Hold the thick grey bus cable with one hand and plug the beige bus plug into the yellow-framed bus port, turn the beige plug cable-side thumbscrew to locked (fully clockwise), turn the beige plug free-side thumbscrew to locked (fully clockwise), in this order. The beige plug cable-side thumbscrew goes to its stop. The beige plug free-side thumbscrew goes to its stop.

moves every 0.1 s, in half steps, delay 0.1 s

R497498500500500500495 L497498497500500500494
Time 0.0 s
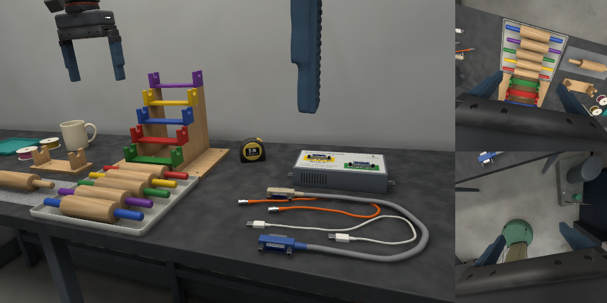C520 R528516295500600500593500464110e595479190 L431522422500600500406500535110e315480372

R502504515501492501500 L510498495500500494500
R510518539502480504486 L529500492499500483484
R520532570505468507500 L552504488499500472500
R525544594505460510491 L567506486500500465491
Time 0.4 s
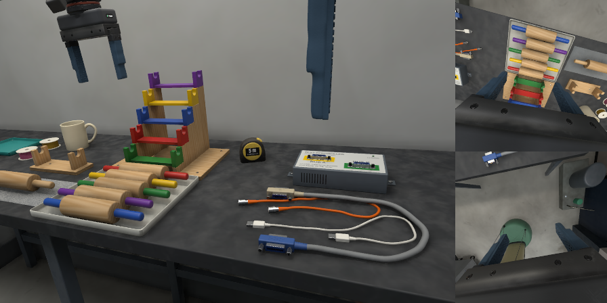C520 R530520303497600501597503477096e595480194 L437522421511599500407510535094e315484372

R528550608507454510500e500512579 L579506486500498459500e513546504
R528552611507450510491e498512582 L582504486500498456490e516548501
R528550605510452510500e496516581 L580502487500500456500e517554502
R528548605512452508492e495522582 L580502487498500458491e523560502
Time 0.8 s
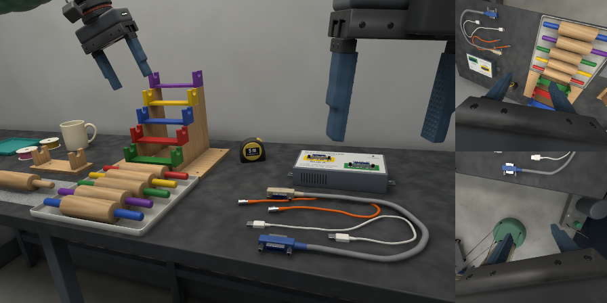C520 R537532326488599502599512512078e595483209 L455524418539592500414537535075e316493373

R528550608513452507500e491524587 L580500490500500456500e524564500
R528552611514452508491e487528591 L582500491500500456490e530564500
R528550608514454508500e485530590 L580500495498500458500e534566499
R528552608514452508500e481534594 L585498497498498455500e538570497
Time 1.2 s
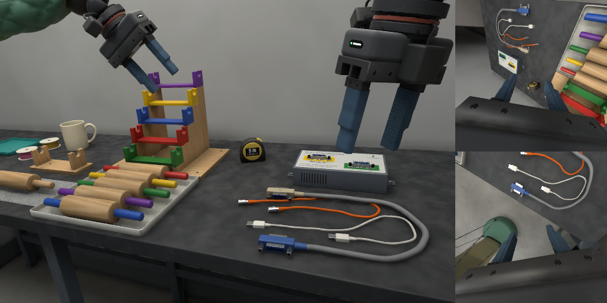C520 R543543349480598506588515546061e592487225 L472525417565576499428561534056e320504373

R527550609516452506500e477536596 L582498497498498455500e525546496
R525548608519454506500e473538597 L581496498500500456500e549574494
R524548607519454506500e466540599 L579494500501500457500e562596489
R525550608519454506500e460544602 L581502501498498458500
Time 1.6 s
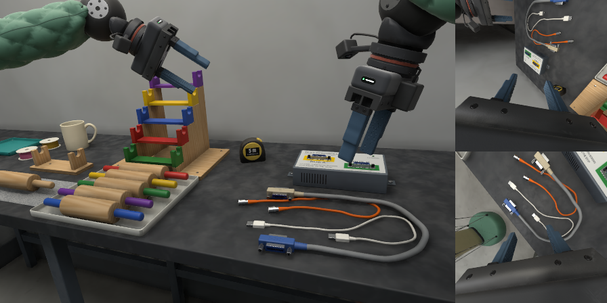C520 R549555372472596508565513574061e587494243 L490525417585553499450580533056e328518371

R527548609520454505500e453544607 L581494504500498456500
R525550608523456505500e446548614 L582496502500500456500
R521540595520462505500 L569494502499500463500
R516530572516472504500 L552494502499498472500
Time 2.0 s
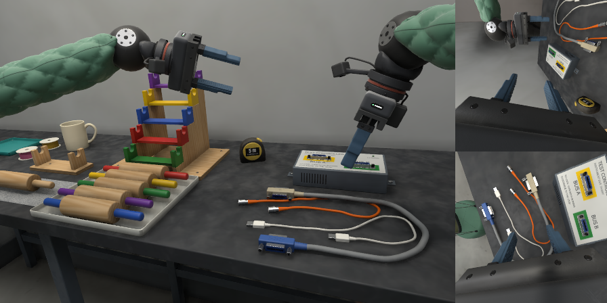C520 R555566395464593510538505593061e578502262 L507525419596526498476591532056e341535368

R507514542511482500500 L530494500501498482500
L510496498501498490500
R499494501
hold
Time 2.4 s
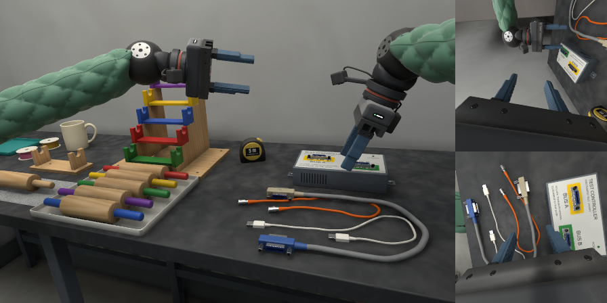C520 R556568401463592512530500595061e575505267 L512524419598518499483593532056e345540366

hold
hold
hold
R496494499 L497494497
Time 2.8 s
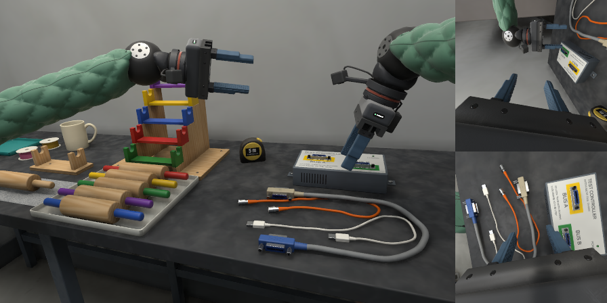C520 R556568401463592512530500595061e575505267 L512525419598518499483593532056e345541365

L497492494
hold
hold
hold
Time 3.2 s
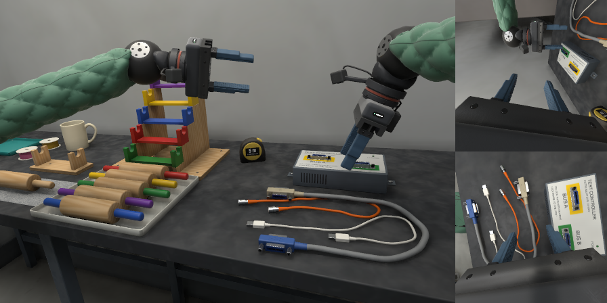C520 R556568401463592512530500595061e575505267 L512524419598518499483593532056e345540366

R490510499500500500465
R483524501
R479538499500498500500
R477546501e477528531
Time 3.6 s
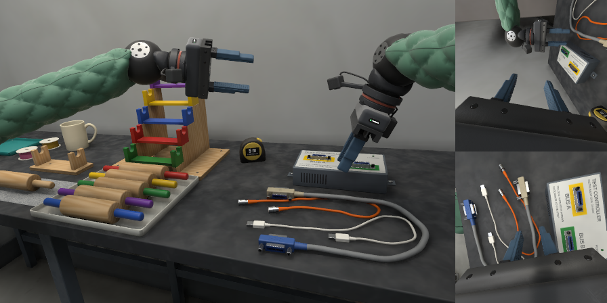C520 R553573401463592512530500595026e574507267 L512524419598518499483593532056e345540366

R480554501500498500500e476530529
R486552501e476532529
R491540498
R494526497
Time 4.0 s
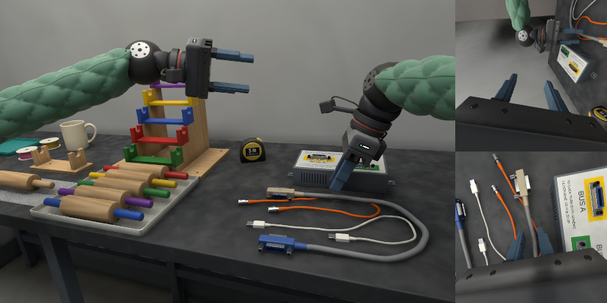C520 R551584401462592511529500596026e572512269 L512524419598518499483593532056e345540366

R497514497
R499508499
R497504500
R497502500
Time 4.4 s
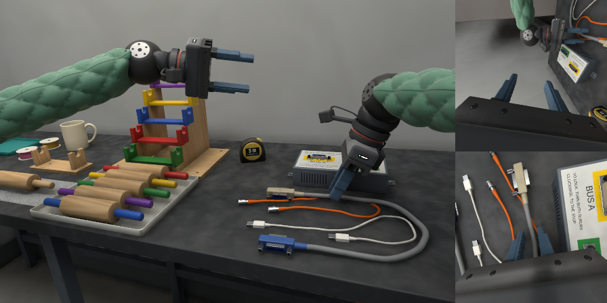C520 R550587401462592511529500596026e572513269 L512524419598518499483593532056e345540366

R499500499
R497500497
R497498497500500500481
hold
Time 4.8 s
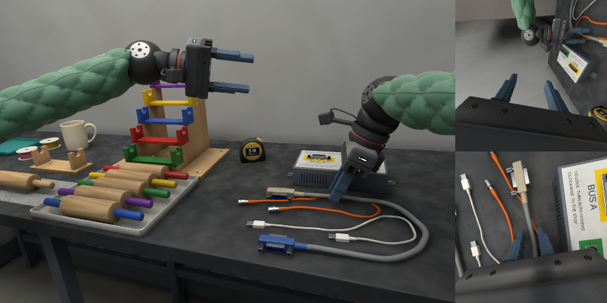C520 R550588401462592511529500596026e572514269 L512524419598518499483593532056e345540366

hold
hold
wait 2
R497496500500500500497
R497494500501500501500
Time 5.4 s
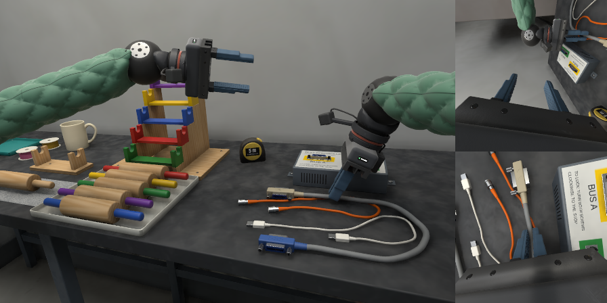C520 R551588401462592511529500596009e572514269 L512524419598518499483593532056e345540366

R497482497505500510500 L503500497
R498466496508502518500 L510502495
R503452497511504529500 L515506492
R503442500513504536500e496520499 L518506492
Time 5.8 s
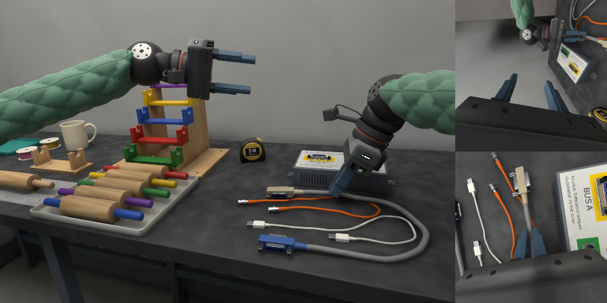C520 R551584401454587515530499595009e573516266 L513525419598518499483593532056e347541365

R504438501513504539500 L518508492500502500500
R506436503516504539500 L518508492
R510438501514504540500 L518510495
R510440501514504540500 L520508494
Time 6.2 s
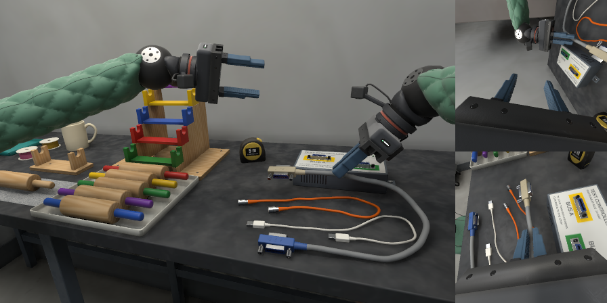C520 R552572402432569524533499595009e575520262 L518528417598518498483593532056e352543365

R513440504514504540500 L519508491
R514442502513502539500 L518508492
R511452502511502532500e477522531 L513506495
R509466502508502524500 L506500497
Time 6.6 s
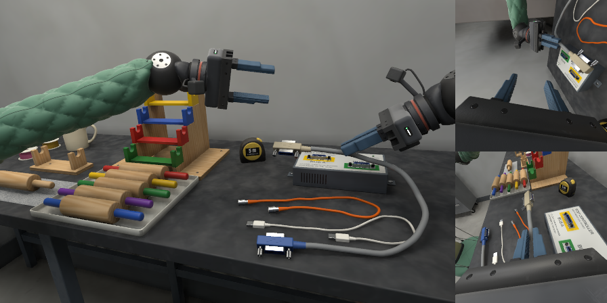C520 R556560403416545531535500594009e574525261 L522531416598518498483593532056e355544364

R504478501505502513500
hold
R497496497501500501500 L497496497
R497496497
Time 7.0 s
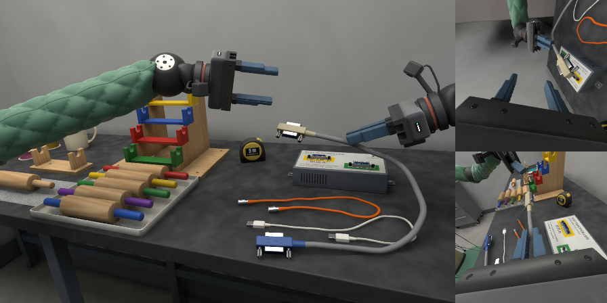C520 R557557403413537533536500593009e573526261 L523531416598518499483593532056e356544364

hold
hold
R496494499 L497494497
R494492497 L494492497
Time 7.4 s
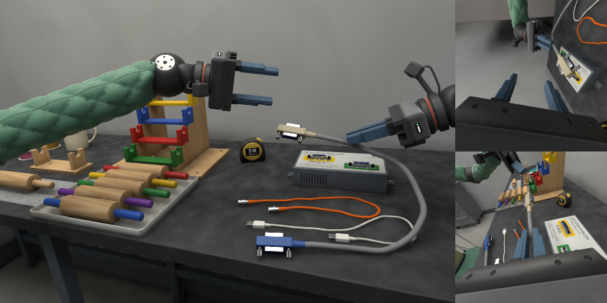C520 R557557403413537533536500593009e573526261 L523531416598518499483593532056e356544364

hold
hold
hold
R501488499502500504500 L499496501504504493500
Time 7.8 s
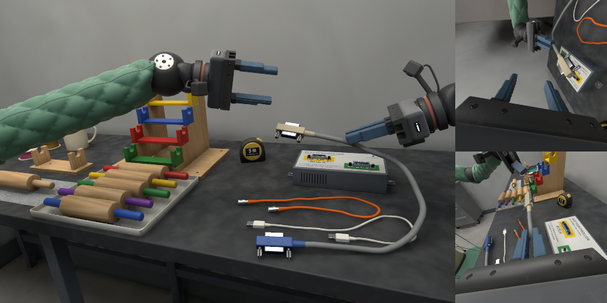C520 R557557403413537533536500593009e573526261 L523531416598518499483593532056e355544364

R507478498503500508500 L499494504506510484500
R513468498505500513500 L499494507510516477500
R513464498506500514500 L500492511512518473500
R513462498508500515500 L500494511513518468500
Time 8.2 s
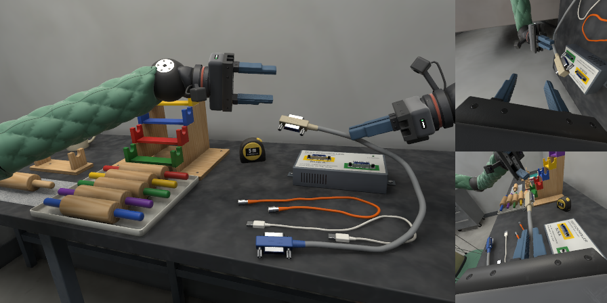C520 R559553403411530534536500593009e573527261 L523530418599507491498592539056e364555357

R514460497506500517500e472522536 L499492510513518468500
R514460497506500517500e466530540 L499492510514516467500
R514462497506500517500e465528541 L500490511513514468500
R511468497506500514500e472514539 L499494507509510476500
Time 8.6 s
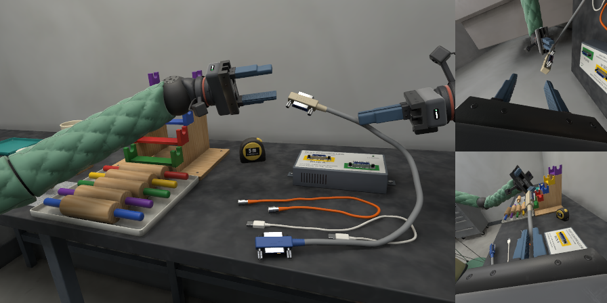C520 R563545403408518535536500593009e570532263 L524529420596485478524585546056e379562349

R507476498505500510500e476506538 L497490503505506486500
R501484499503500506500 L497494500503504494500
hold
R497494497
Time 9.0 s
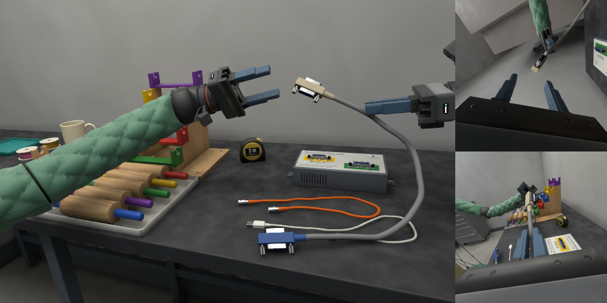C520 R564542403407512535535500594009e569533264 L524529421593478472534581548056e383562348

hold
hold
L507494495503500500480
L517492491506502500500
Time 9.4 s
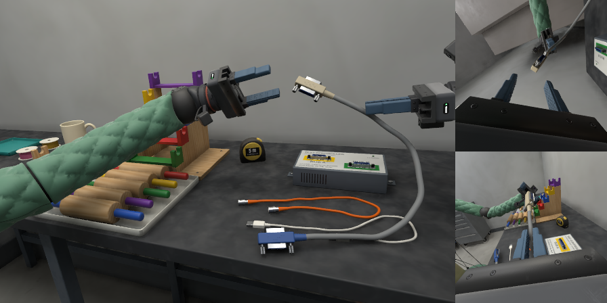C520 R564542403407512535535500593009e569533264 L524529421593478472534581548056e383561348

L528492485510504501500
L532494483513504501500e544462505
R497494497 L535494480510502501500
L530496482507502501500
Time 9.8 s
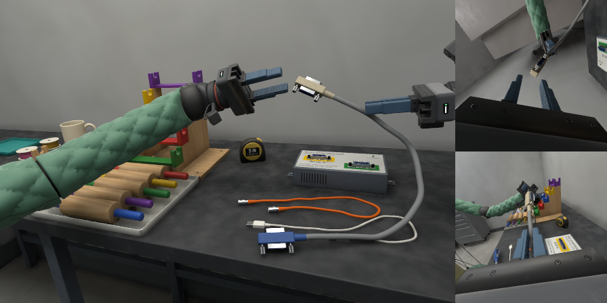C520 R564542403407512535535500594009e569533264 L531528419593480468534578553036e389557349

L522496485
L508498494
L503498497
L499496499
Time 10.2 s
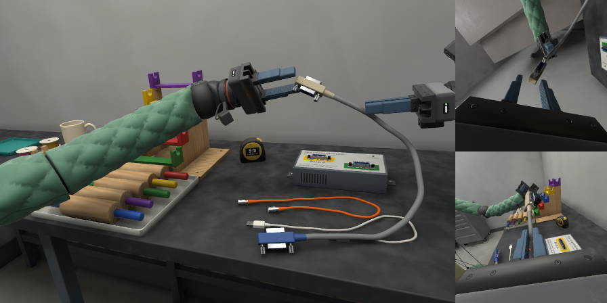C520 R564542403407512535535500594009e569533264 L535528417593481467534577554036e392556348

hold
L496494499500500500464
hold
hold
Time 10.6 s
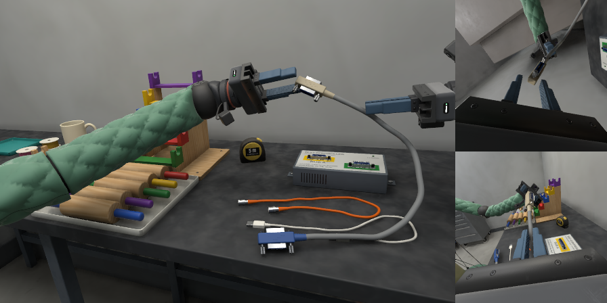C520 R564542403407512535535500593009e569533264 L535528417593481467534577554021e392556349

L497496497
hold
hold
L497496497501500499510
L497496497501500499508
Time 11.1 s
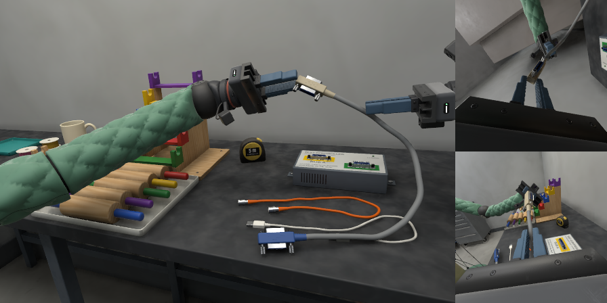C520 R564542403407512535535500594009e569533264 L535528417593481468534576555019e392556348

hold
hold
hold
hold
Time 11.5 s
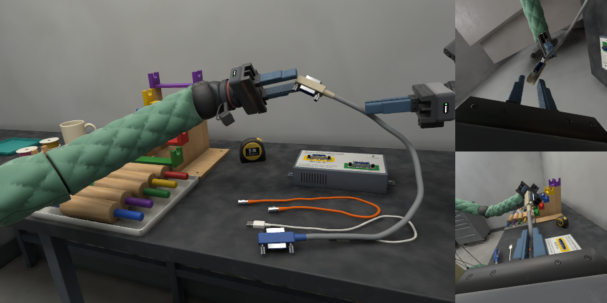C520 R564542403407512535535500594009e569533264 L535528416593481467535576555027e392556348

hold
L498498496
L500498494
hold
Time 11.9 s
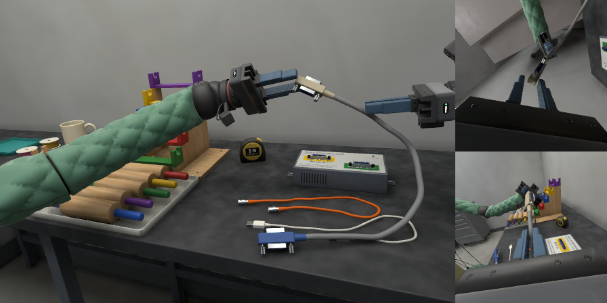C520 R564542403407512535535500593009e569533264 L536528416593481467535576555027e392557348

hold
L499496499500500500473
hold
hold
hold
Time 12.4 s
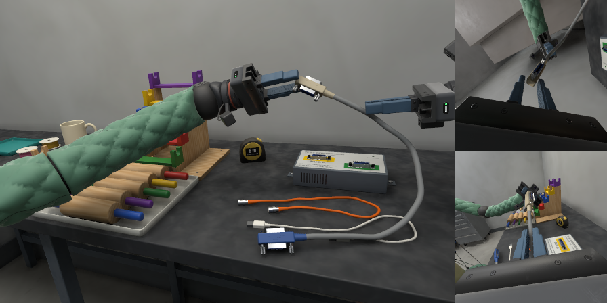C520 R564542403407512535535500594009e569533264 L536529416593481467535576555021e392556348

hold
hold
R500500503498500496500 L496500502490496502500
R503504506500502492500 L497508503479490505500
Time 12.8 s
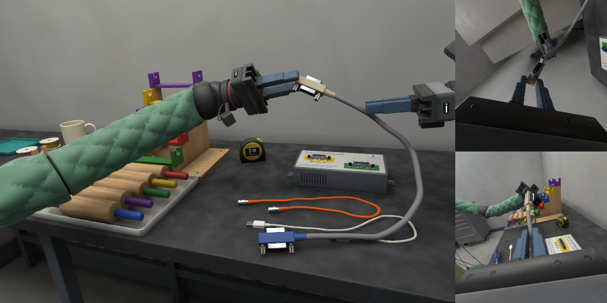C520 R565542403407513535535500594009e569532264 L536529416593482469533578554021e391557348

R505508507498502487500 L498514509468486508500
R506512508498502485500 L502516510464484510500
R506510511497502483500 L502518513459484511500e493506499
R506508511497502483500 L501518514458484510500e490502502
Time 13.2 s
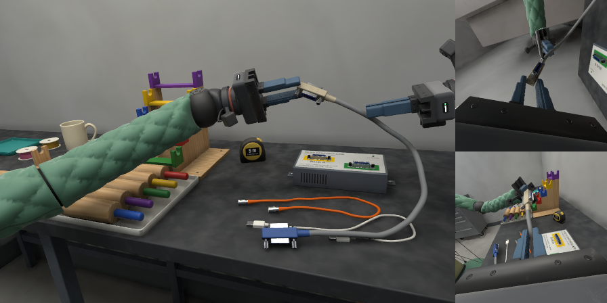C520 R566545405409523536536498593009e569530266 L537534418597483485521591535020e386562347

R506506511497502483500 L501514514458484510500
R506508511497502483500 L502516513457484512500
R506504511498502482500 L503514511457486512500
R506504511498502482500 L502514513457486512500
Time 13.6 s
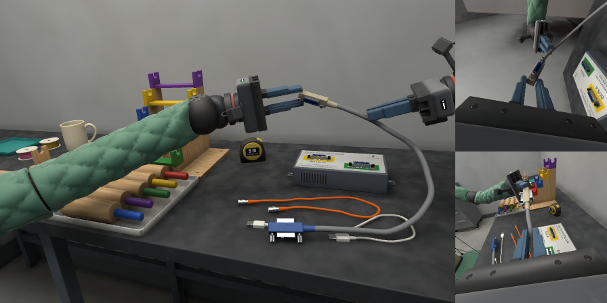C520 R568547408413534536537495593009e568526269 L539538421599489501511599507020e380562349

R506506511497502483500 L502514513457486512500
R506504511497502483500 L500514511458488510500e490454532
R505506510498502482500 L503512511457488512500e493440537
R505506510498502482500 L503512511457488512500e497430538
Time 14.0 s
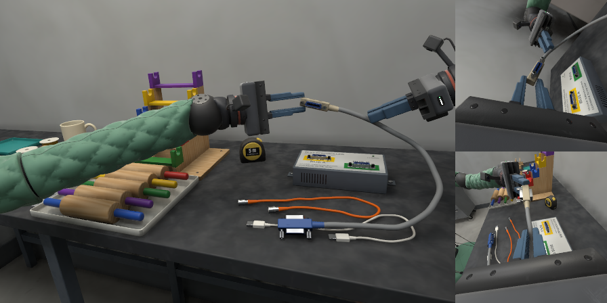C520 R570549411418545536537493593009e568522271 L540542424599500513503597477020e373552357

R506506511497502483500 L503512508457490512500
R505506513498502485500 L502512510457490512500
R505508510498502485500 L502516510457490512500
R505508510497502483500 L505516510455490510500
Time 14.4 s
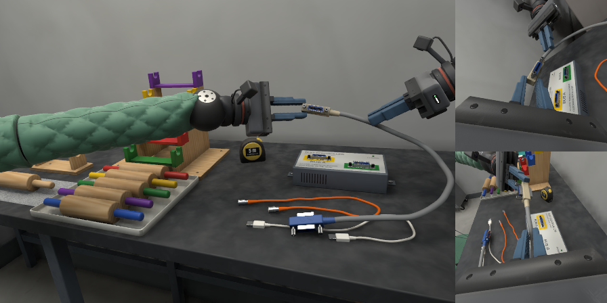C520 R572552414425555536537490592009e567519274 L541547427598512518499586448020e370532366

R506510511497502483500 L505518510455490510500
R505512510497502483500 L503520508457490512500
R505516510498502482500 L503522508455492510500
R505516510498502482500 L505524510455492510500
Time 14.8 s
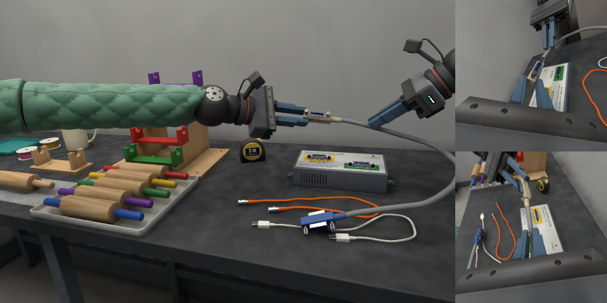C520 R574555416432564536537488592009e566517276 L542553429595526518497564424020e374517370

R505518510497502483500 L505528510454492512500e555482488
R503520511497500483500e464486551 L502528510455492510500
R503524511497500483500e461488551 L503530508455494510500
R505528510498502482500e464492551 L505536510455494510500
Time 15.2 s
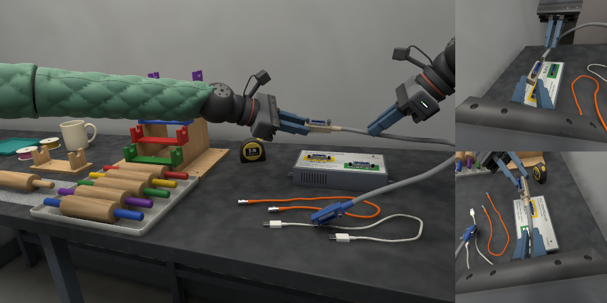C520 R575561419441573535536485592009e565514279 L544560432592538511496536407020e381511370

R505532510498502482500e461500548 L505538510455494510500
R503532508497502483500e457502553 L503538508458494507500e576550464
R502526507498502487500e457504553 L500532506466496507500e574552465
R499516504498500490500 L499524504476496505500
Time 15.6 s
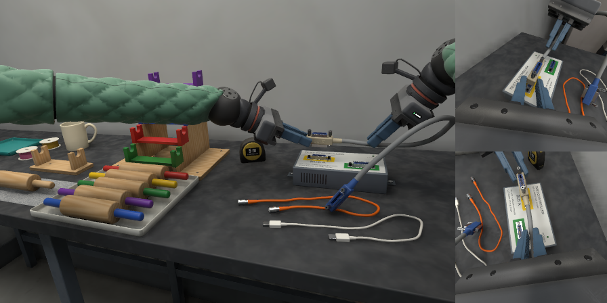C520 R577568422449579534535483592009e563514282 L545569434589546500497506400020e390516366

R499510499 L499510501
R496506496 L496506499497498500500
L497498497
hold
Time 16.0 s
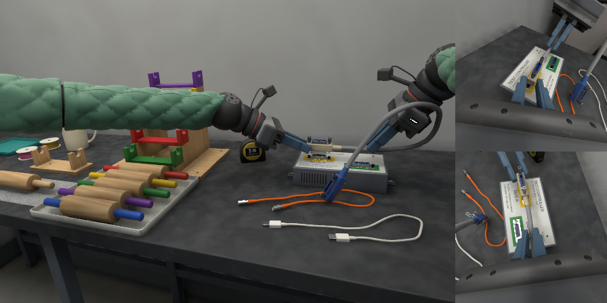C520 R577570422451580534535483592009e562515282 L545572434588547499498501400020e392518364

hold
R497496497
hold
R497496497500504497500 L499494501499502499500
R496496496500506497500 L500496503494504497500
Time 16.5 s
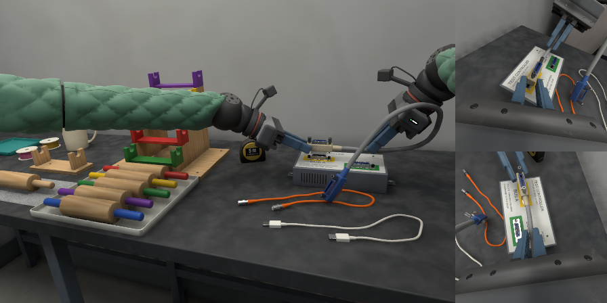C520 R577571422451581534535483592009e562515282 L545572434588547498498501400020e393518364

R497498494499504499500 L500500500
R497500497499502499500 L497500497499500499500e548530471
R496500499 L496500499
R497502497 L494502497
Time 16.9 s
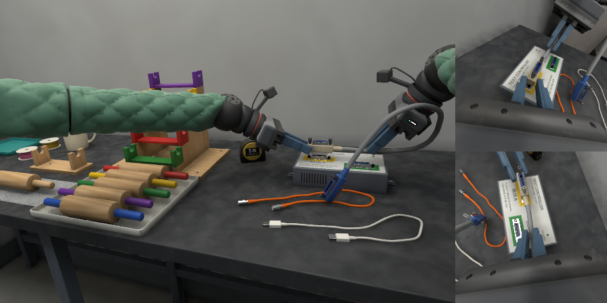C520 R577571422453581535538483591009e563515281 L545573435588546495495499400020e396522362

R497504497 L497500497
R497504497 L497502497
R498502496 L497506497
R498502496 L497504497
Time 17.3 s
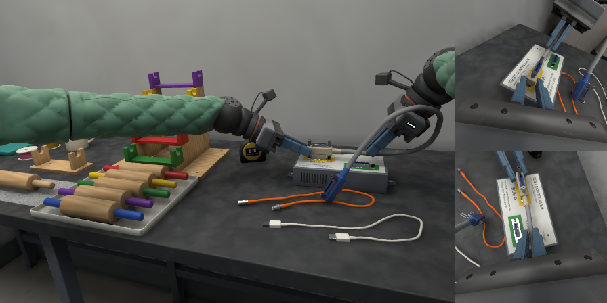C520 R577573422453581535537483591009e562516281 L545575435589546495495499400020e396523362

L497500497
hold
hold
L496494496500500500500
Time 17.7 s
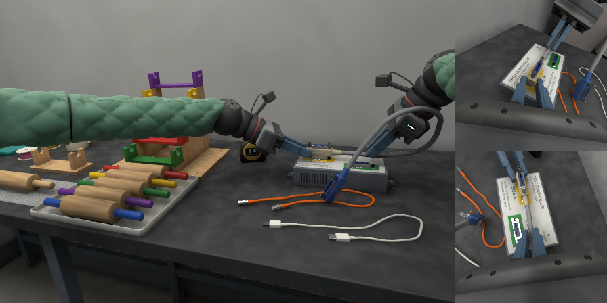C520 R577573422453581535537483591009e562516282 L545575435589546495495500400020e396523361

hold
hold
hold
L496492496500500500500
hold
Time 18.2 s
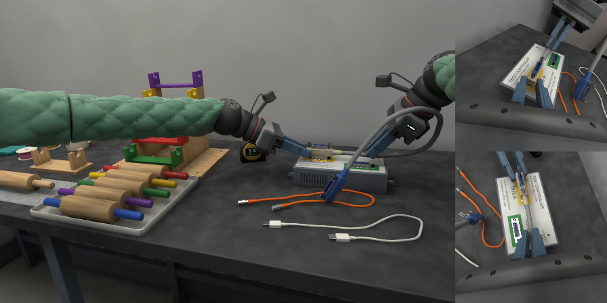C520 R577574422453581535537483591009e562516282 L545575435589546495494500400020e396523362

hold
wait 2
L496492496500498500524
hold
hold
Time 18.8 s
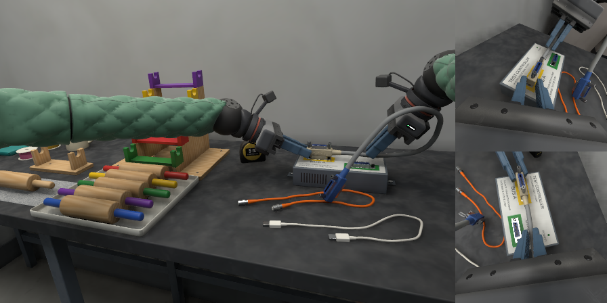C520 R577574422453581535537483591009e562516281 L545575435589546495494500400038e396523362

hold
L497492497501498499500
L501490499498494496500
L506484500498490493500
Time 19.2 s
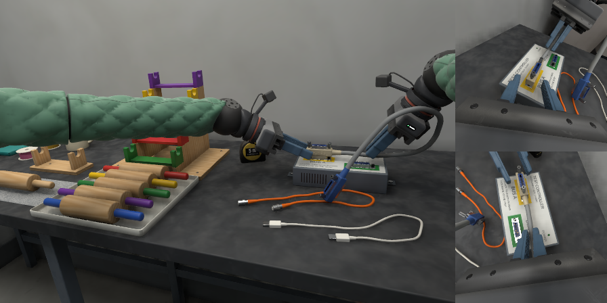C520 R577574422453581535537483591009e562516281 L546575435589545497496500400044e395524362

L511476497500486489500
L517472494502484486500
L521474492502484486500
L524476492502486486500
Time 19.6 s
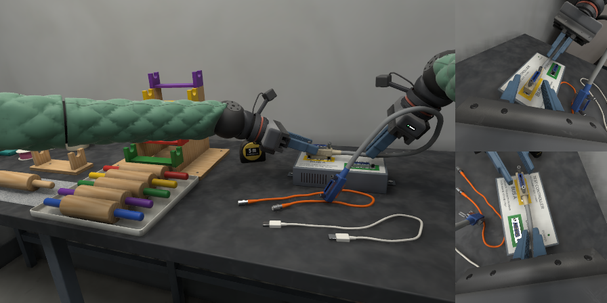C520 R577573422453581535537483591009e562516281 L550571434593537506507500400044e393526362

L525478491502486486500
L528482493502488489500
L531486499
L533490503
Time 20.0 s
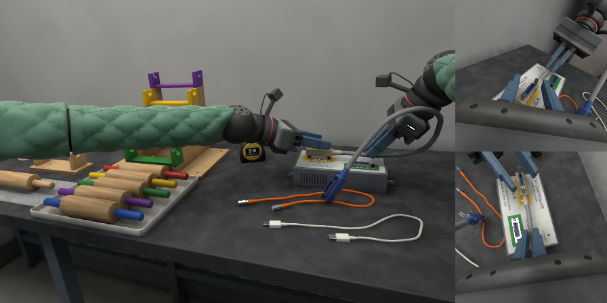C520 R577573422453581535537483591009e562516282 L556568434594530514514500401044e397529359

L533492503
L527492503
L517492505
L506492503
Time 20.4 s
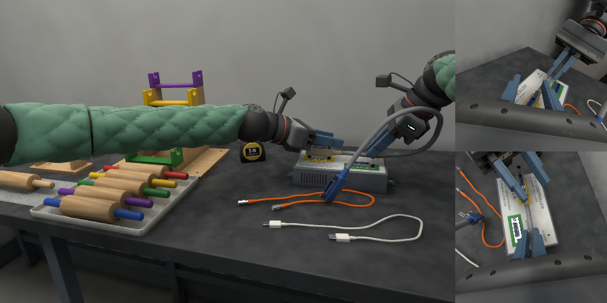C520 R577574422453581535537483591009e562516282 L563569436595530513514500401044e409528354

L499492499
hold
hold
hold
hold
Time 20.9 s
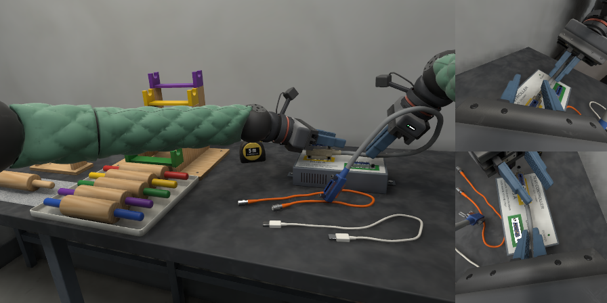C520 R577574422453581535537483591009e562516281 L564569436595530513514500401044e410528353

L493488502
L492488506
L486490503
L477490501
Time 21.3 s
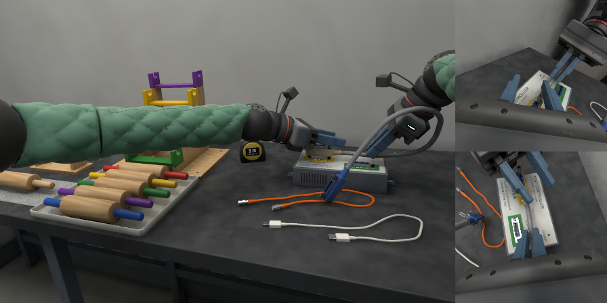C520 R577573422453581535537483591009e562517282 L563569437595530513514500401045e411528353

L473490500
L472490501
L473490500
L473492500
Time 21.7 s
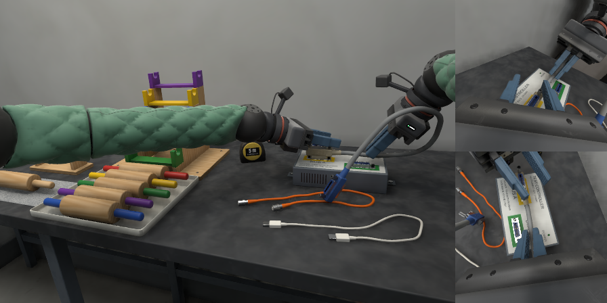C520 R577574422453581535537483591009e562516282 L560569436595530513514500401045e404529356

L475492501
L479492499
L486492495e518500489
L491492489
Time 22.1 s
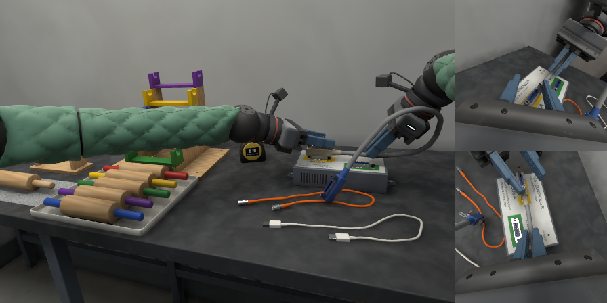C520 R577574422453581535537483591009e562517282 L557569435595530513514500401044e399529358

L508490491
L524492495
L531492499
L524492503
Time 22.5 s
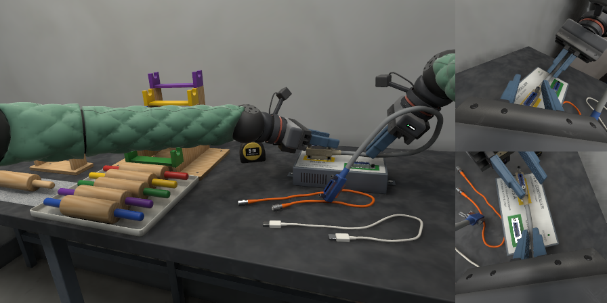C520 R577574422453581535537483591009e562517282 L561569435595530513514500401044e406529355

L510490507
L496490507
R496494496 L483490506501498499500
L479490502
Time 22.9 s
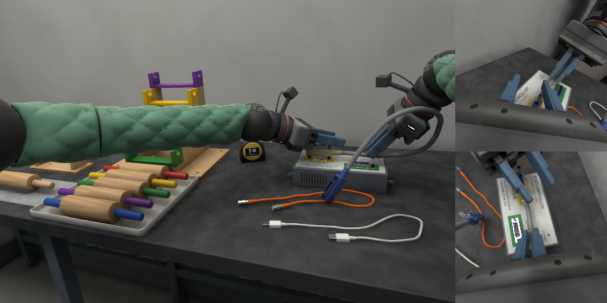C520 R577573422453581535537483591009e562517281 L563569436595529513514500401045e410528353

L475492501
L472492501
R500496497 L470492500
L473490500
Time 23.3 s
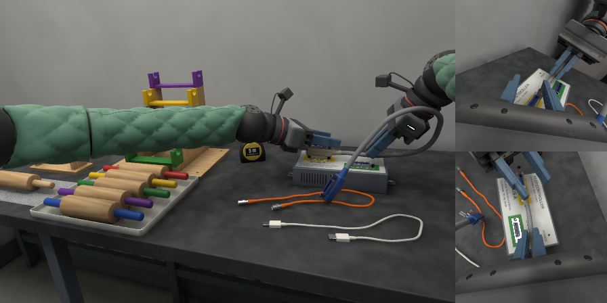C520 R577573422453581535537483591009e562517282 L560569436595529514514500401045e404530356

L477490501
L480492501
L484492494
L491492489
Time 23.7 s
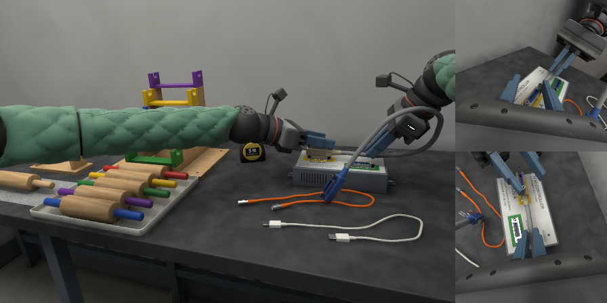C520 R577574422453581535537483591009e562517282 L557569435595529514514500401044e399530358

L508492491
L525490496
R498496496 L531490499
L526490502
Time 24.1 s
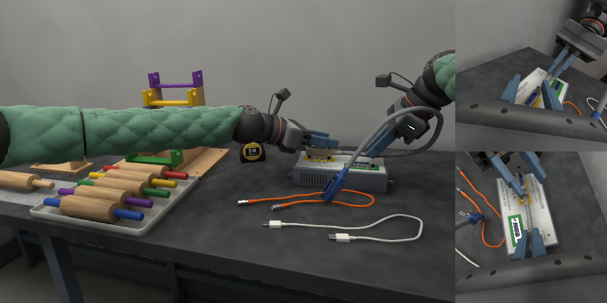C520 R577574422453581535537483591009e562517281 L561569435595529514514500401044e406529355

L510490507
R497494497 L495492509
L483490506
L477490501
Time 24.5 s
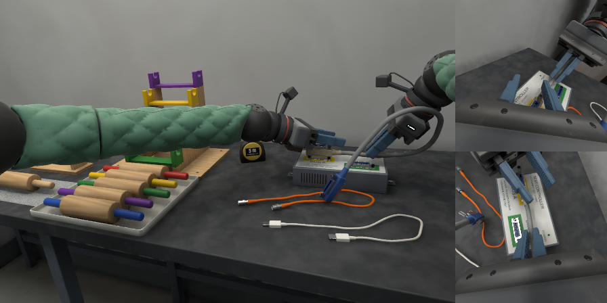C520 R577573422453581535537483591009e562517282 L563569437595529513514500401045e410529353

L475492501
R498496496 L472492501
L470492500
L470490500
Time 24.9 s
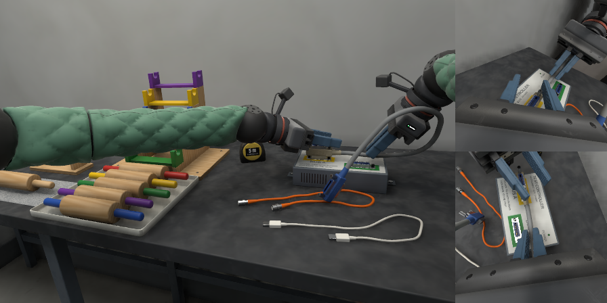C520 R577574422453581535537483591009e562517281 L560569436595529514515500401045e404530356

L475490501e514498494
L482490502
L485490502
L486492501
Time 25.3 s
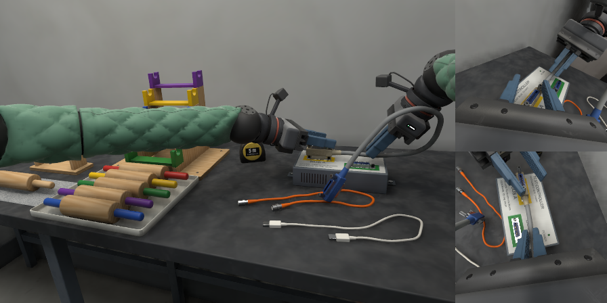C520 R577573422453581535537483591009e562517281 L557569436595529514514500401045e400529358

hold
hold
L492492503
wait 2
L491492495
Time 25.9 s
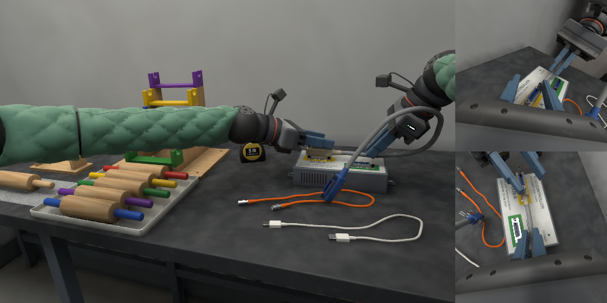C520 R577573422453581535537483591009e562517282 L557569436595529513514500401045e400530358

L485492486500500500497
L471492484500504500500
R497494497 L457492485500508500500
L453492483500512500500
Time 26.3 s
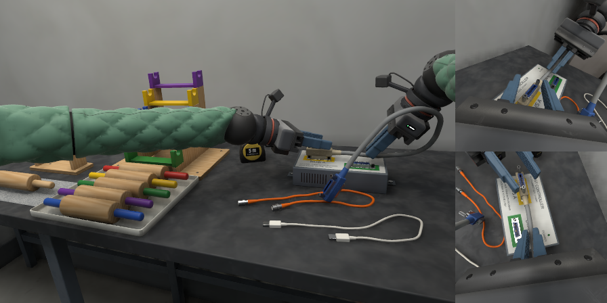C520 R577574422453581535537483591009e562517281 L553569434595529512513500401042e391530361

L458492483500512500500
L474494487
R498496496
L499494499501500501503
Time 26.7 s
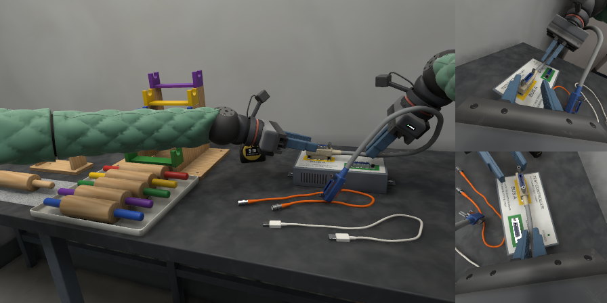C520 R577573422453581535538483591009e562517281 L547569431595529506506500400042e385531363

L499494499
hold
hold
L496494499
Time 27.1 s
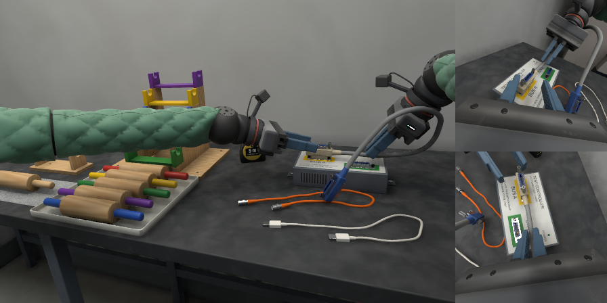C520 R577573422453581535537483591009e562517281 L547569431595530506506500400045e385531363

hold
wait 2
L497494492
L499496486
L505494488
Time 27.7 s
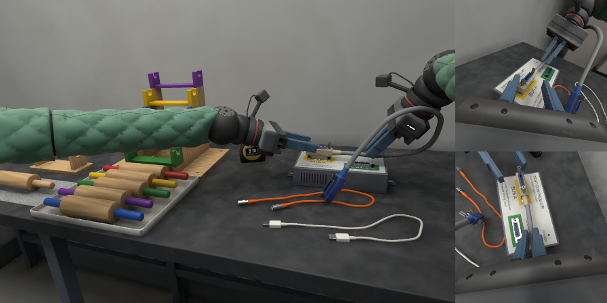C520 R577573422453581535537483591009e562517281 L546569430595530506506500400045e385531363

L511494491500502500497
L518494492
L519494491
L519494491
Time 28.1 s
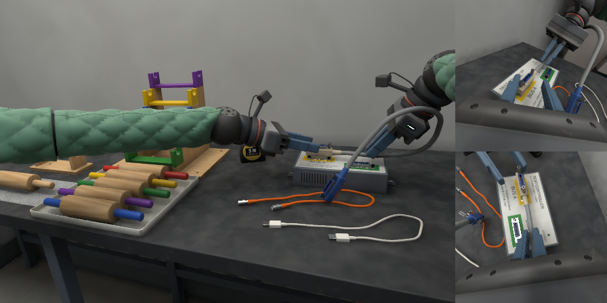C520 R577574422453581535537483591009e562517281 L549569431595530506506500400044e388531362

L519494491
R497496497 L517494491
L514494491
L510492498
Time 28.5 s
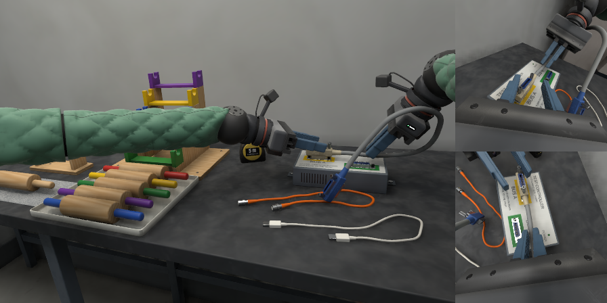C520 R577574422453581535537483591009e562517281 L552569431595530506506500400044e393531360

L504492504
R498494496 L486494503
L469494501
L459494500e487508502
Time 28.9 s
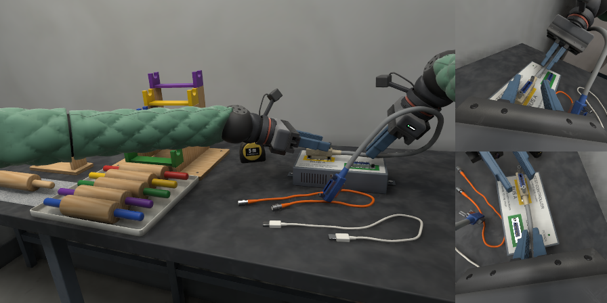C520 R577574422453581535537483591009e562517281 L552569431595530505506500400043e391531361

L466492496e490506499
L477494490e501510496
L495494482e518512489
L505494488e532508483
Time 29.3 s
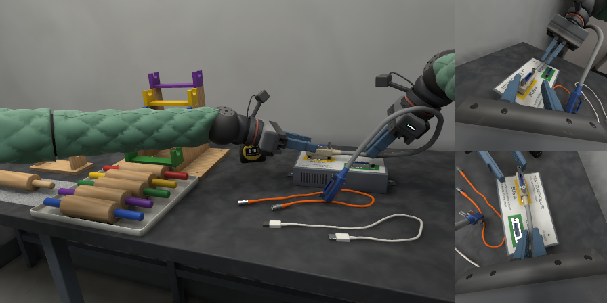C520 R577573422453581535537483591009e562517281 L546569430595530506506500400044e385531363

L512494490e546510480
L518494489e556512475
L519494491e560512474
L521494492e561512469
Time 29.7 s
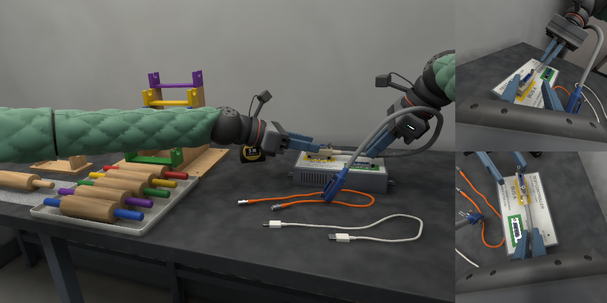C520 R577574422453581535537483591009e562517281 L549569431595530506507500400044e388531362

L519494491e563512471
R497496497 L517494491e558510472
L515494492e558508472
L510494498e558508472
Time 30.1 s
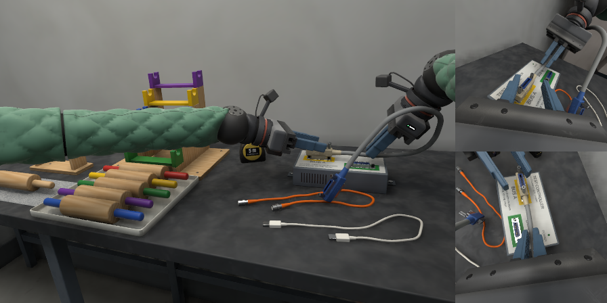C520 R577574422453581535537483591009e562517281 L552569431595530506506500400044e393531361

L504492504e556508472
L487494505e528508482
R498496496 L470496503e504512493
L460494499e489512500
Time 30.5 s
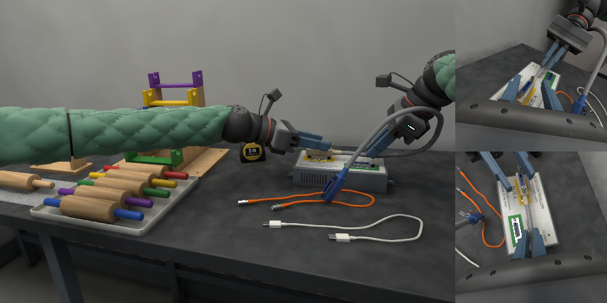C520 R577574422453581535537483591009e562517281 L552569431595530505506500400043e392531361

L464492494e490512499
L477492490e501510496
L494494483e518510489
L505494488e535510483
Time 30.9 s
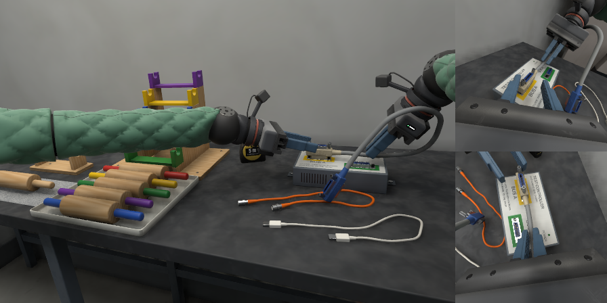C520 R577573422453581535537483591009e562517281 L547569430595530506506500400044e385531363

L512494490e546512480
L518494489e554512477
L521494489e560512474
R497494497 L524494492e567512469
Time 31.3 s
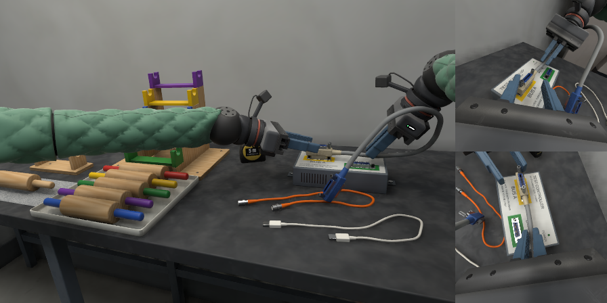C520 R577574422453581535537483591009e562517281 L548569431595530507507500400044e388531362

L522494491e564510469
L518494489e558510472
L512494490e550510475
L510492490e547510476
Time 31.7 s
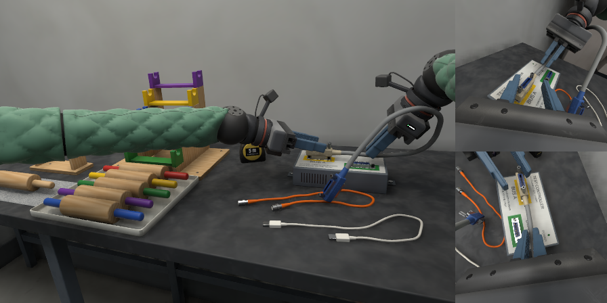C520 R577574422453581535538483591009e562517281 L552569431595530506506500400045e392531361

L508492491e547510476
Le544510476
R498496496
hold
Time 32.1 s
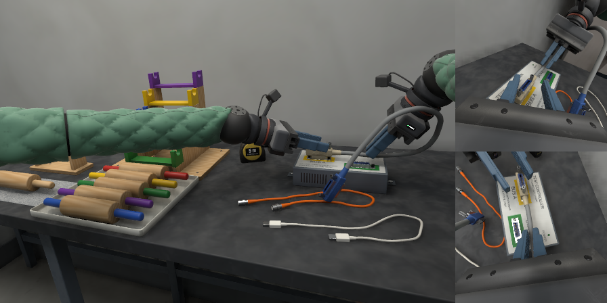C520 R577573422453581535537483591009e562517281 L553569431595530506506500400044e393531360

hold
R498496496500500500526 L503492500
R497492497499500499500 L503488508
R487478502497500494500 L499476507500500503500
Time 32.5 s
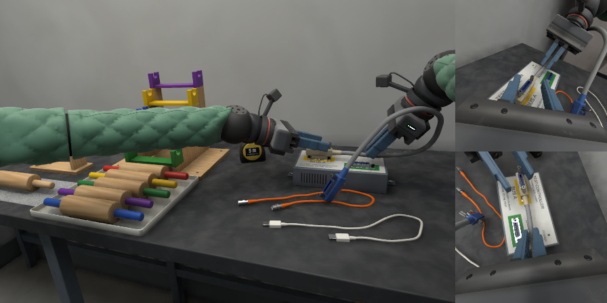C520 R577573422453581534537483591013e562517281 L554569431595530505506500400043e395531360

R478458507494500489500 L492462503500500506500
R467434513490500485500 L486444501500502508500
R465418514487500482500 L477436501499502513500e512438514
R469412513487500482500 L469436498501502514500e502432518
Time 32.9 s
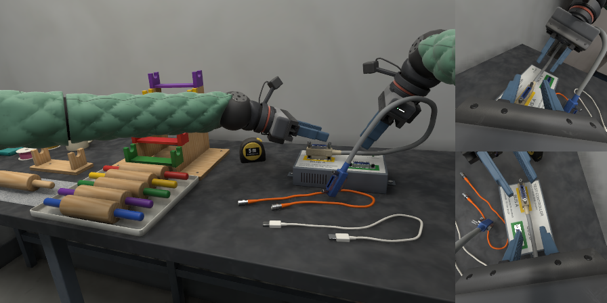C520 R572562425461587529536486592035e562509284 L552560432593536504505500400043e391520364

R476412508487500482500 L462442497501504514500
R485410505488500486500e458442557 L455452496501504514500
R487408505493500490500e461444554 L449456496501504514500
R494404500495500493500 L443462497499502516500
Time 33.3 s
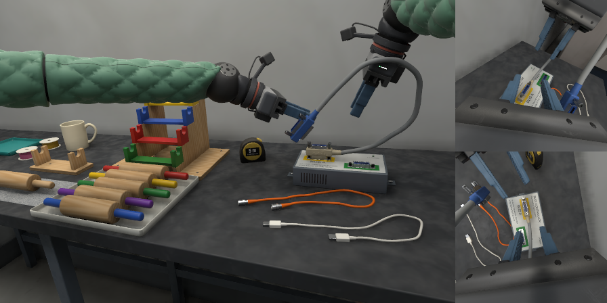C520 R568545427470593522535489593035e560497288 L543551432589545503503500400043e382505370

R494406497 L442466498499502516500
R497422494 L450474495500504511500
R498440493 L463482496500504508500
R500464494 L479490497
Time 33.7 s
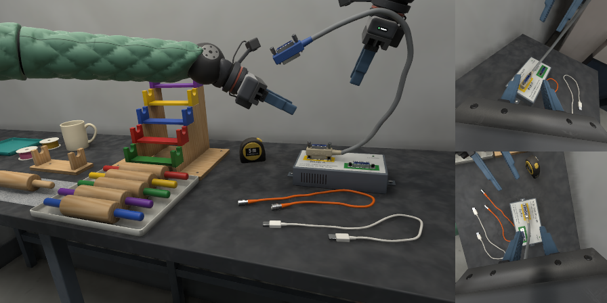C520 R568530427471593522535488593035e561490288 L533546432585552501501500400043e373496373

hold
hold
hold
hold
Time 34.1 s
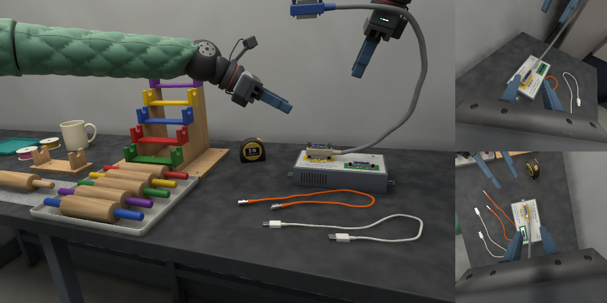C520 R568529427471593522534489593035e560489289 L532546432585553500501500400043e373495373

R496492496
L496494499
hold
hold
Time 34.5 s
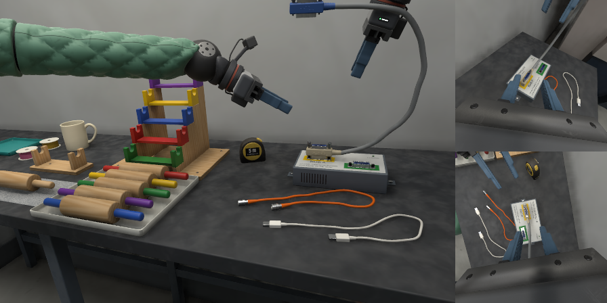C520 R568529427471593522534489593035e560489289 L532546432585553500501500400043e373495373

R497494497
hold
hold
R494504486500502497497
R491516475501502496500 L497494497
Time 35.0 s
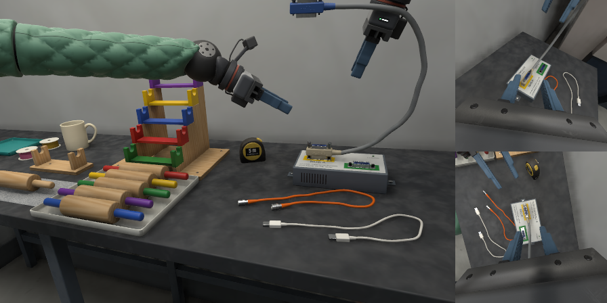C520 R568530426471593522535488593035e561490288 L532546432585553500500500400043e373495373

R489530462502502491500e516520482
R484536461502502491494 L498494496
R484542458505502491500
R484544461505500491496
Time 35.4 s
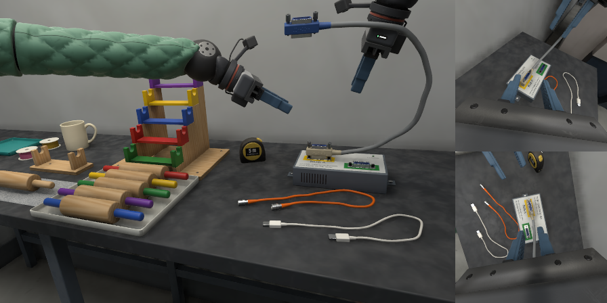C520 R565538419477594526535483592026e570494277 L532546431585553501501500400043e373495373

R487546461505500491500
R486548465504502493496 L497496500
R489550465502502491500
R487550467504502490497e508524480
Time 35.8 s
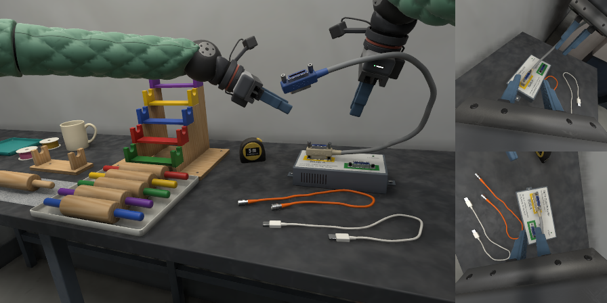C520 R563549411483594530535477591018e576500267 L532546432585553501501500400043e373496373

R490550469505502491500e506522484
R492550471505502491500
R492554473505502491500
R492554476505502491500
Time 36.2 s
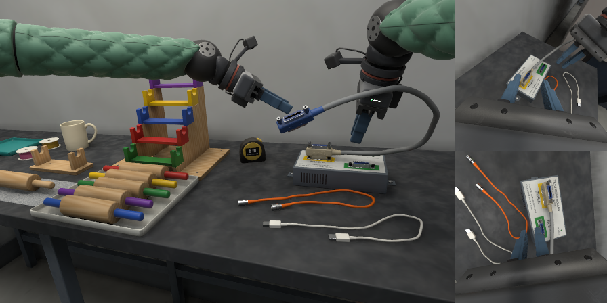C520 R562561406490593534534471589015e579504259 L532546432585553501501500400043e373496373

R495556479505502491500
R495556482505500491500
R494558483504500490500e493528505
R495554485504502493500e493524505
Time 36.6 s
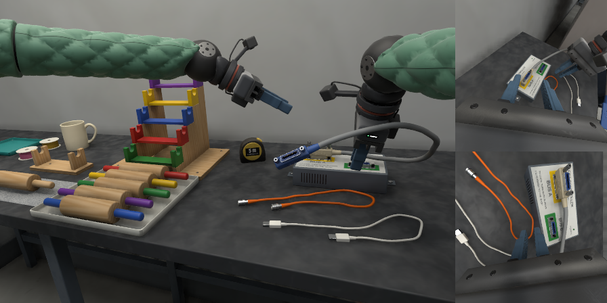C520 R562574402496592538533465588015e581508255 L532546432585553501501500400043e373496373

R497542489503502494500
R498528490501500496500
R498510496
R497500497501500499500
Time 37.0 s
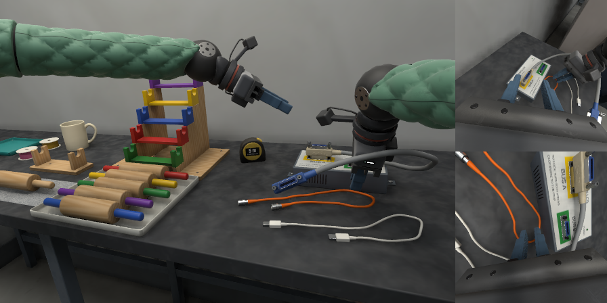C520 R562582400500592539532463587015e581510254 L532546432585553501501500400043e373496373

hold
hold
hold
R497498500506500500500
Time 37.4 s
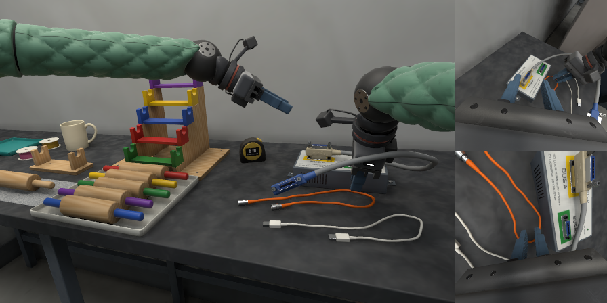C520 R562581400500592540532462587015e581511254 L532546432585553501501500400043e373496373

R499498501511500497500
R499498501515500495500
R496496502520498494500
R499496501521498492500
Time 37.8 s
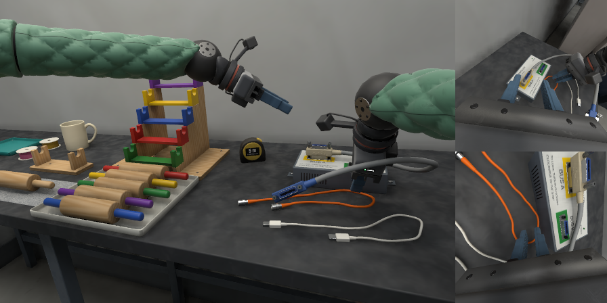C520 R562582401503587550531452582015e582512250 L532546432585553501501500400043e373496373

R499496501522500491500
R499498501522500491500
R497500503521500492500
R497498503521500492500
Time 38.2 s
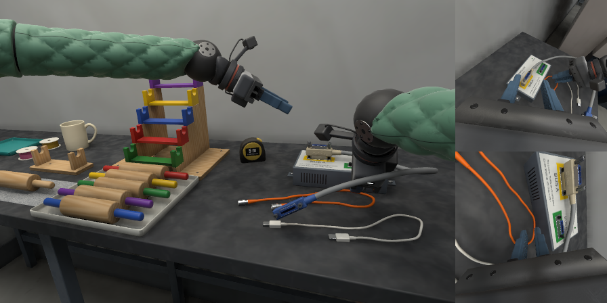C520 R562582402508577563527438573015e584515245 L532546432585553501501500400043e373496373

R499500501521500492500
R499496501518500492500e496518499
R497498500513500495500
R496494502507500498500
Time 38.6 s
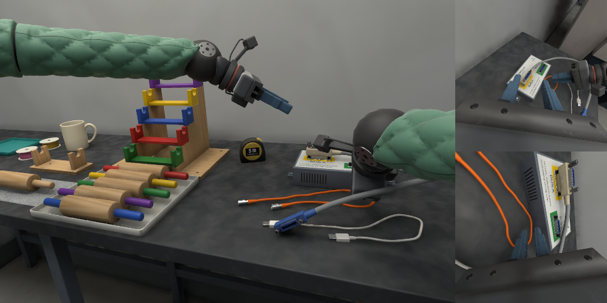C520 R562582402512568572524428565015e584518241 L532546432585553501501500400043e373496373

hold
R496496499
hold
R497496497
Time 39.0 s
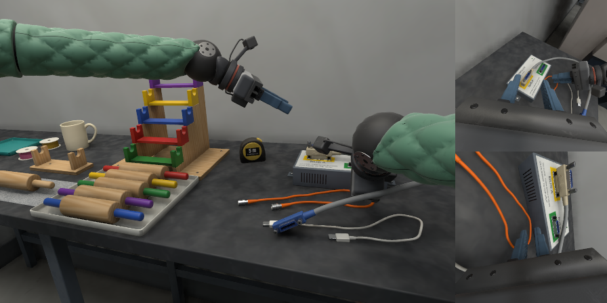C520 R562583402512568573524427564015e584519241 L532546432585553500501500400043e373496373

hold
R499496499
R500496497
hold
hold
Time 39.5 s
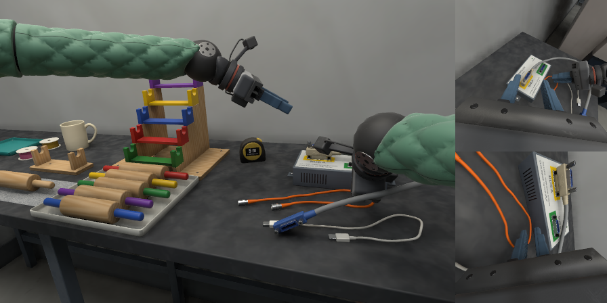C520 R563582402512568573524427564015e584518241 L532546432585553501501500400043e373496373

hold
R502482510507498498500
R507466522514498497500
R510452531518496495500
R511440538523494496500
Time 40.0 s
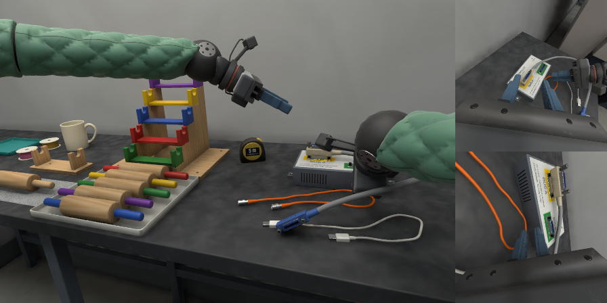C520 R564578406512563577522423559015e584519241 L532546432585553501501500400043e373496373

R511434541523494496500
R513432539521496495525
R511430538514498497500
R510432534
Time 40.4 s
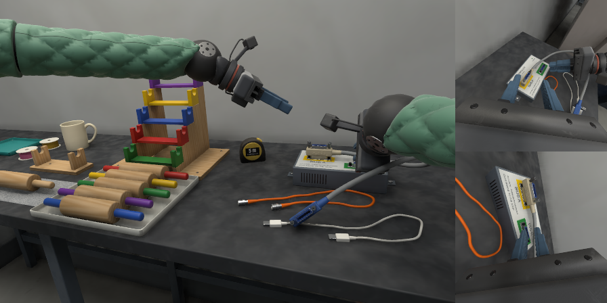C520 R567565414510550586518414548028e583518243 L532546432585553501501500400043e373496373

R510428534e492460547
R511428532e491460548
R510426531
R510428531
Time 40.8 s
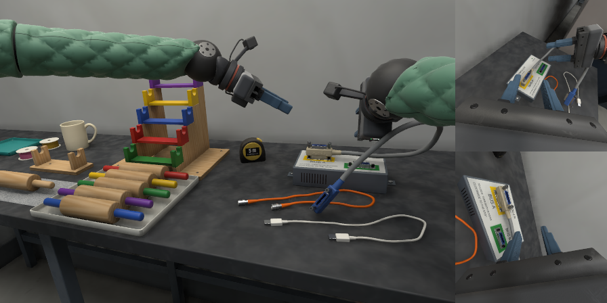C520 R570551422510549587517413547040e583510249 L532546432585553500501500400043e373496373

R508428529
R510428528500500500500
R505438521
R503456514
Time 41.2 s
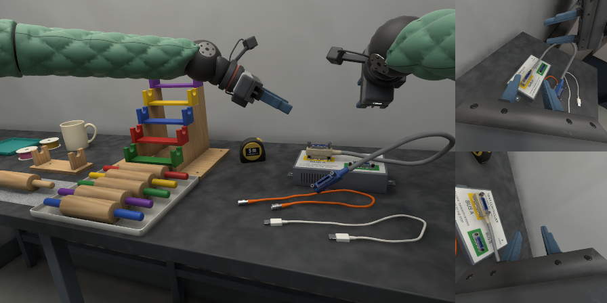C520 R573537428510549587518413547040e582503254 L532546432585553500501500400043e373496373

R499476507
R499488501
hold
hold
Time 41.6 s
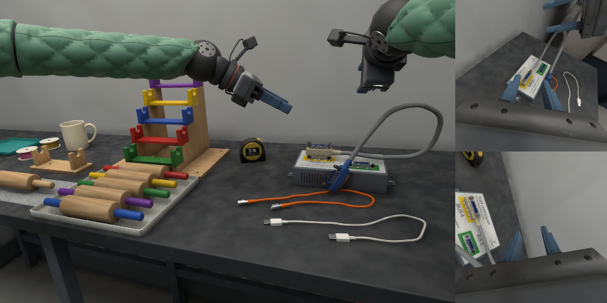C520 R573533430510549587518413547040e582502255 L532546432585553501501500400043e373496373

hold
hold
hold
hold
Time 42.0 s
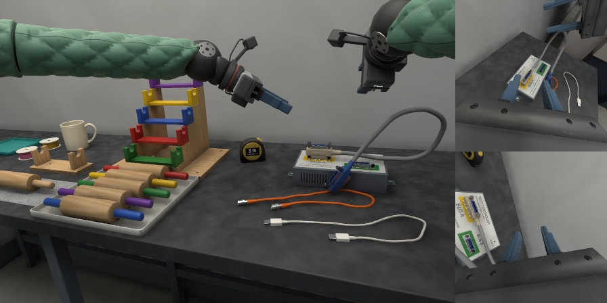C520 R573533430510549587518413547040e582502255 L532546432585553501501500400043e373496373

hold
hold
hold
hold
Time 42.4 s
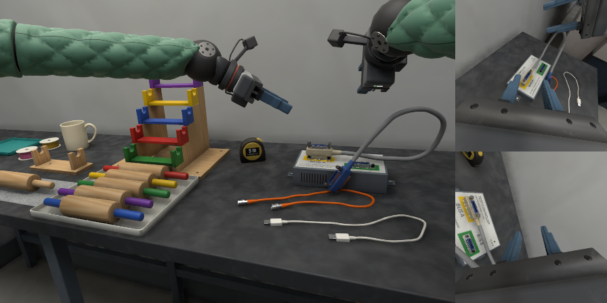C520 R573533430510549587518413547040e582502255 L532546432585553501501500400043e373496373

hold
hold
hold
hold
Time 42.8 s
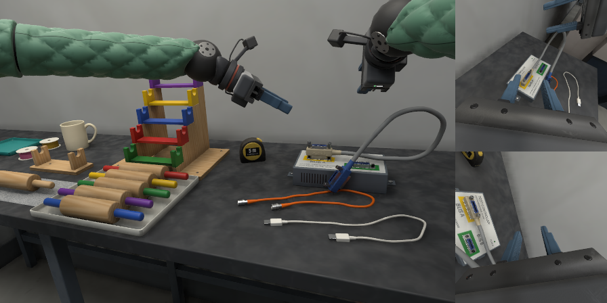C520 R573533430510549587518413547040e582502255 L532546432585553501501500400043e373496373

hold
hold
hold
hold
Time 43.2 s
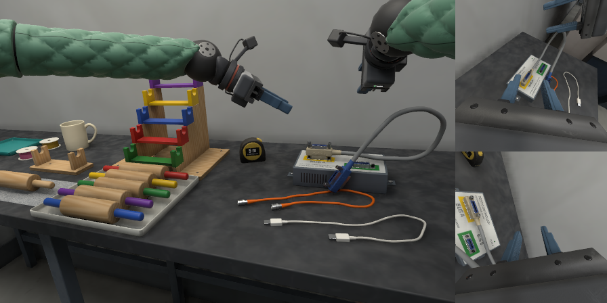C520 R573533430510549587518413547040e582502255 L532546432585553501501500400043e373496373

done
